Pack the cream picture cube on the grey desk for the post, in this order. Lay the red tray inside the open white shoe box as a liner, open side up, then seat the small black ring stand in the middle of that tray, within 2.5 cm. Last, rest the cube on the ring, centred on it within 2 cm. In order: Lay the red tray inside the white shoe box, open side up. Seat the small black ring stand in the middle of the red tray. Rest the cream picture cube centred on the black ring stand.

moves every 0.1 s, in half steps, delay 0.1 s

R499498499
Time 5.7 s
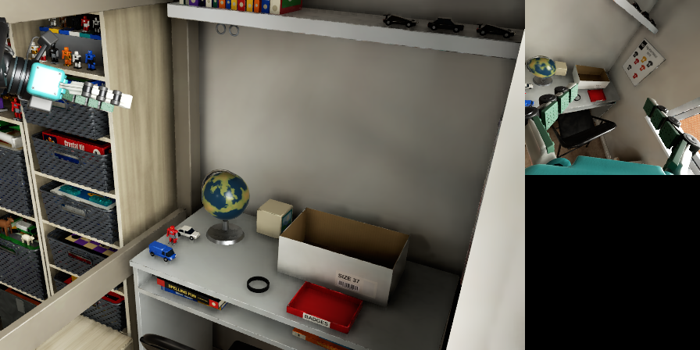C525 R440570480586536536547467418116

R504506501503502503500
R513518504506506509500
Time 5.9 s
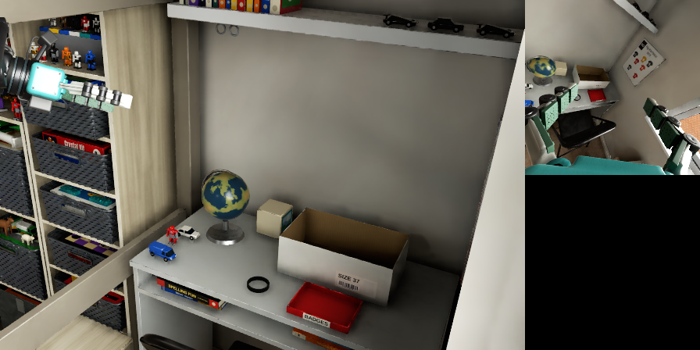C525 R440571481586536535547468418116

R525532509508512514500
R535546513511516520460
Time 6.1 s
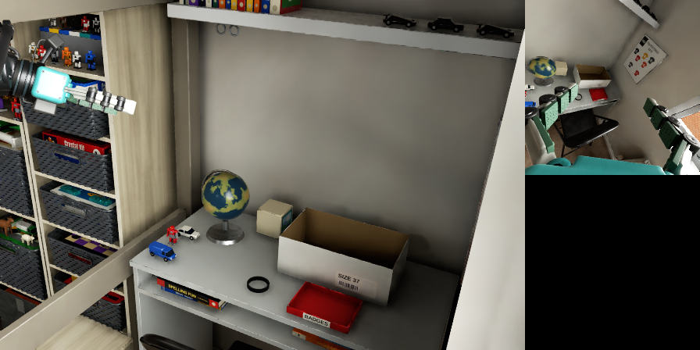C525 R443574482586540533545473415116

R540556514515520524460
R542558514517522526460
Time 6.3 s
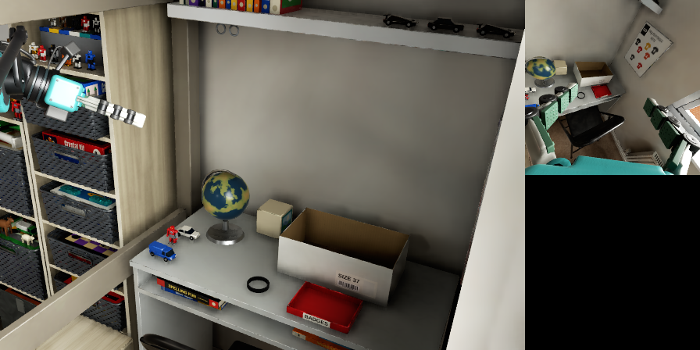C525 R447581483584546529541482410116

R544558513518522524500
R544556513517522523500
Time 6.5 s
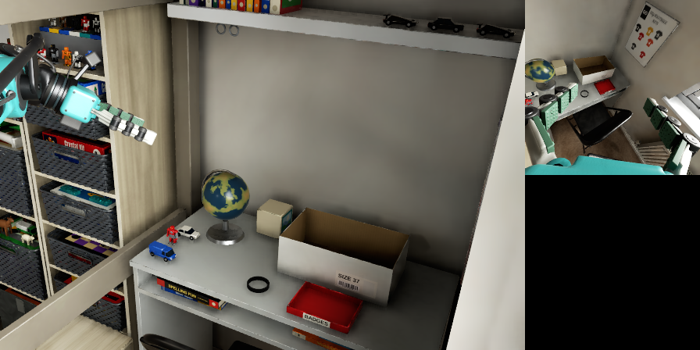C525 R453588485582551525534492406110

R542556514517524523460
R542556514517524523460
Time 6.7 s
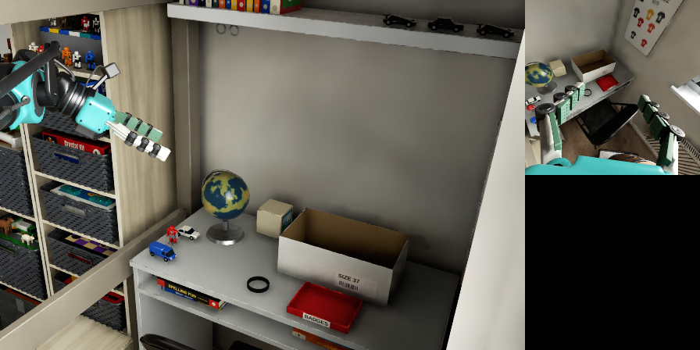C525 R458594487580557521525501403085

R541554513517524523460
R541554513518524521460
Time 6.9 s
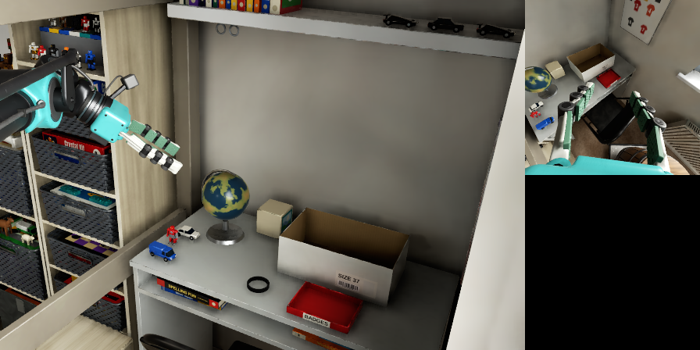C525 R462601488576562518516509402055

R541554513518526521500
R540552511518526521500
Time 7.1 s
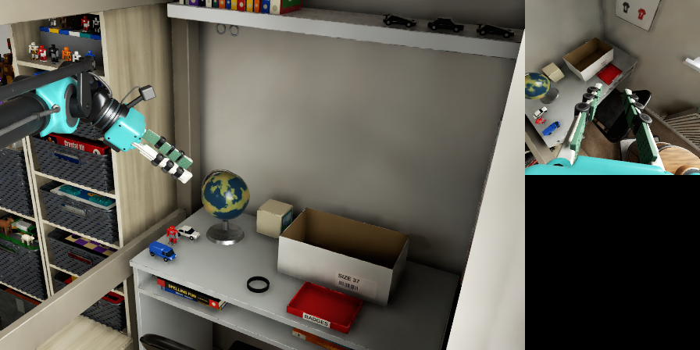C525 R467607490573567515504517402030

R540552511517526520500
R540552511518526518500
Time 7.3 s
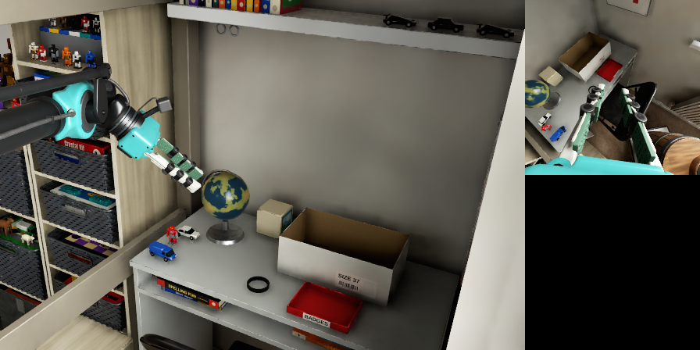C525 R472613491569572512493523403030

R541552513518526518500
R541550513518526518500
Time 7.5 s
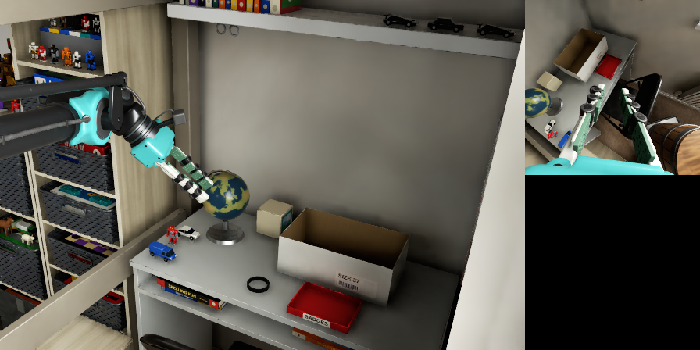C525 R477619493565576511481529406030

R538550513518528518500
R537550511517528517500
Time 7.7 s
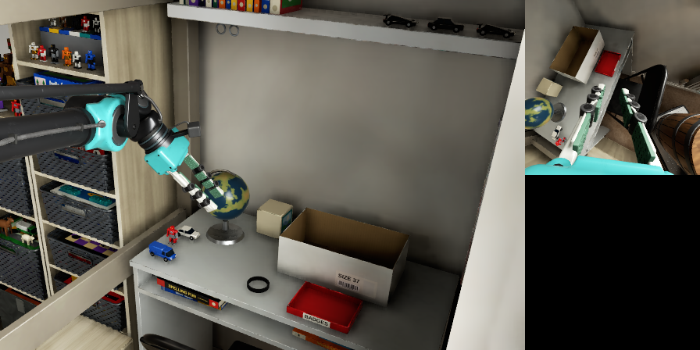C525 R481625494560579509469534411030

R538550513517528517500
R540550511517528517500
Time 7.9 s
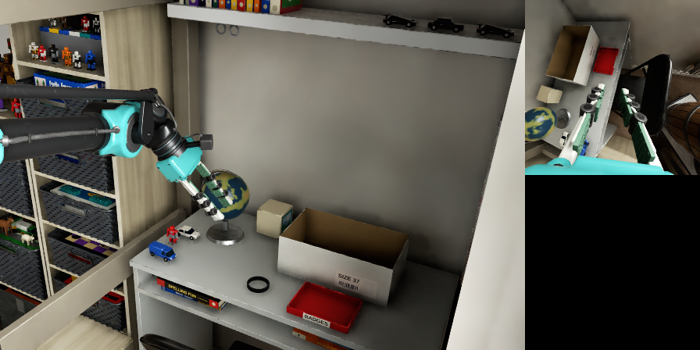C525 R485631496556583508457537418030

R540550511517528517500
R538548513517528517500
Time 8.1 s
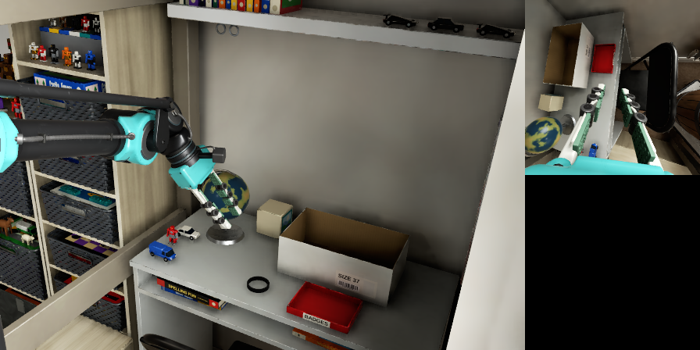C525 R490637498551586508446539425030

R537548511517528517500
R537548511517530514500
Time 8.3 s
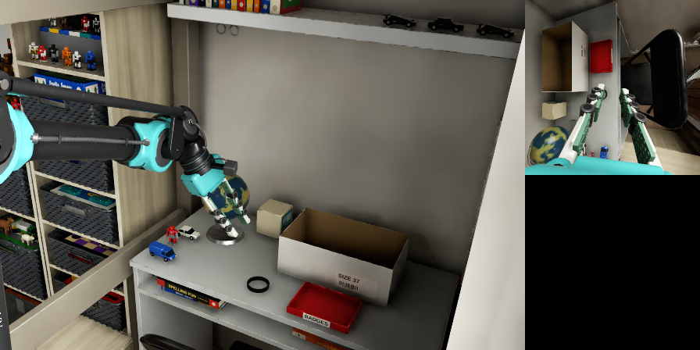C525 R494643499546588508436540434030

R537548514517530514500
R537548514516530516500
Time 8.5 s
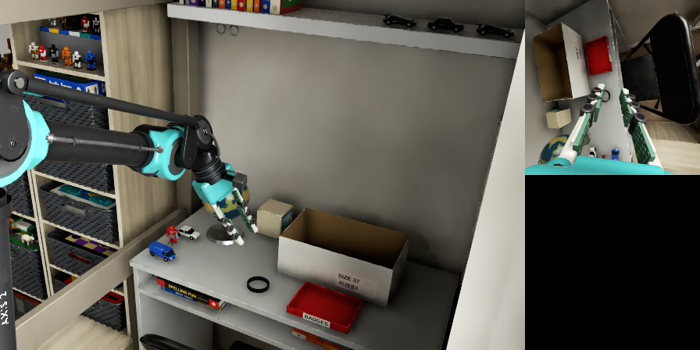C525 R499649501542590509426540445030

R537548511516530516500
R535546513517530514500
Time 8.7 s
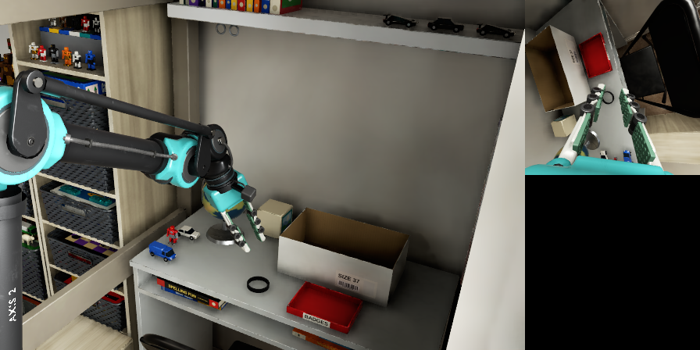C525 R503655502538592509418538457030

R535546513517530514500
R537548514516530516500
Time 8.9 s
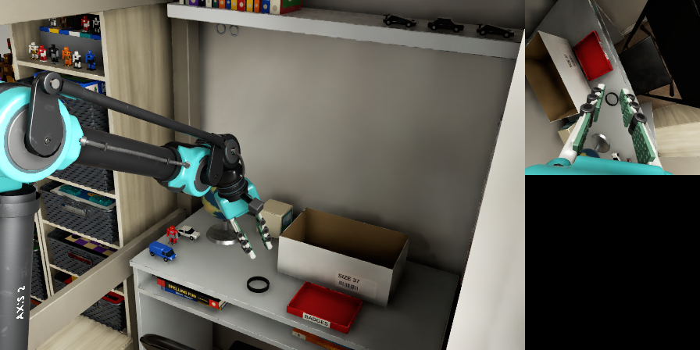C525 R507660504534593511412536469030

R535548516516530516500
R534546514517530514500
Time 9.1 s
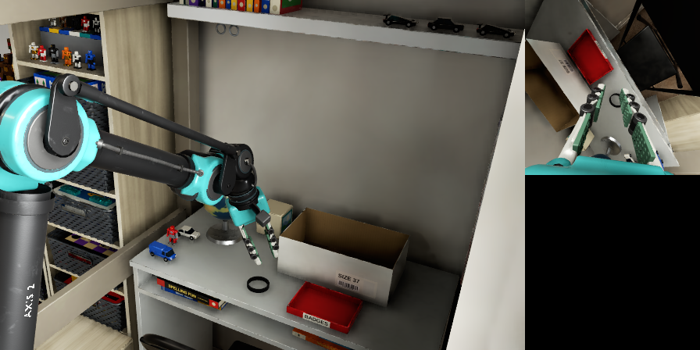C525 R511666506529595513407531482030

R534546514517530514500
R535546516517530514500
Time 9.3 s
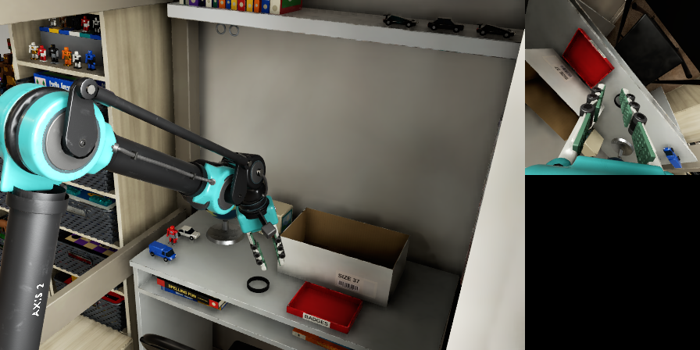C525 R515672508526595516404527495030

R535546516514530514500
R532546516514530514500
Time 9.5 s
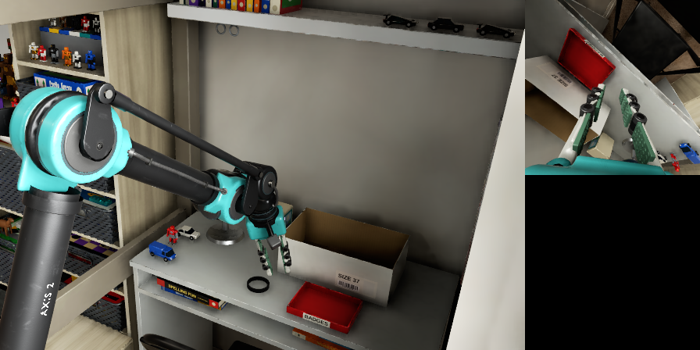C525 R519677510523596519403521508030

R531546517514532514500
R531546517517532514500
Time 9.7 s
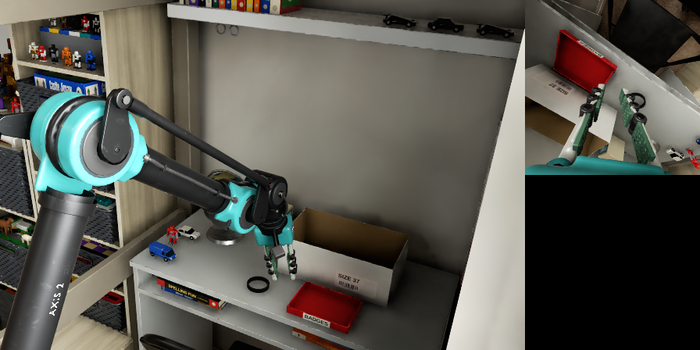C525 R523683512520596521403515521030

R530546518516530513500
R527542518514528514500
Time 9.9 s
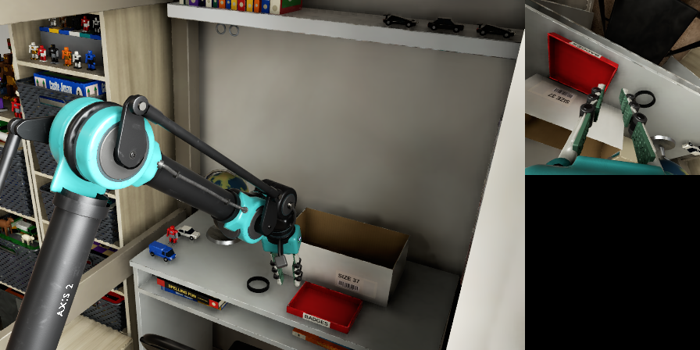C525 R526688514517595525406509533030

R523534517511522511500
R516522510507516507500
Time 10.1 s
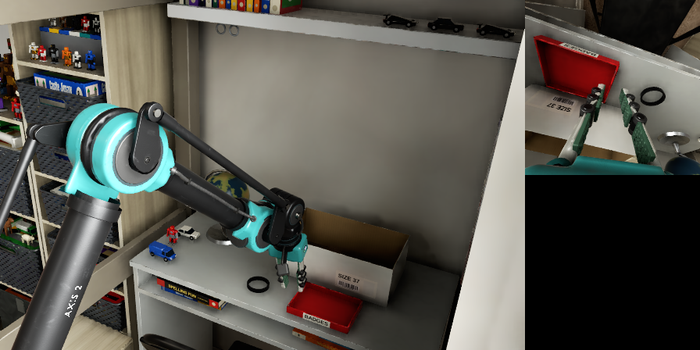C525 R529693516515595528409502542030

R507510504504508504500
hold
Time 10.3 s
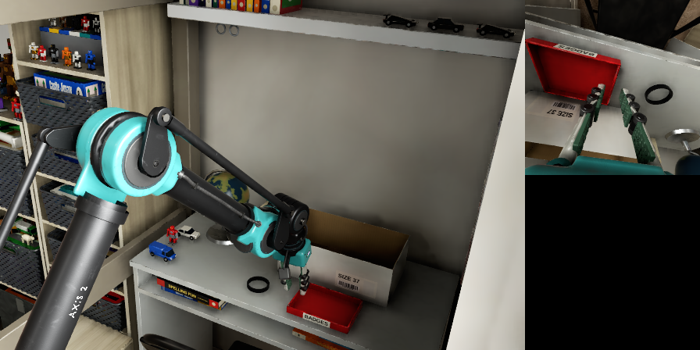C525 R530695517515595529411500545030

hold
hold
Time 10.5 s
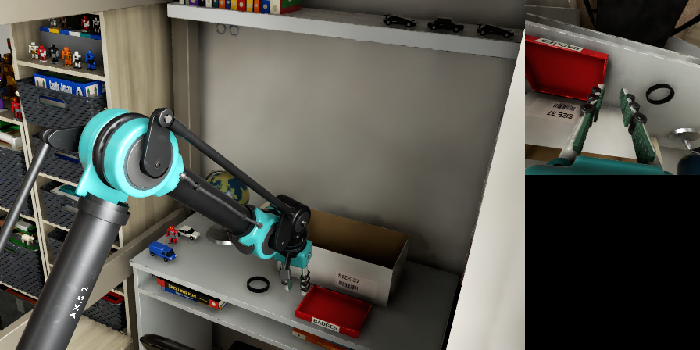C525 R530695517514595529411500545030

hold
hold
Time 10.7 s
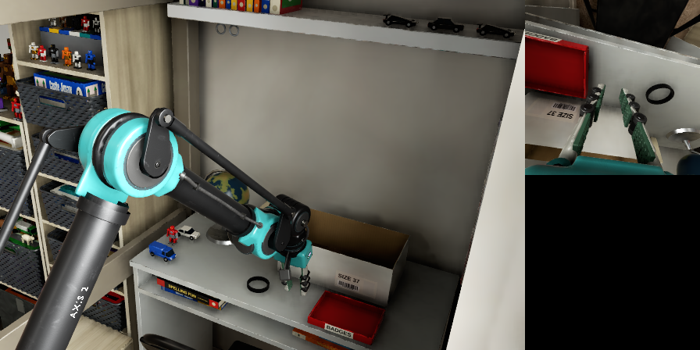C525 R530695517514595529411500545030

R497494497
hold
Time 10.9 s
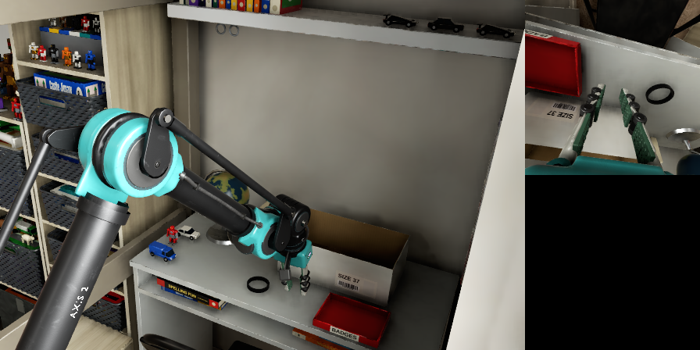C525 R530694517514595529411500545030

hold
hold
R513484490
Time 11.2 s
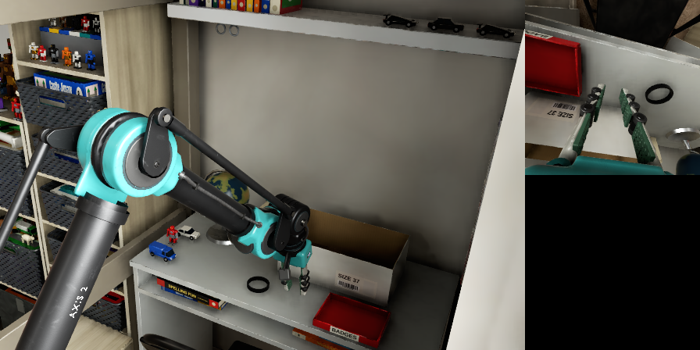C525 R530694517515595529411500545030

R530476476
R551480458
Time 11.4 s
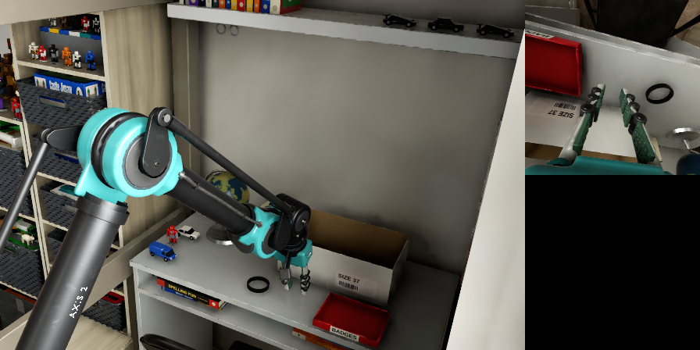C525 R532692515515595529411500545030

R565494449
R558522465501500499500
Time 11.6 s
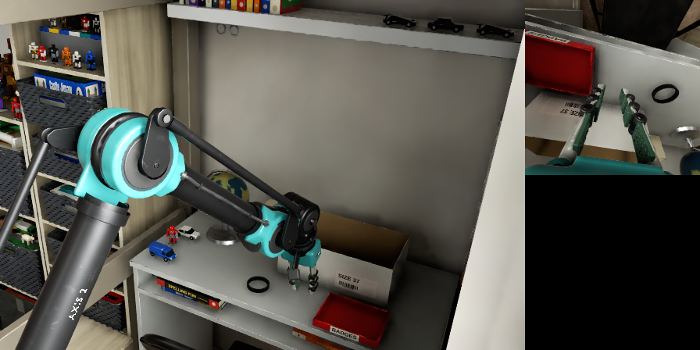C525 R538691510514595529411500545030

R540546486
R520546500
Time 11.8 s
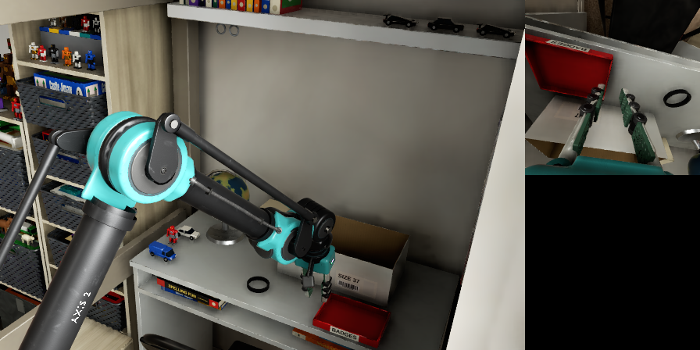C525 R544695508515594530410500544030

R508532506
R501514504
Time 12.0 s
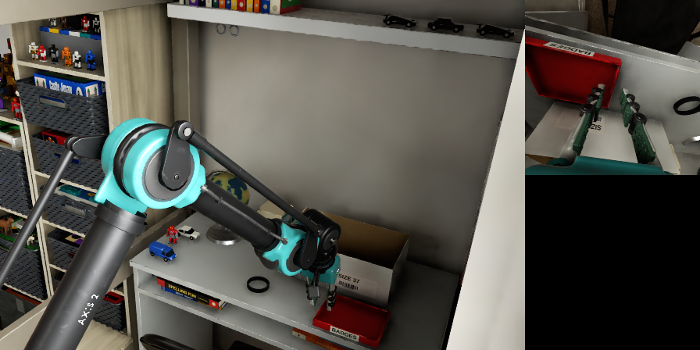C525 R546700508515594530411500545030

hold
hold
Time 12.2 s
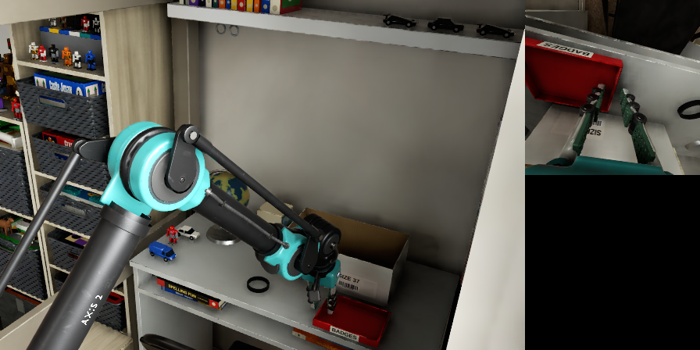C525 R546701508515594529411500545030

R499496499500500500470
hold
hold
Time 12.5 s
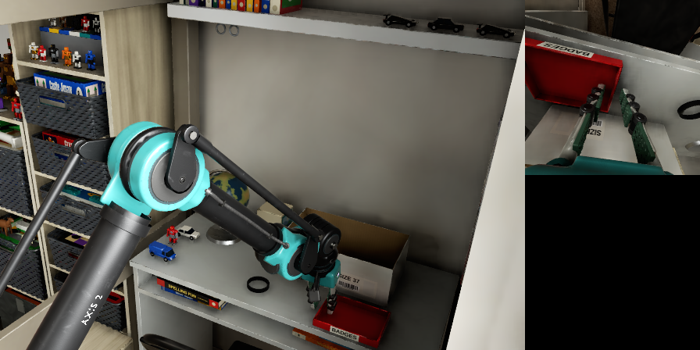C525 R546701508515594529411500545030

hold
hold
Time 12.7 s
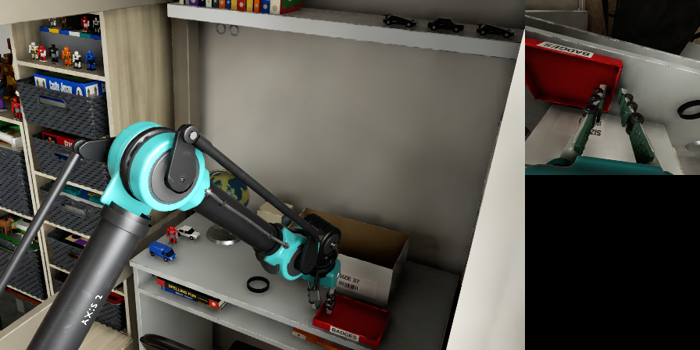C525 R546701508515594529411500545012

hold
hold
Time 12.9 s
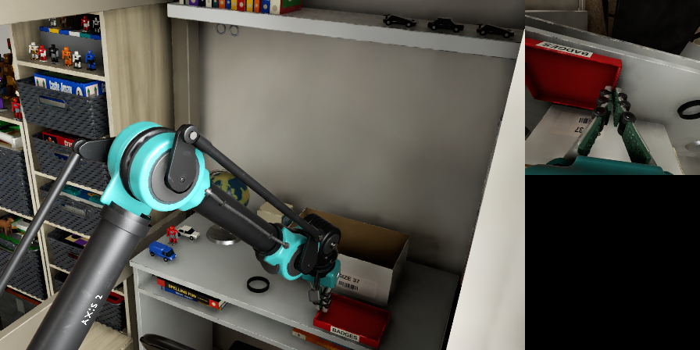C525 R546701508515594529411500545003

hold
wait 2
R499478499
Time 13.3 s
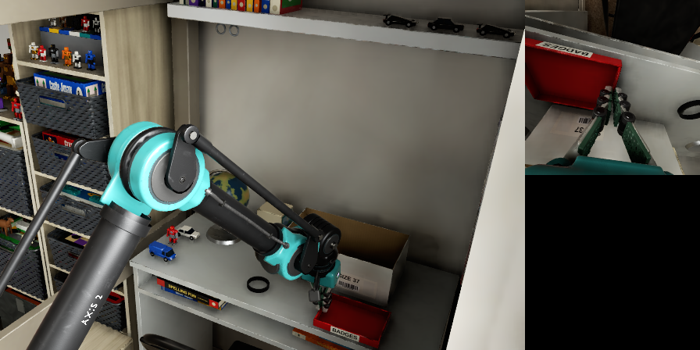C525 R546701508515594529411500545003

R500456497
R499432496
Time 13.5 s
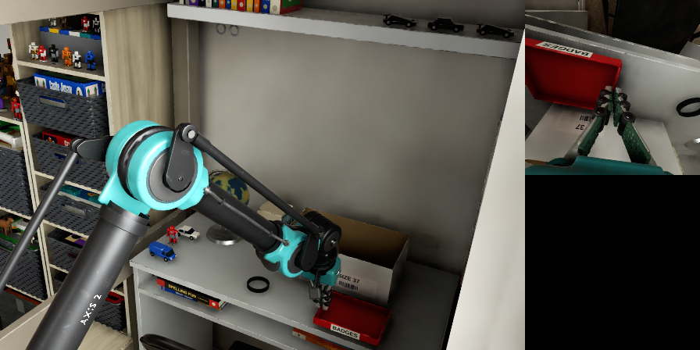C525 R546697508515595529411500545003

R499412499
R499400504
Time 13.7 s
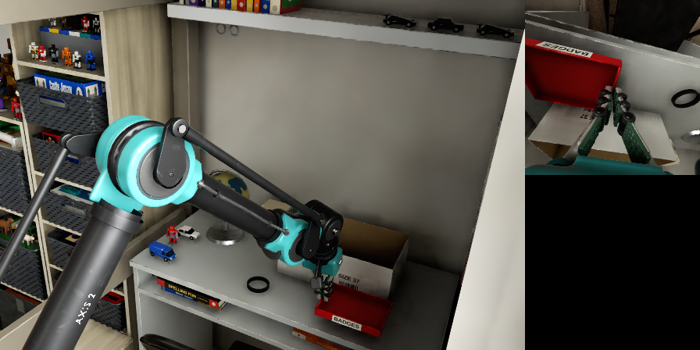C525 R546688508515595529411500545003

R499400513
R500406531
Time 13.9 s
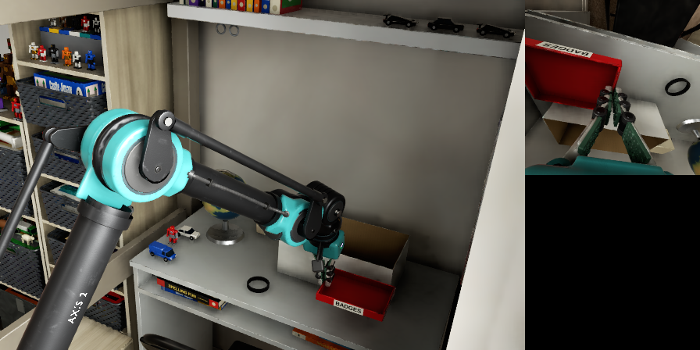C525 R546677510514595529411500545003

R500414551
R498434572
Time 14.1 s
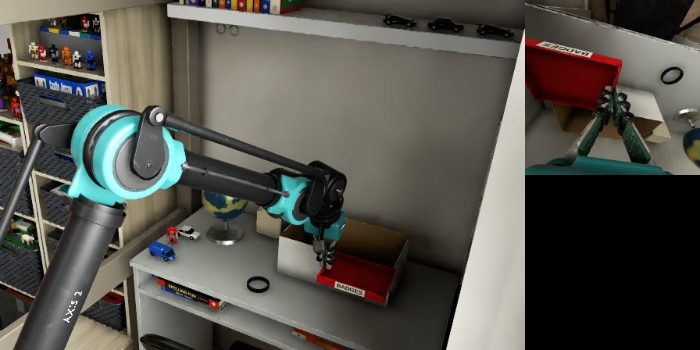C525 R546668515514595529411500545003

R497456588501502499500
R498478598
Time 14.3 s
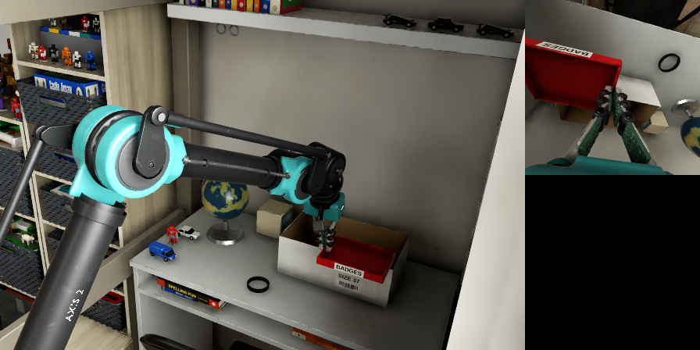C525 R546663524515595529411500545003

R498496600
R498508600
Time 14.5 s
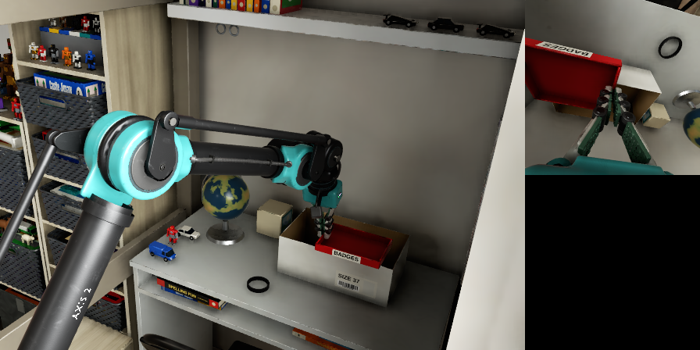C525 R546662536515595528411500546003

R501514598
R500518591
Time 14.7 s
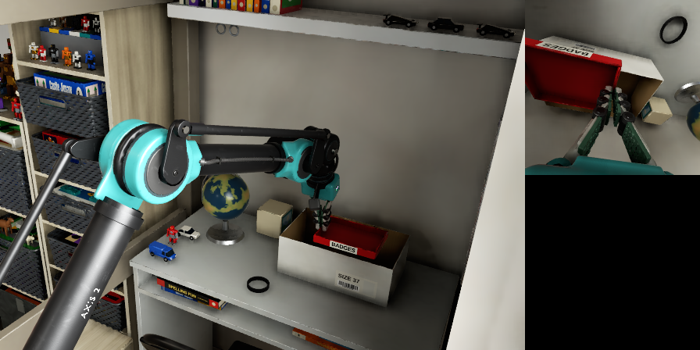C525 R547664547515595528411500546003

R498520581
R500516559
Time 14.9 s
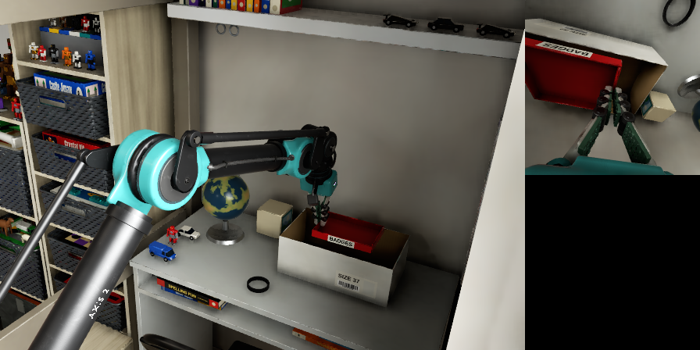C525 R546667556515595529411500546003

R500510537
R499500516
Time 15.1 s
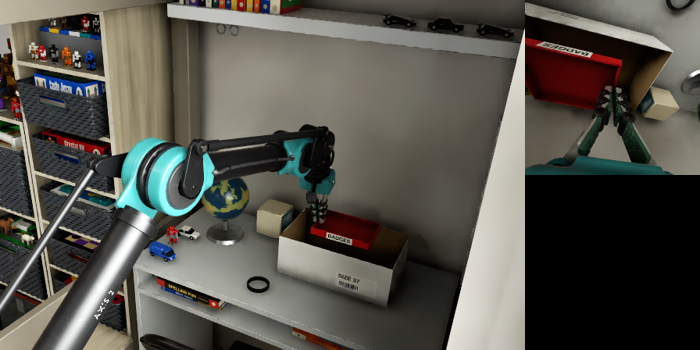C525 R547669561515595529411500546003

hold
R500496497
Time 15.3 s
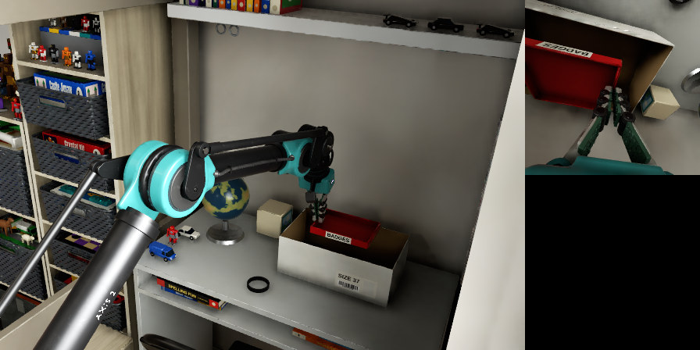C525 R546669562515594529411500545003

hold
R499496499
hold
R499506499
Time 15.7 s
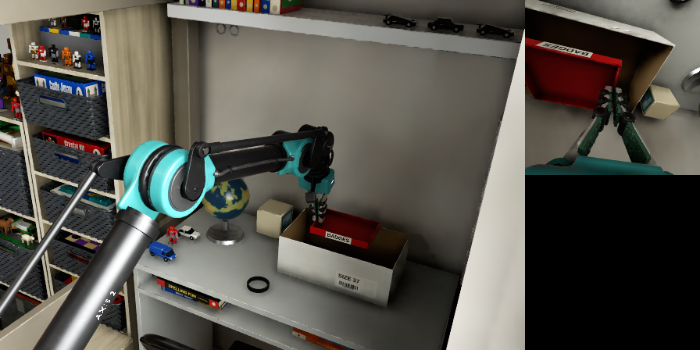C525 R546669562515594529411500546003

R500522497
R500544497
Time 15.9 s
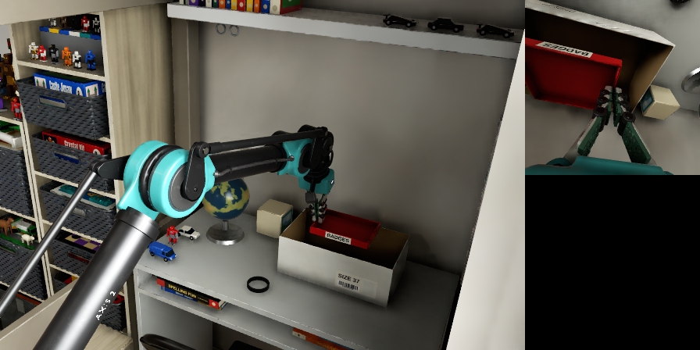C525 R546671562515594529411500546003

R500566497
R500580497
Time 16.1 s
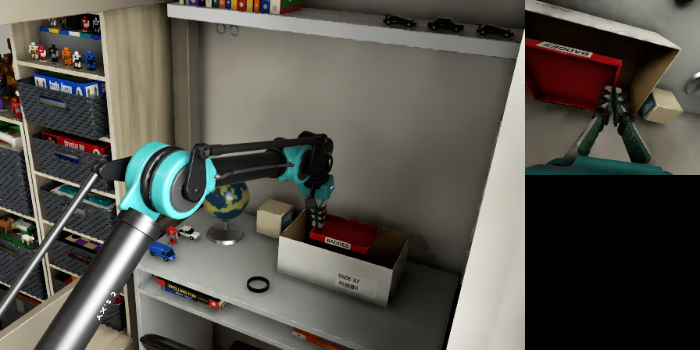C525 R547677562515594529411500546003

R500584497
R499572499
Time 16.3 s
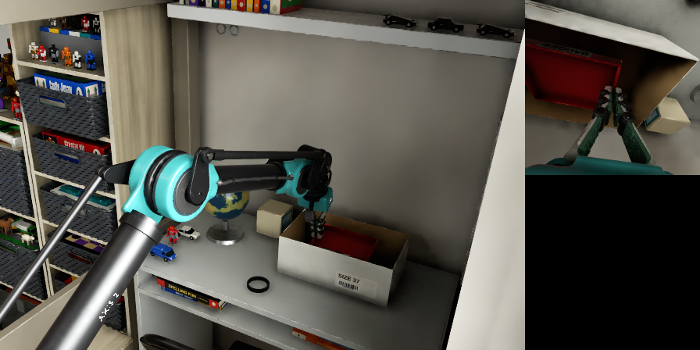C525 R547687562515594530411500546003

R499552499
R499536499
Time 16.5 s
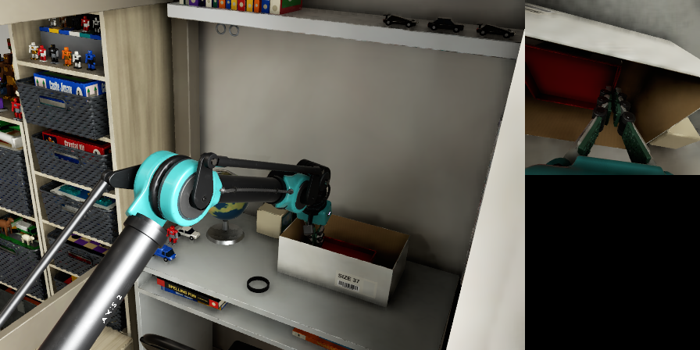C525 R547695562515594530411500546003

R500526497
R500514497500500500522
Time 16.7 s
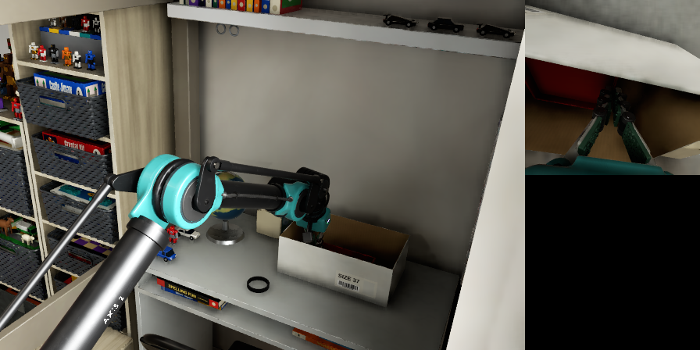C525 R547699562515594529411500546003

R499502499
hold
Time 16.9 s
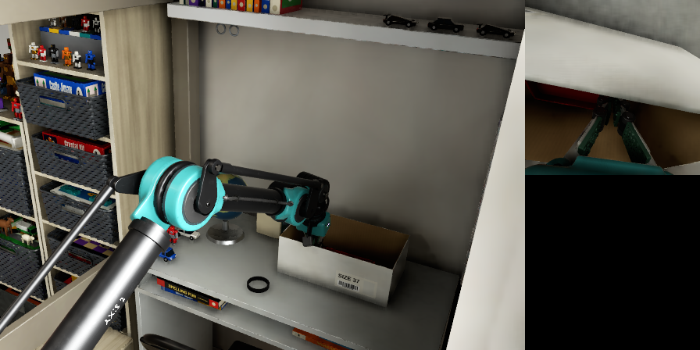C525 R547700562515594529411500546003

hold
hold
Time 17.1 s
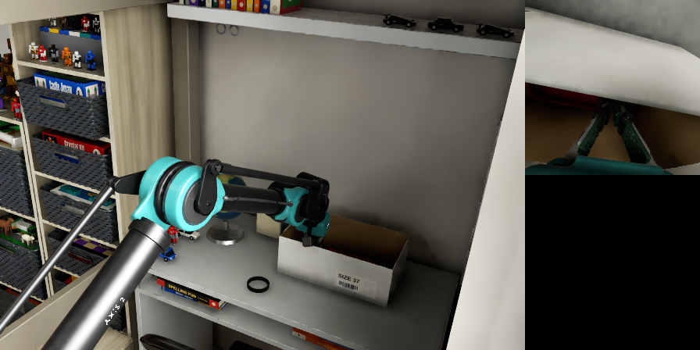C525 R547700562515594529411500546004

hold
hold
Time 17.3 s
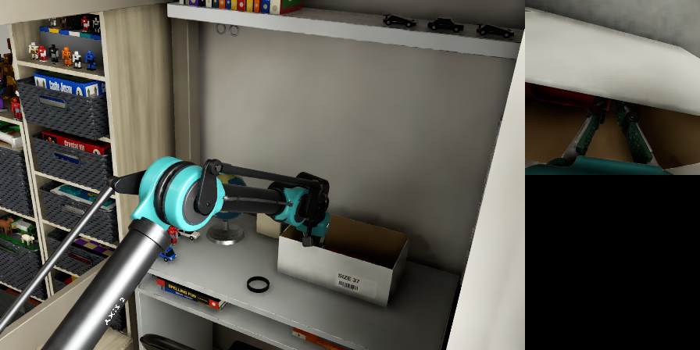C525 R547700562515594529411500546026

hold
hold
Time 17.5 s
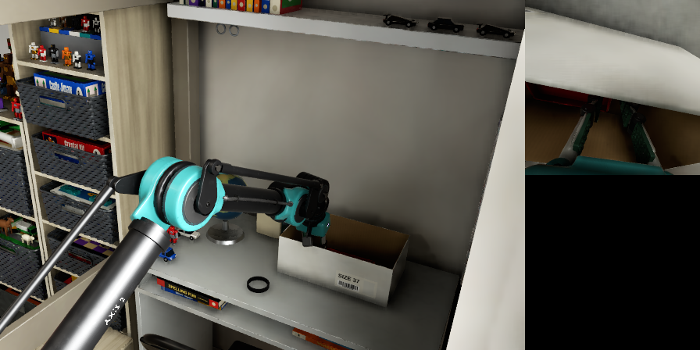C525 R547700562515594529411500546028

hold
R500478497
R499456496
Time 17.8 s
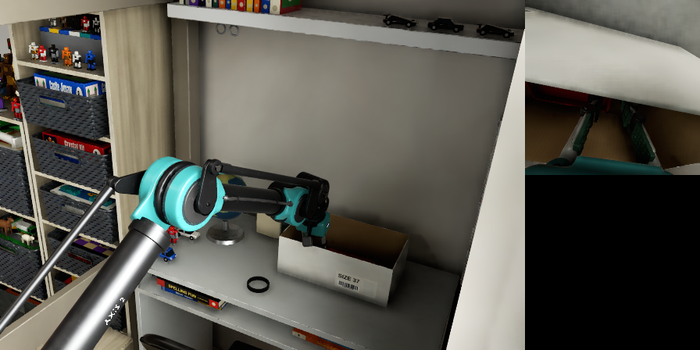C525 R547699562515594529411500546028

R487434490
R476420482
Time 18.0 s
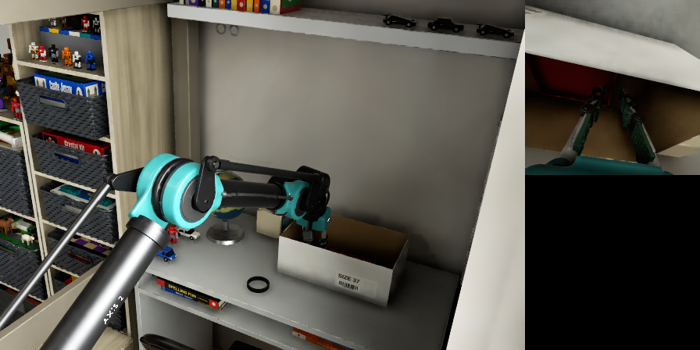C525 R546692561515594529411500546028

R466410472
R461410466
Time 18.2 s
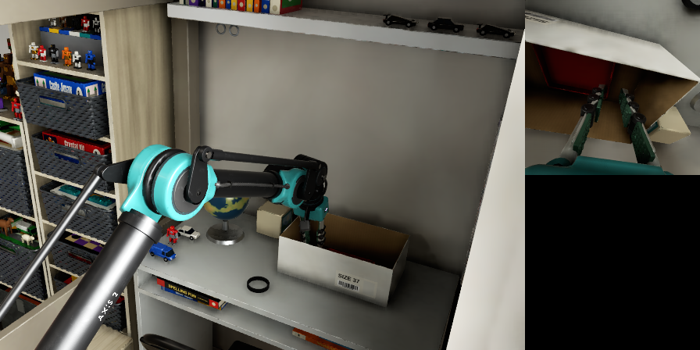C525 R542683558515594529411500546028

R449420460
R442436453500500500540
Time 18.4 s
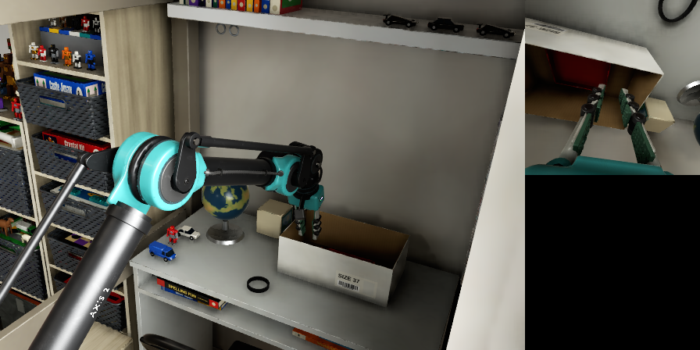C525 R537674554515594529411500546028

R431462445500500500540
R425490439499500501540
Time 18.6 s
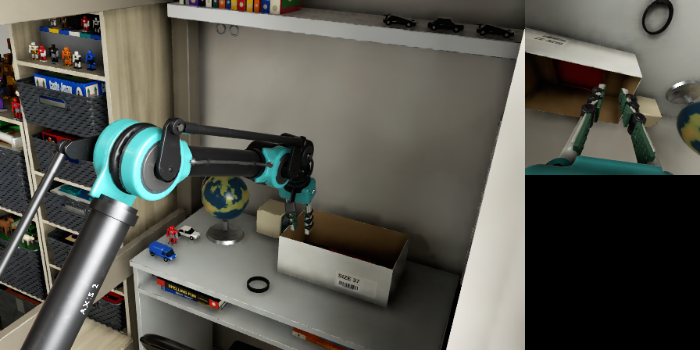C525 R530670548515594529411500546028

R428520442499500501540
R434544447499500501540
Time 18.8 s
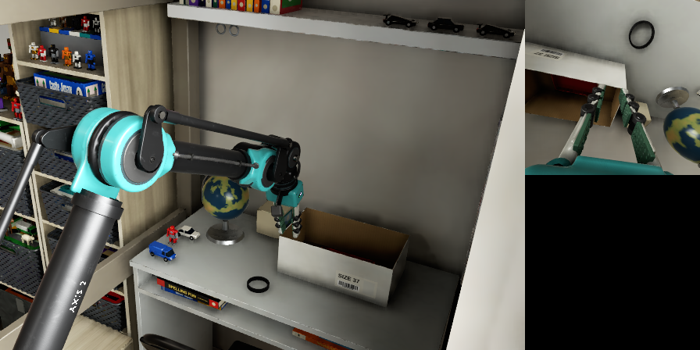C525 R522672542515594529411500546034

R439562453499500501540
R446572460499500501536
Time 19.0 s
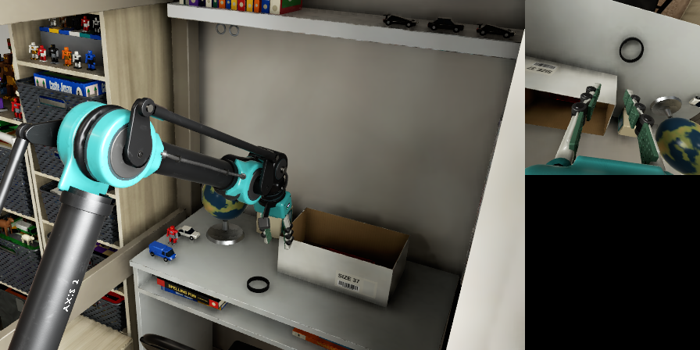C525 R515679537515594529411500546060

R455574469
R463568477
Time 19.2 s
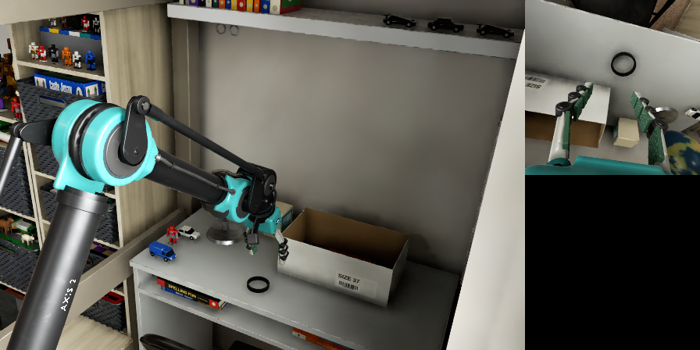C525 R510688533515594529411500546082

R472552486
R483534491
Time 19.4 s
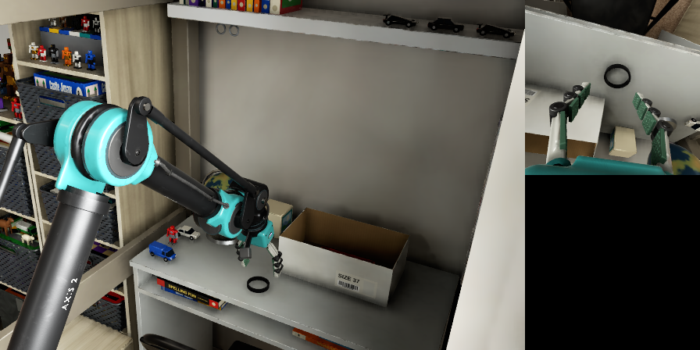C525 R506694532515595529411500546082

R493516496
hold
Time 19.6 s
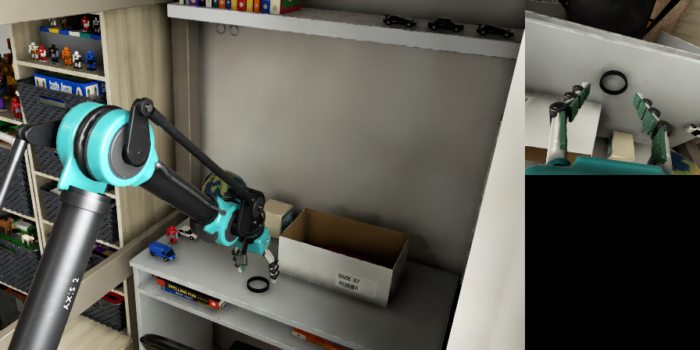C525 R506697532515595529411500546082

hold
hold
R501510501
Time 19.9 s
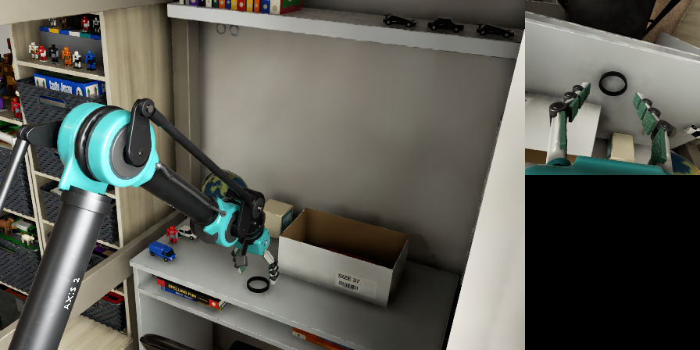C525 R506697532515595528411500546082

R503522506
R504526507
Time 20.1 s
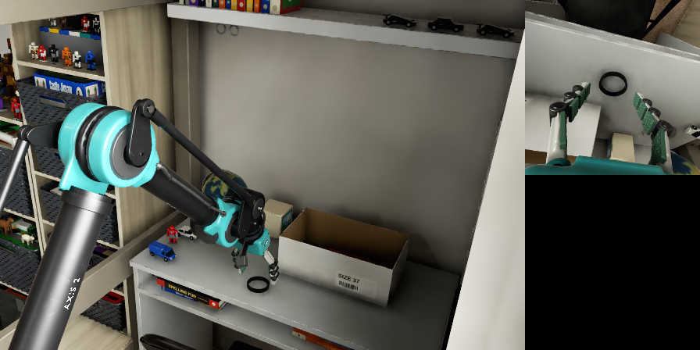C525 R506699532515595528411500546082

R503522506
R503510503
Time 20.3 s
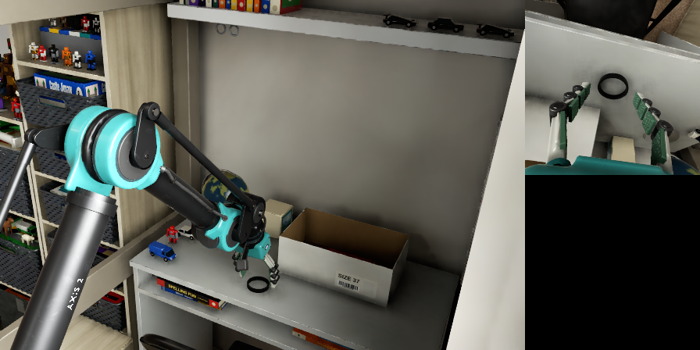C525 R506702533515595528411500546082

hold
hold
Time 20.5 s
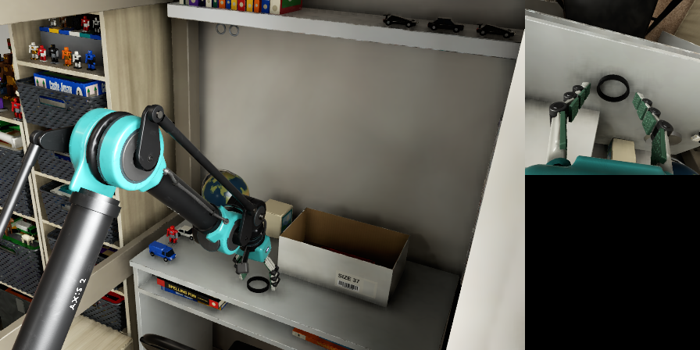C525 R507703533515595528411500546082

hold
R499496499500500500475
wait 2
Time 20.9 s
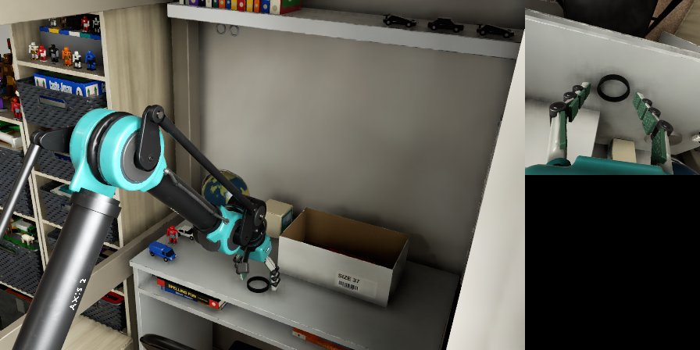C525 R507703534515595528411500546082

hold
hold
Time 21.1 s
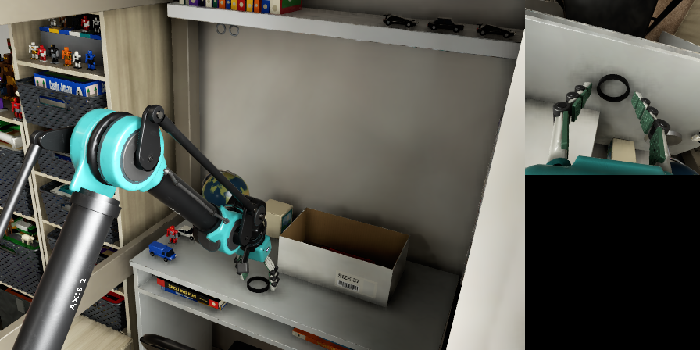C525 R507703534515595528411500546066

hold
hold
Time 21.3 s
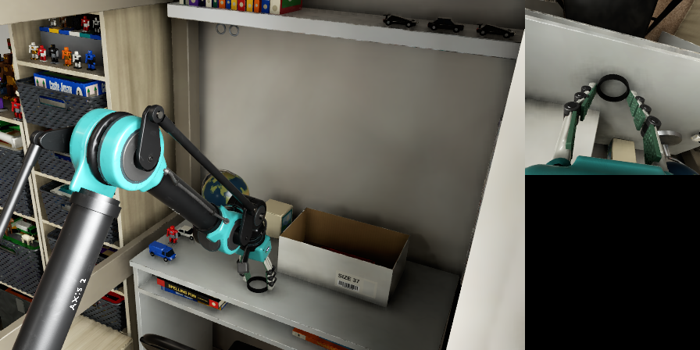C525 R507703534514595528411500546060

R500496497501500499496
hold
hold
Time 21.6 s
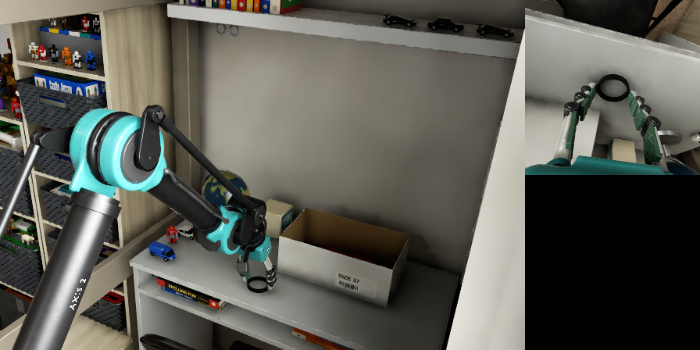C525 R507703533515595529411500546060

hold
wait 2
R499478499
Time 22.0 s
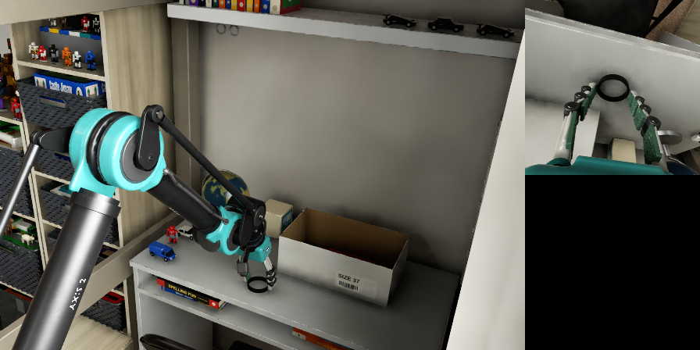C525 R507703533515595529411500546060

R501454499
R506430500
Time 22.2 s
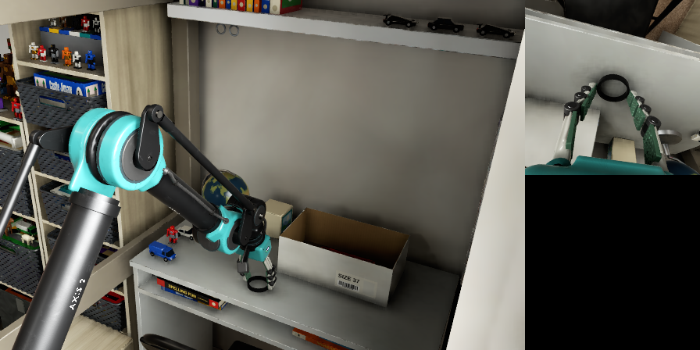C525 R507700534515595529411500546060

R514412503
R527404507500500500500
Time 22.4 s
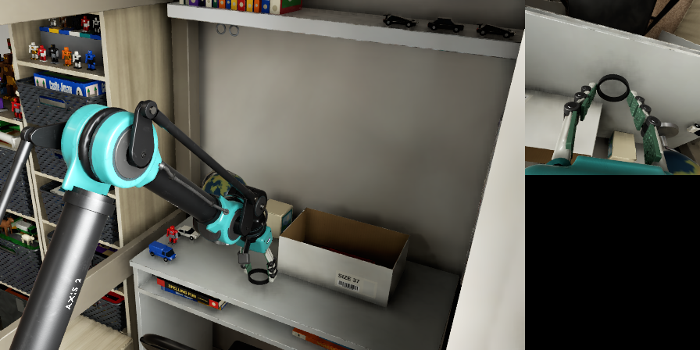C525 R508692534515595528411500546060

R541406513
R554412517
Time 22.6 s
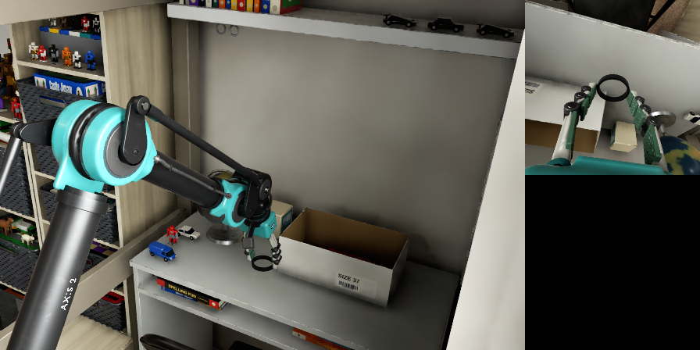C525 R511681535515595528411500546060

R565422523
R576436526
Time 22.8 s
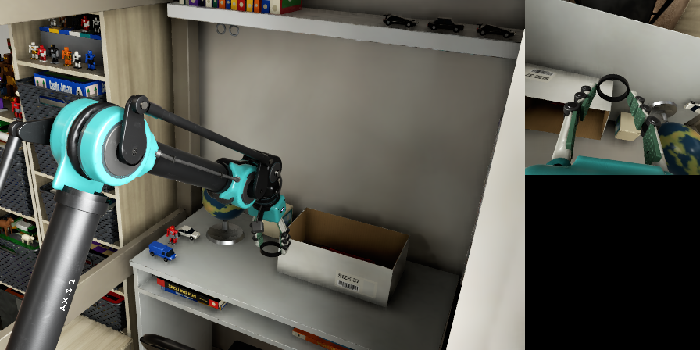C525 R518672537514595528411500546060

R585450529
R593468531
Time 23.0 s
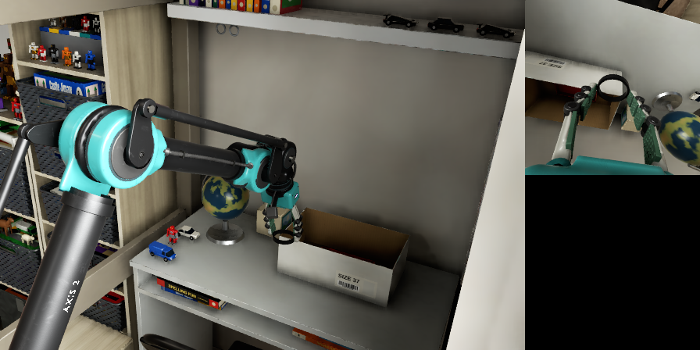C525 R527666540514595528411500546060

R596482534
R597498533
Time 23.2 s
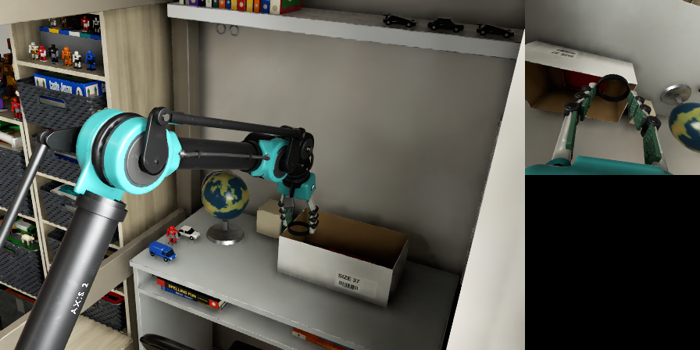C525 R537663544514595528411500546060

R595512533
R589522530
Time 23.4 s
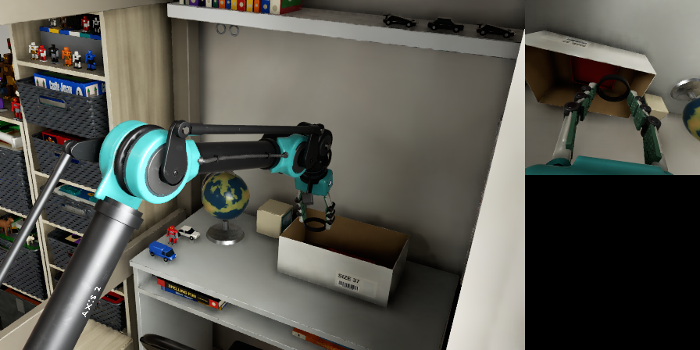C525 R548664548514595528411500546060

R578526527
R558522519
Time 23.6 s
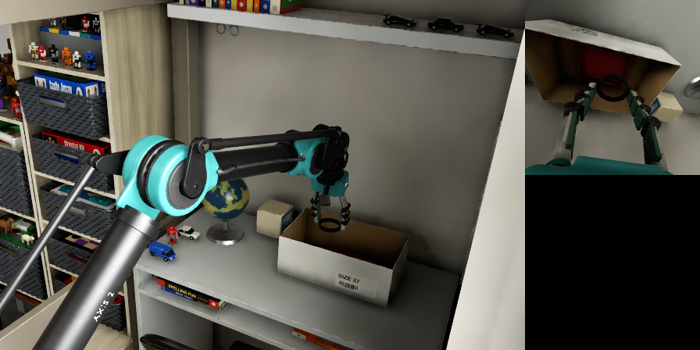C525 R557667552514595528411500546060

R537514511
R517506503
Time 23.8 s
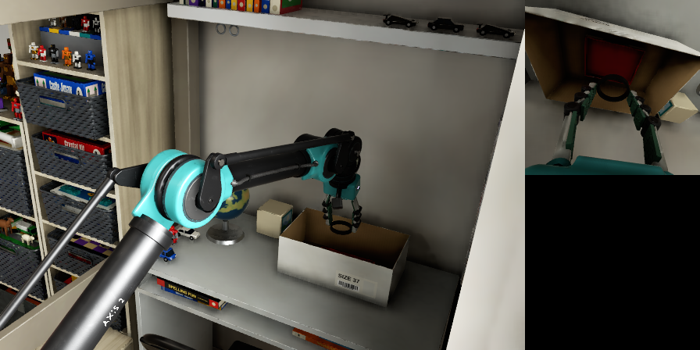C525 R563669554514595528411500546060

R504500499
hold
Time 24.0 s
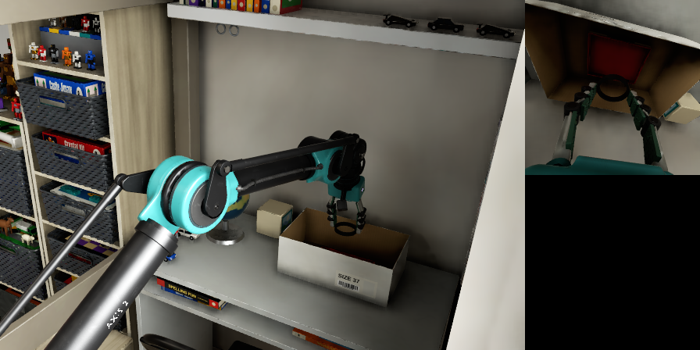C525 R565670554515595528411500546060

hold
R497512497
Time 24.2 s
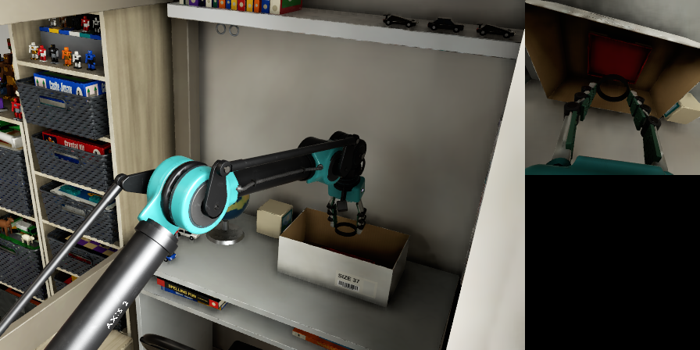C525 R565670554515595528411500546060

R499532499
R499554499
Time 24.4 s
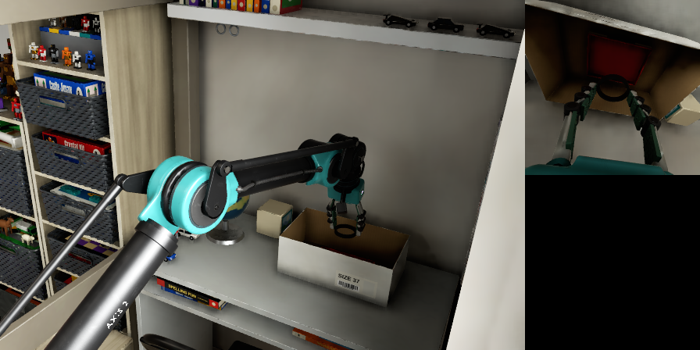C525 R565674554515595529411500546060

R500572497
R500580497
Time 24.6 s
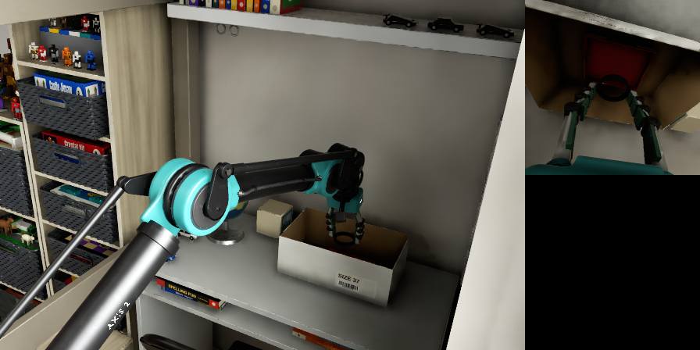C525 R565683554515595529411500546060

R500578497
R497560497
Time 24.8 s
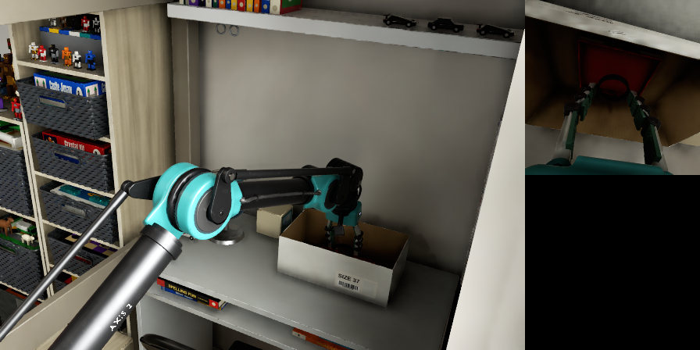C525 R565692554515595529411500546060

R497542497
R499528499
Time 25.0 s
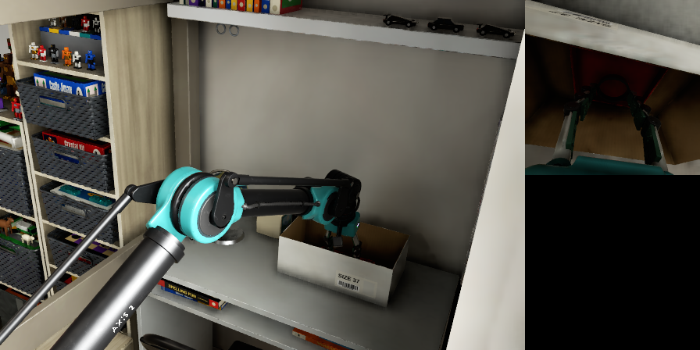C525 R565697554515595529411500546060

R500520497500500500518
R500508497
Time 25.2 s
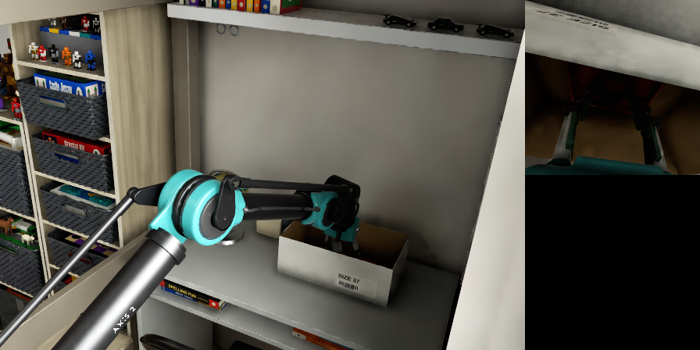C525 R565700554515595528411500546060

hold
hold
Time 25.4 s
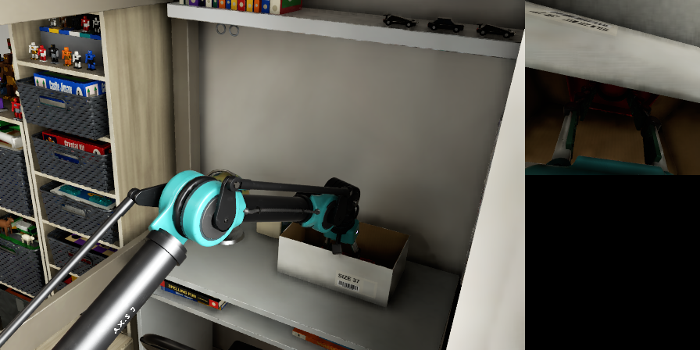C525 R565701554515595528411500546066

hold
hold
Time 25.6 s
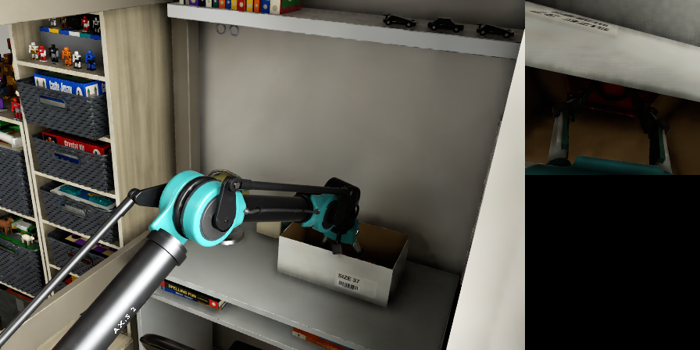C525 R565701554515595528411500546078

hold
hold
R496476499
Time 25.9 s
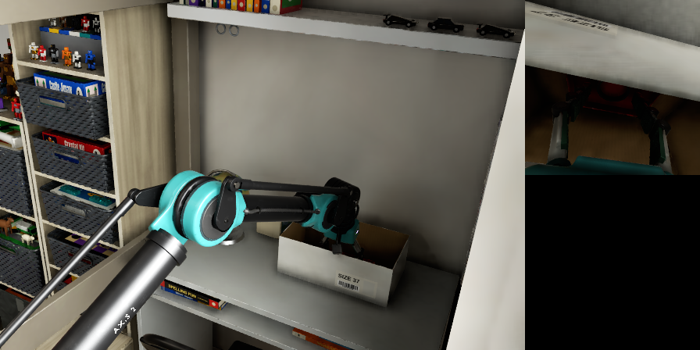C525 R565701554515595528411500546078

R493454501
R484434513
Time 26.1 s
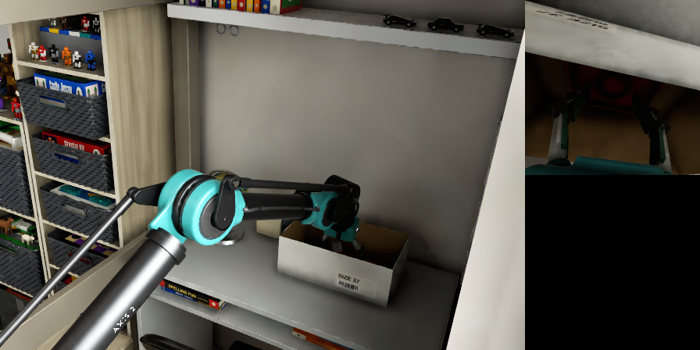C525 R564696555515595528411500546078

R473420524
R459414532501502499500
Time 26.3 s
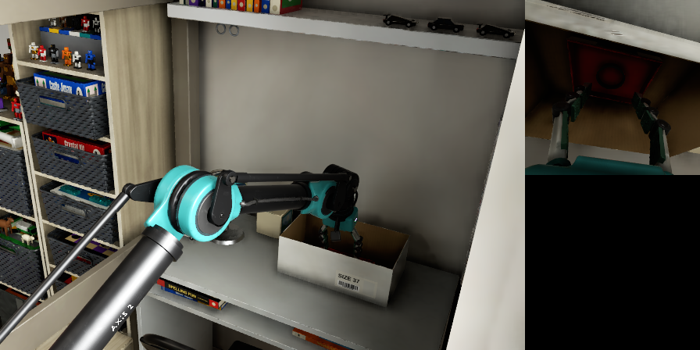C525 R561688557515595528411500546078

R450420541503502497521
R440430548
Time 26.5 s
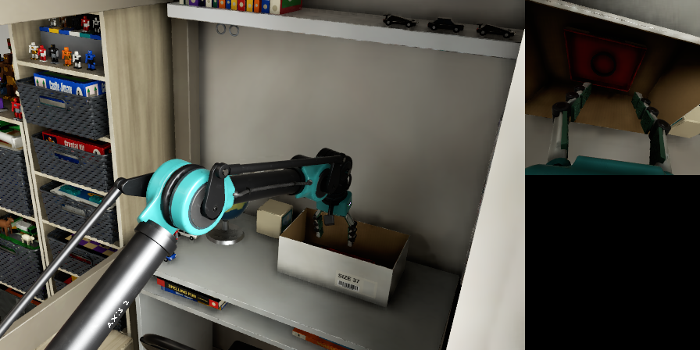C525 R556679562516595529412501547078

R435442554
R429458559503502500500
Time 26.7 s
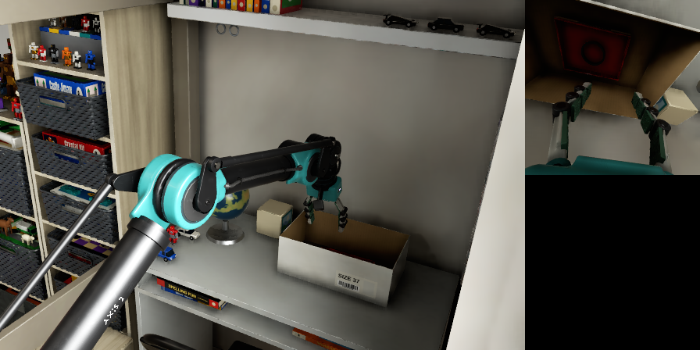C525 R549673568516594529411501547081

R425472563504502499500
R422486566
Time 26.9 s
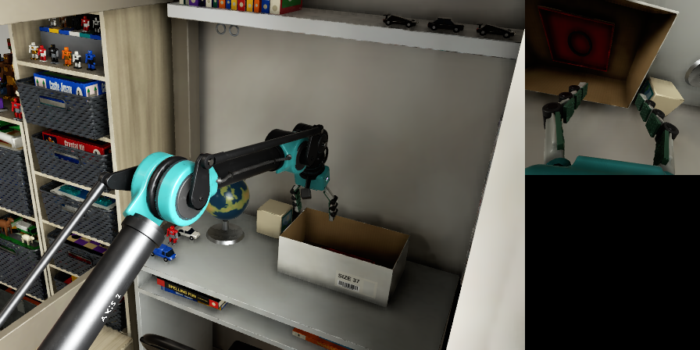C525 R541670575517594530412501547099

R425500566503502500500
R426514568503502500500
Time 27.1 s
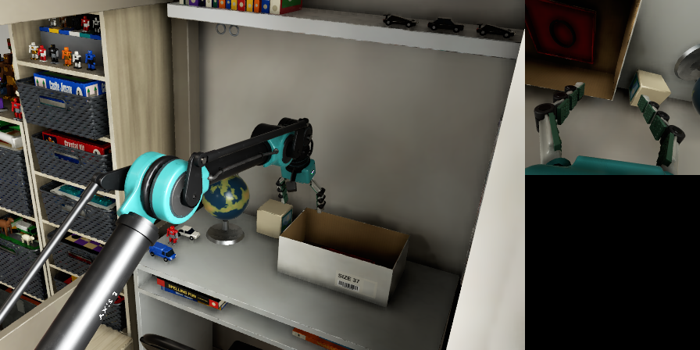C525 R532670583517594530412501548099

R430524566
R439530563504500499500
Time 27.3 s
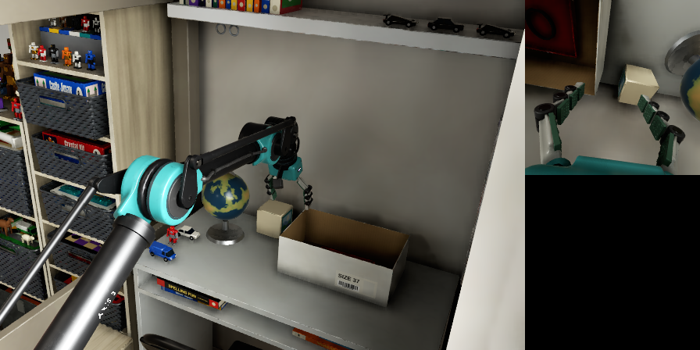C525 R525673591517594530412501548099

R449534556
R463528542
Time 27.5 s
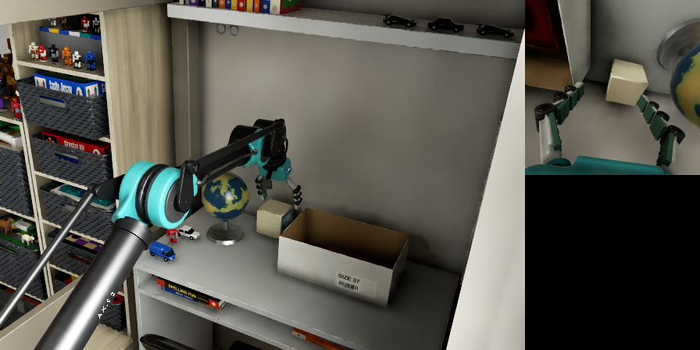C525 R519678597518593531413500548099

R480518528
R490506513
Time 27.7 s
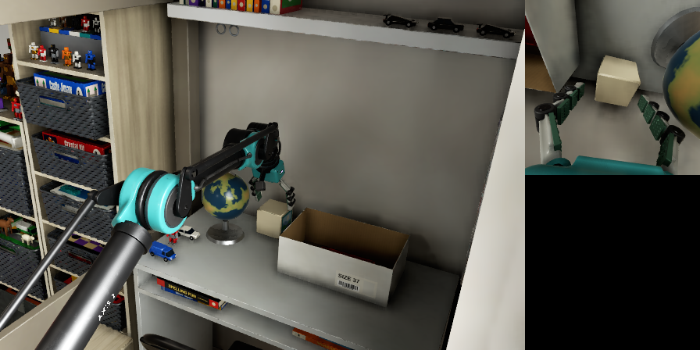C525 R517680601518593531413500549099

R496500501
hold
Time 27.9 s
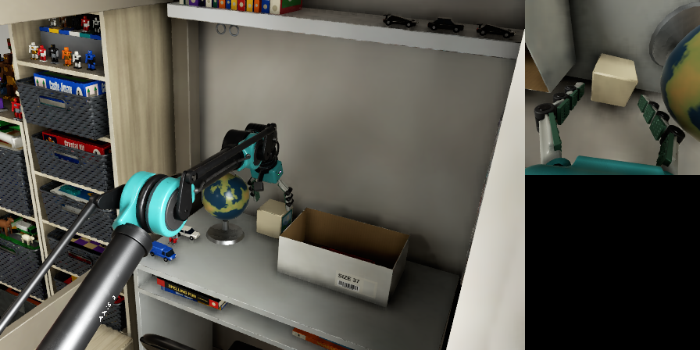C525 R516681602518593532412500548099

hold
hold
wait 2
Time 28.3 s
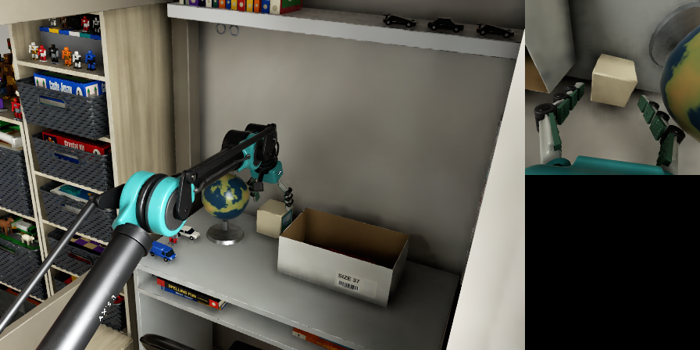C525 R516681602518593532412500548099

R501494496
hold
hold
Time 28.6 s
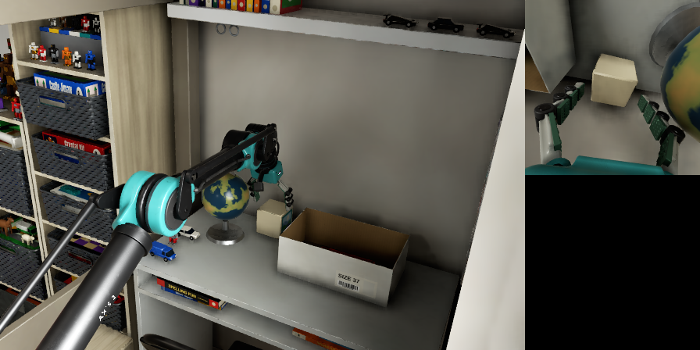C525 R516681601518593532412500548099

R499496499
hold
R501506501501502499500
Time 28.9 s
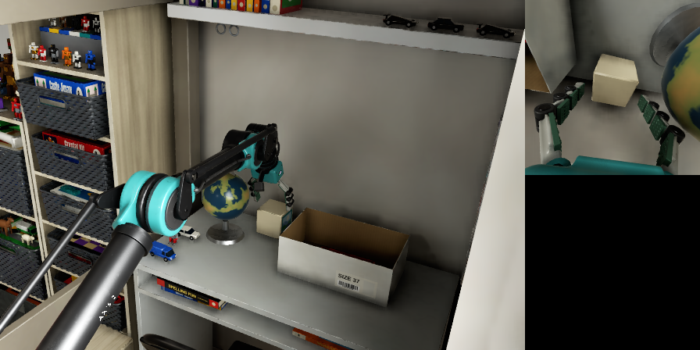C525 R516681601518593532412500548099

R504522507
R507536513
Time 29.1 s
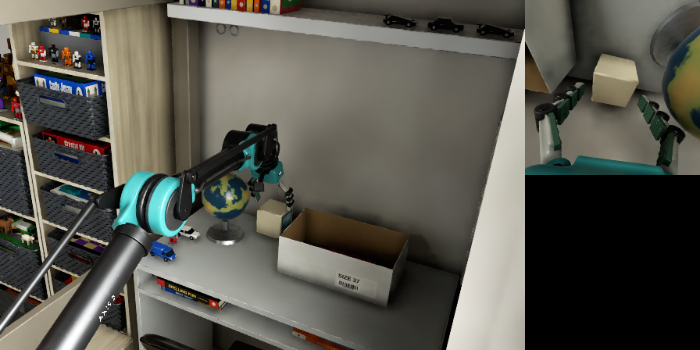C525 R517682602518593532413500549099

R510546516
R508544514
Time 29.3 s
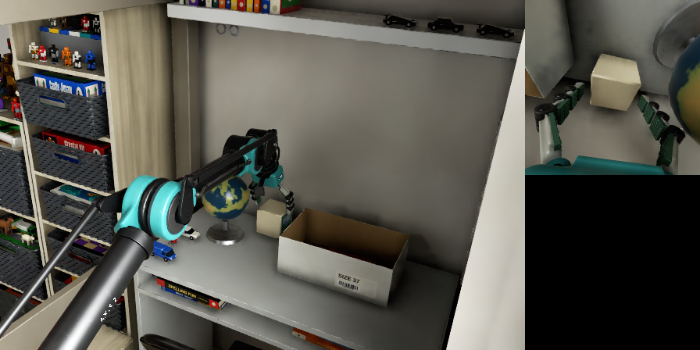C525 R518687604518593532413500549099

R504532510
R503518506
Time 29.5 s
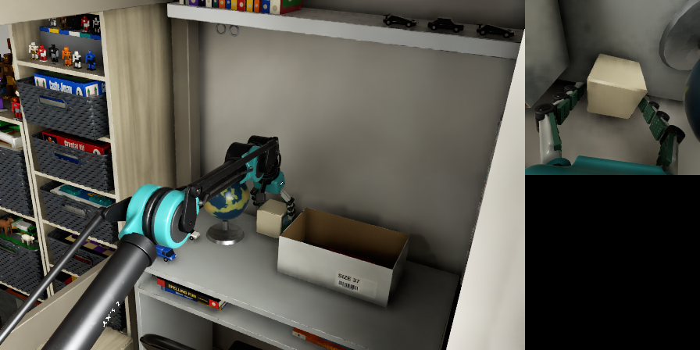C525 R519692606518593532413500549099

hold
R499498499
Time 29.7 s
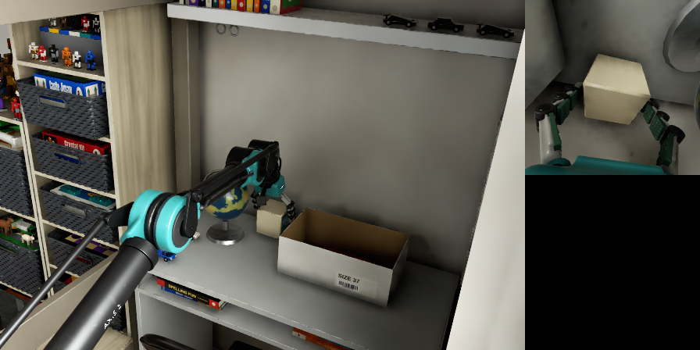C525 R519694606518593532413500549099

hold
hold
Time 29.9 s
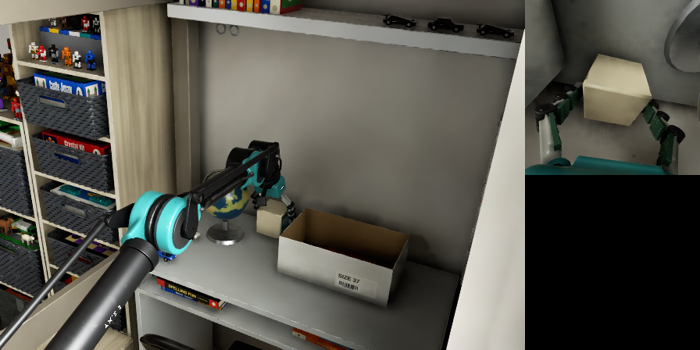C525 R519694606519593532413500549099

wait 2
R499494499
R497494500
hold
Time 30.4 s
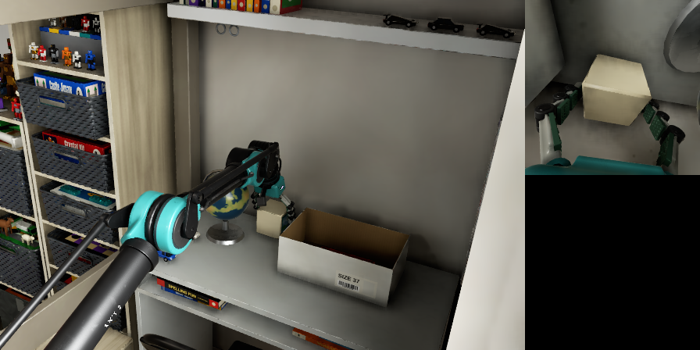C525 R519694606518593532413500549099

hold
hold
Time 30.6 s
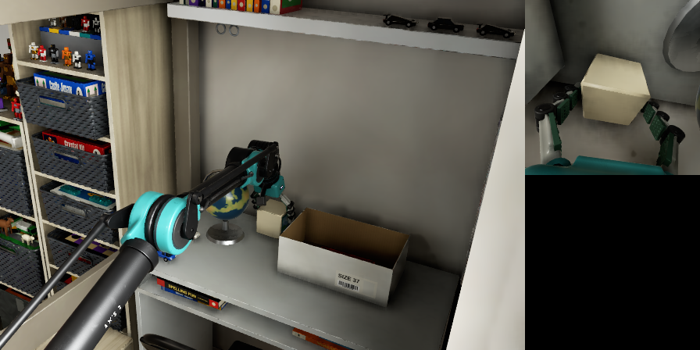C525 R519694606518593532413500549099

R500496497500500500482
hold
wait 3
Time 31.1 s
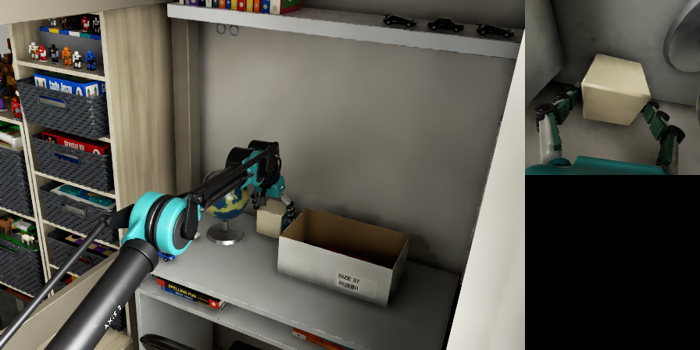C525 R519694606518593532413500549098

hold
hold
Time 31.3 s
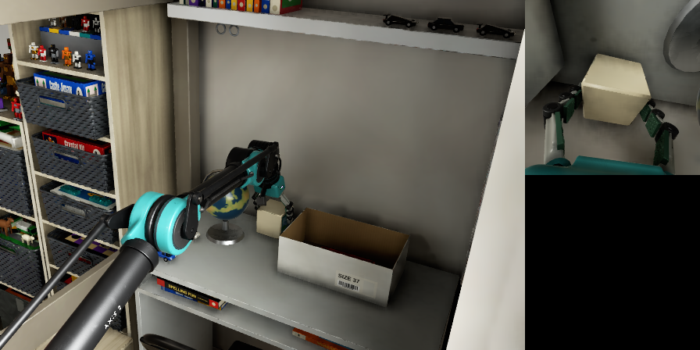C525 R519694606518593532413500549085

hold
R499496499500500500495
hold
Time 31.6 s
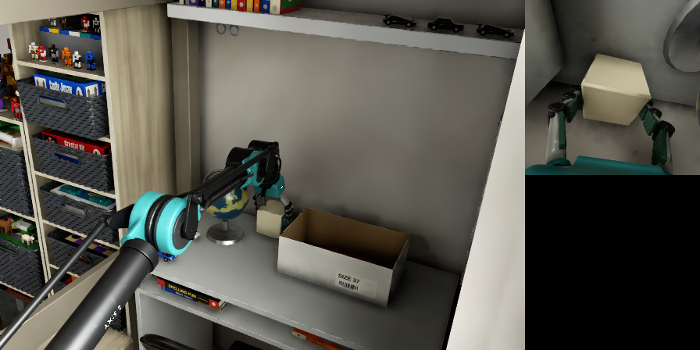C525 R519694606518593532413500549085

hold
R499478496
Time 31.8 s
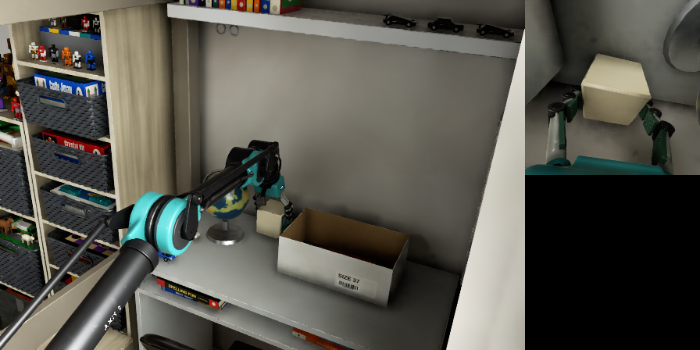C525 R519694606518593532413500549084

R500456494
R507432490
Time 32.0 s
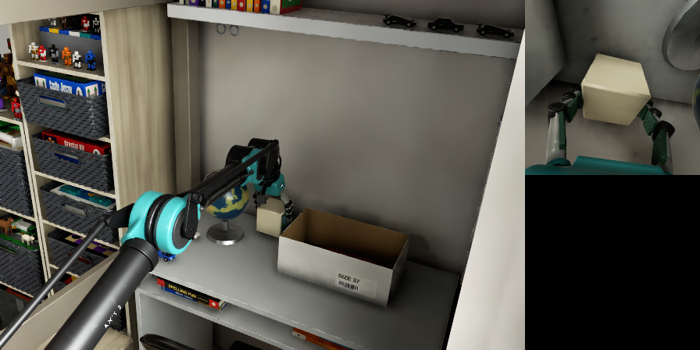C525 R519690606518593532413500549084

R514414483
R521406473503498500500
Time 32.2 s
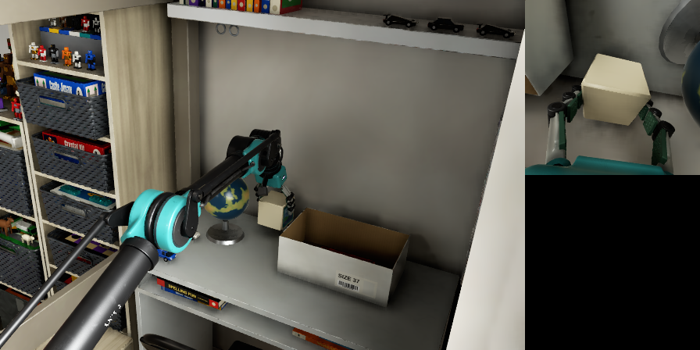C525 R521681604518593531413500549084

R526406466
R534410458
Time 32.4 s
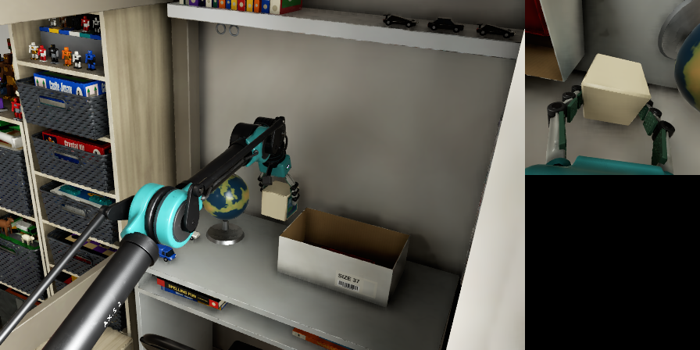C525 R523671601518593533412500548084

R541418451500498500500
R548430441499498501500
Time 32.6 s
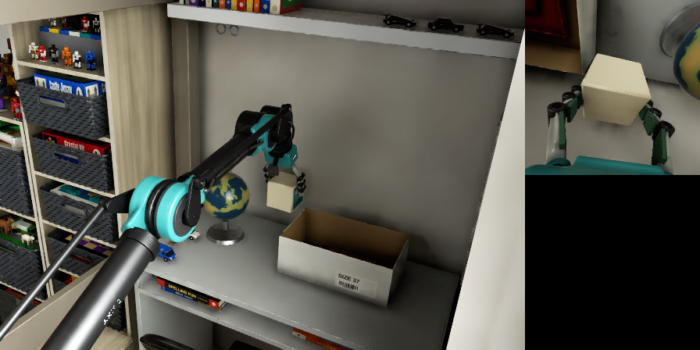C525 R528662596517593533412500548084

R554442435
R558456431
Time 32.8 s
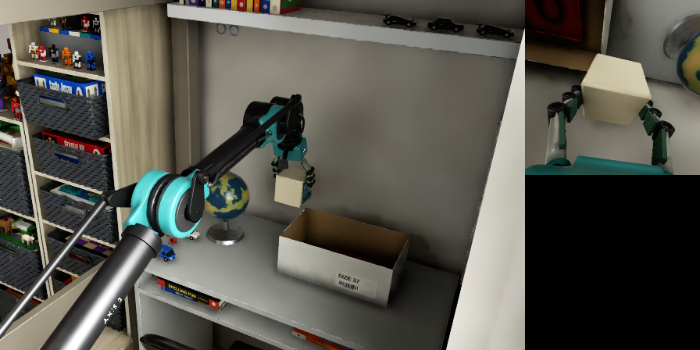C525 R534656589517593532412499547084

R562468427
R565482424499498499500
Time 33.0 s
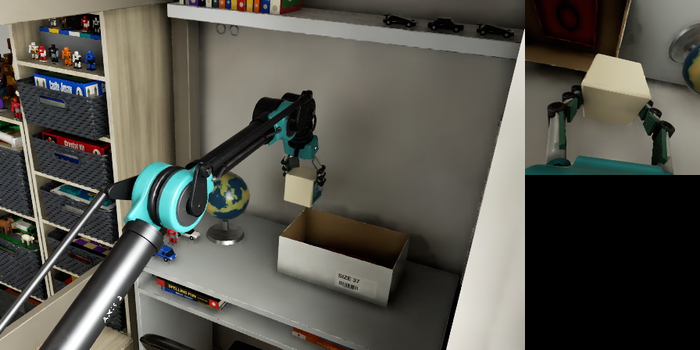C525 R541653581517593532412499548084

R565492424
R565504424
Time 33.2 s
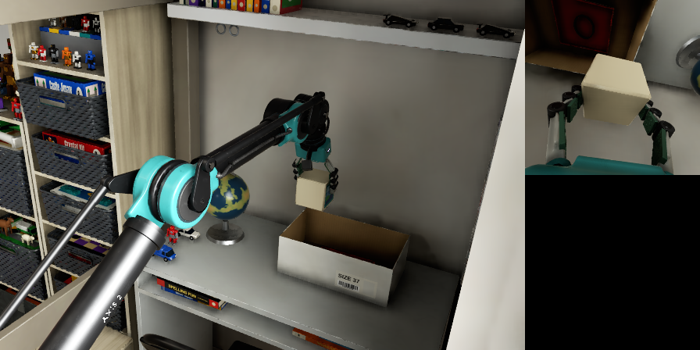C525 R549653573517593532411500547084

R562514424501500499500
R558524431
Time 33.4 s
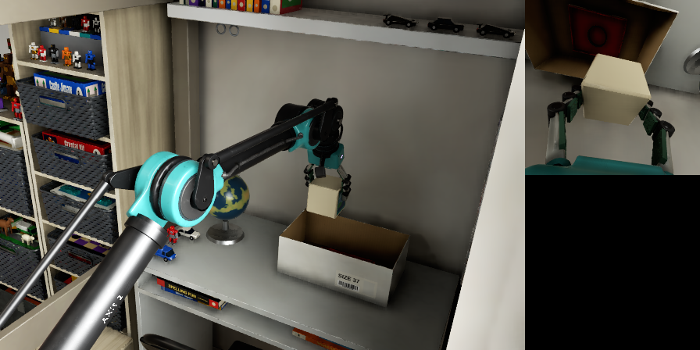C525 R556655565517593533411500546084

R550528439500498500500
R536526456
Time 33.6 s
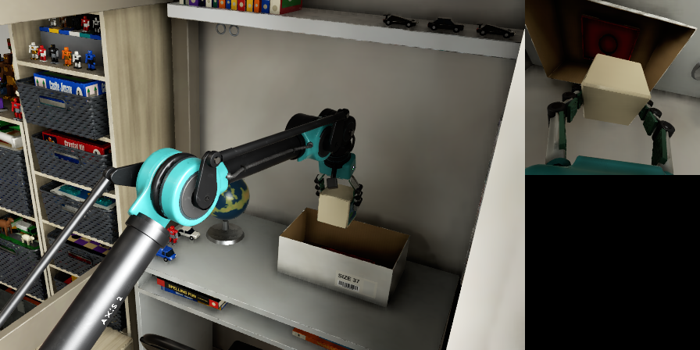C525 R562658558517593533411500546084

R521518473
R509508486
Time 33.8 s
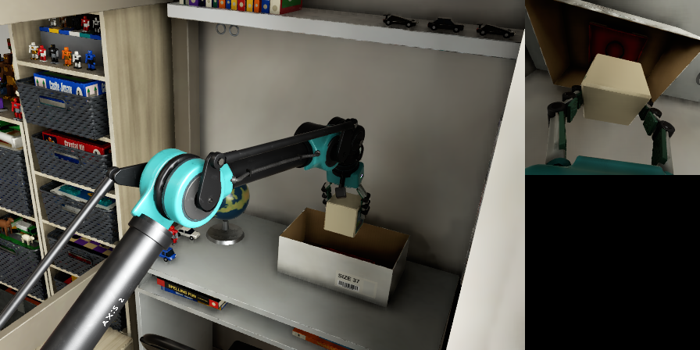C525 R564661555517593533411500545084

hold
hold
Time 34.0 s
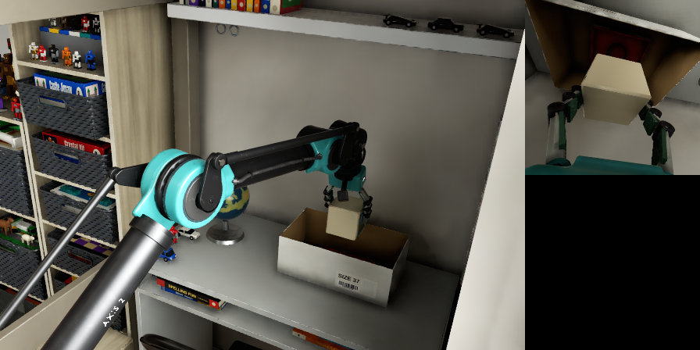C525 R565662554517593533411500546084

R499494499
R499498499
R499512499
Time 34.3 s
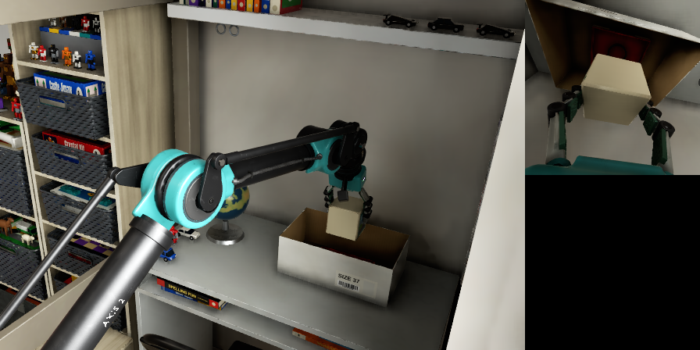C525 R565661554517593533411500546084

R499528499
R499548501
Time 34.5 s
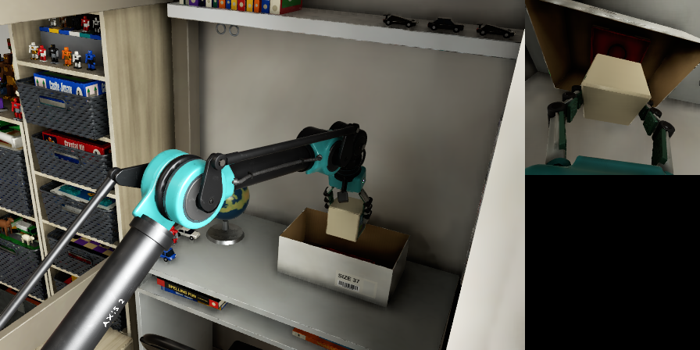C525 R565664555517593533411500546084

R499566501
R499574499
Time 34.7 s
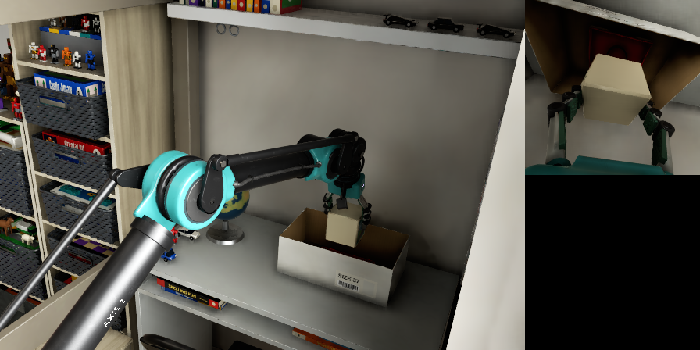C525 R565671555517593533411500546084

R499570499
R499554499
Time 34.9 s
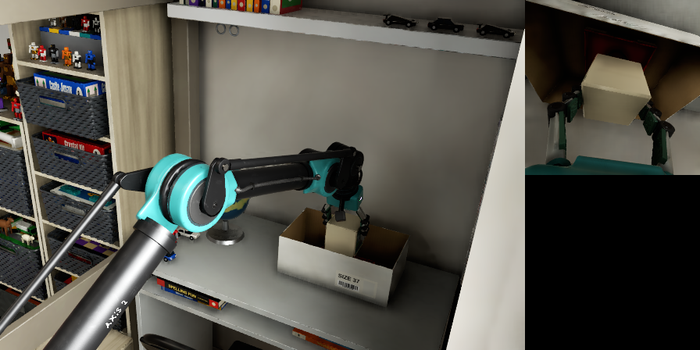C525 R565680555517593533411500546084

R500538497
R499526496
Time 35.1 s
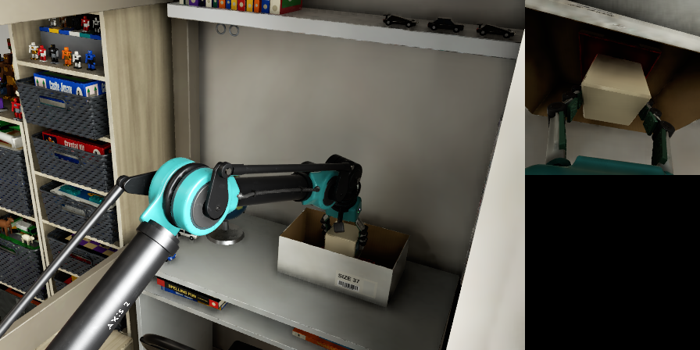C525 R565686555517593533411500546084

R499518496500500500522
R499506499
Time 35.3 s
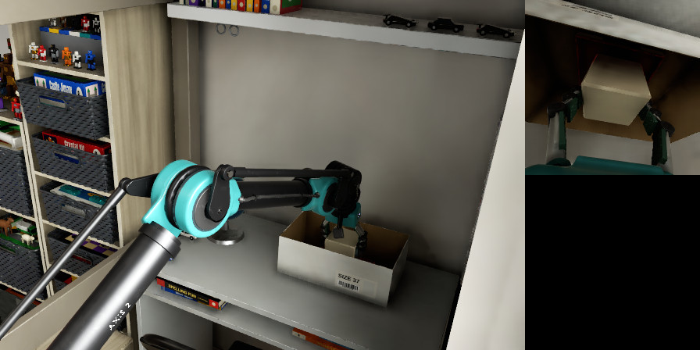C525 R565689555517593533411500546084

R499498499
hold
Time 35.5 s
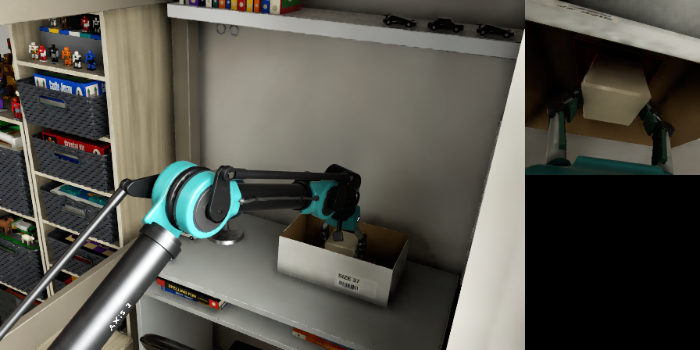C525 R565690555517593533411500546085

hold
hold
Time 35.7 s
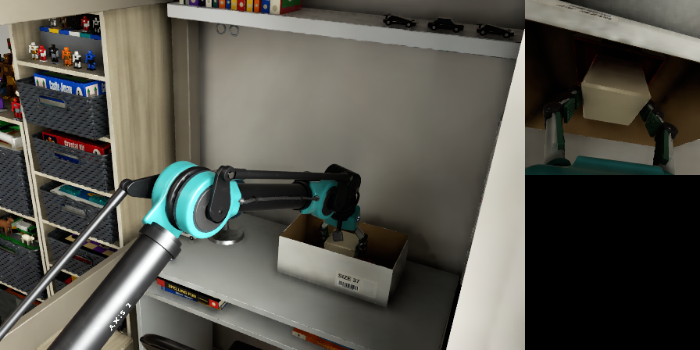C525 R565690555517593533411500546100

hold
hold
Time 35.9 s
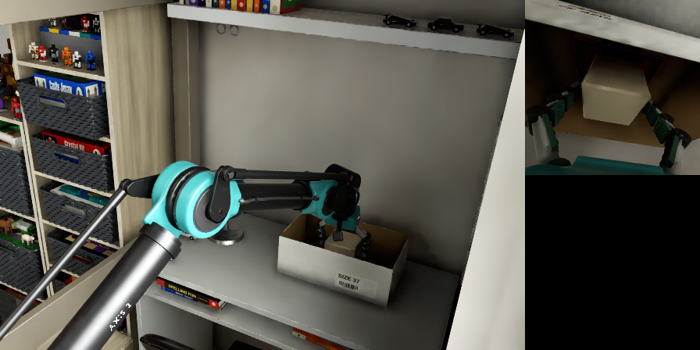C525 R565690555517593533411500546107

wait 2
R500480497
R500460497
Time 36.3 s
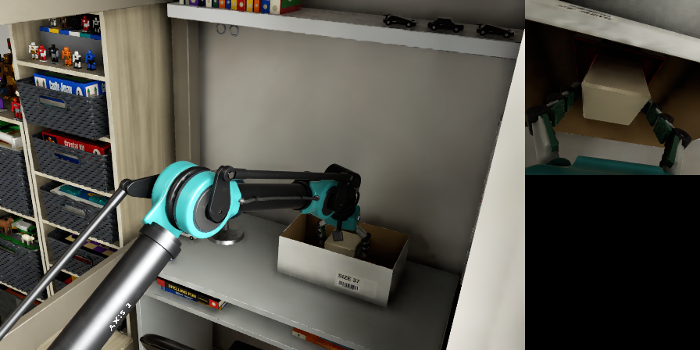C525 R565689555517593533411500546107

R499438499
R497422497
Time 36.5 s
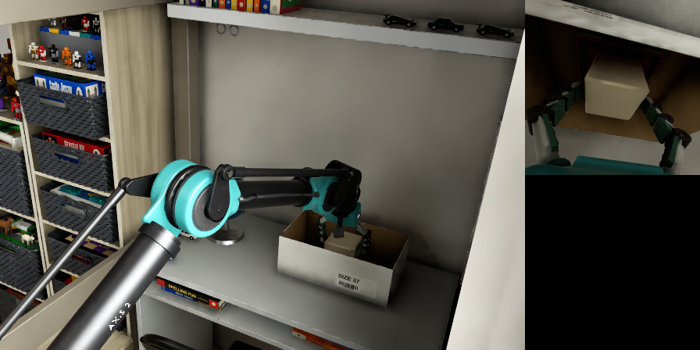C525 R565684555517593533411500546107

R494412491
R489408486
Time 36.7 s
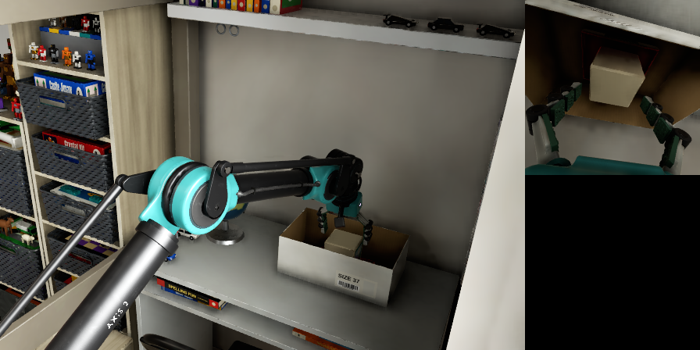C525 R565675555517593532411500546107

R480412474
R469420463
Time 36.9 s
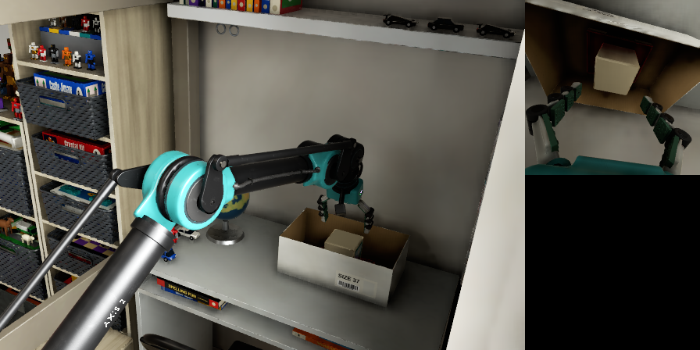C525 R563666553517593532411500546107

R462436453
R461452452
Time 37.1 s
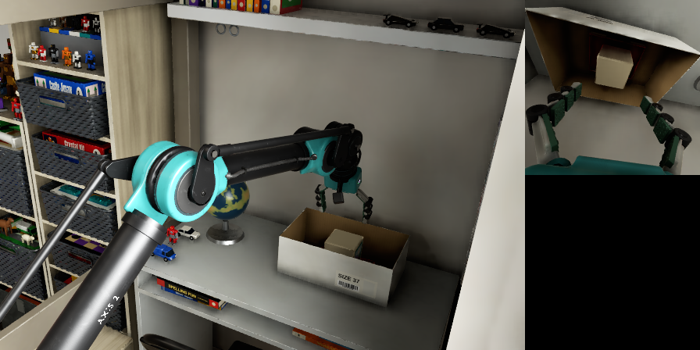C525 R560658549517593533411500546107

R470468462
R480480474
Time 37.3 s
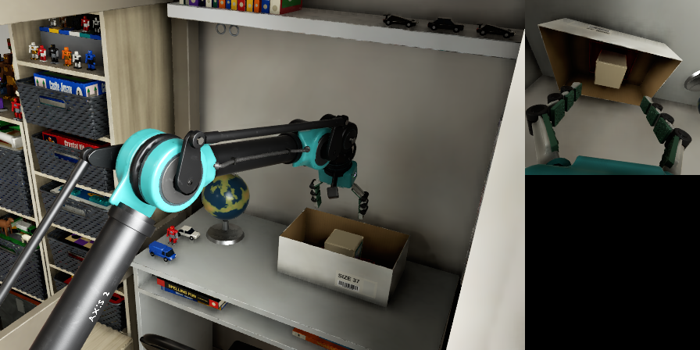C525 R555653544517593533411500546107

R489490486
hold
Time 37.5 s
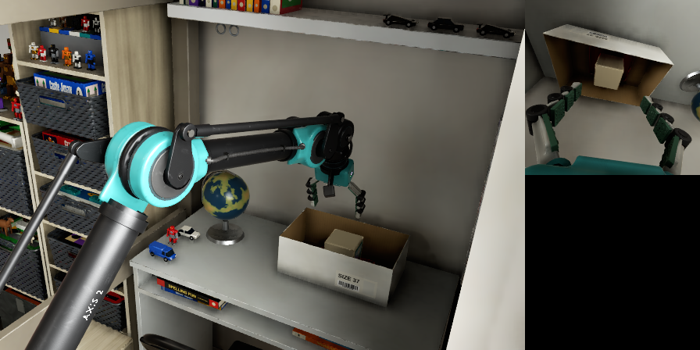C525 R554652542517593533411500546107

hold
hold
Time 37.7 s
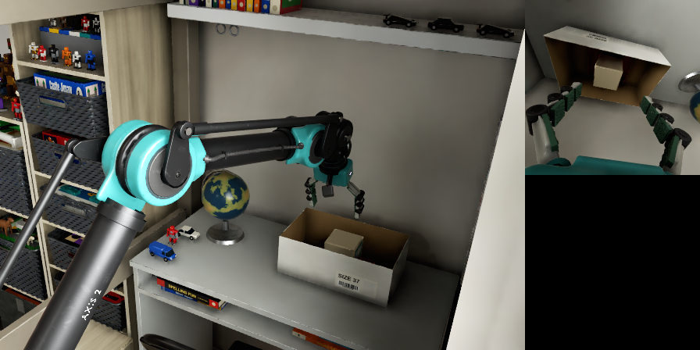C525 R554652542517593533411500546107

hold
hold
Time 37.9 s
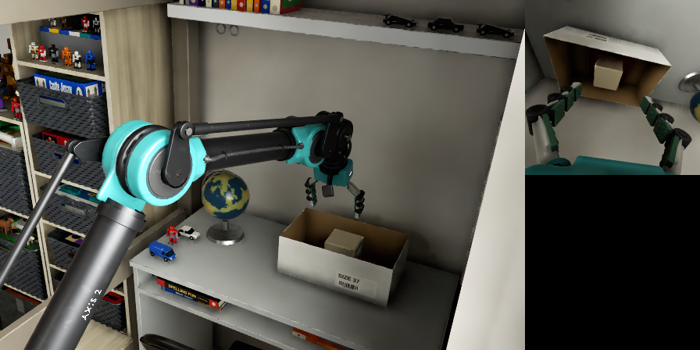C525 R554652542517593533411500546107

hold
hold
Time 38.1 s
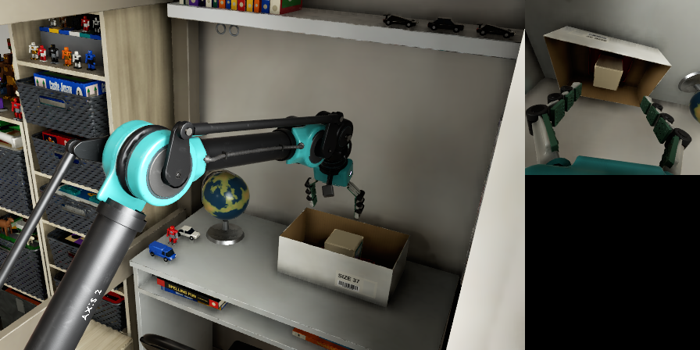C525 R554652542517593533411500546107

hold
hold
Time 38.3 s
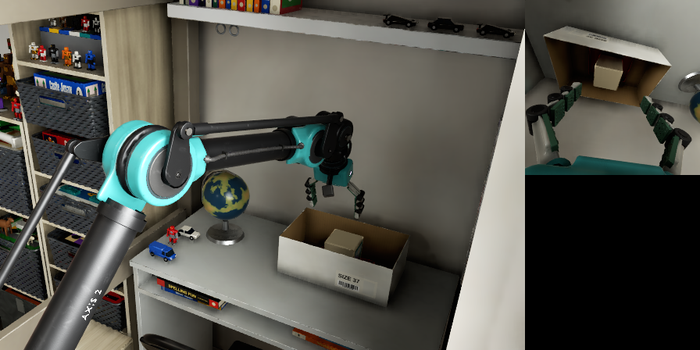C525 R554652542517593533411500546107

done
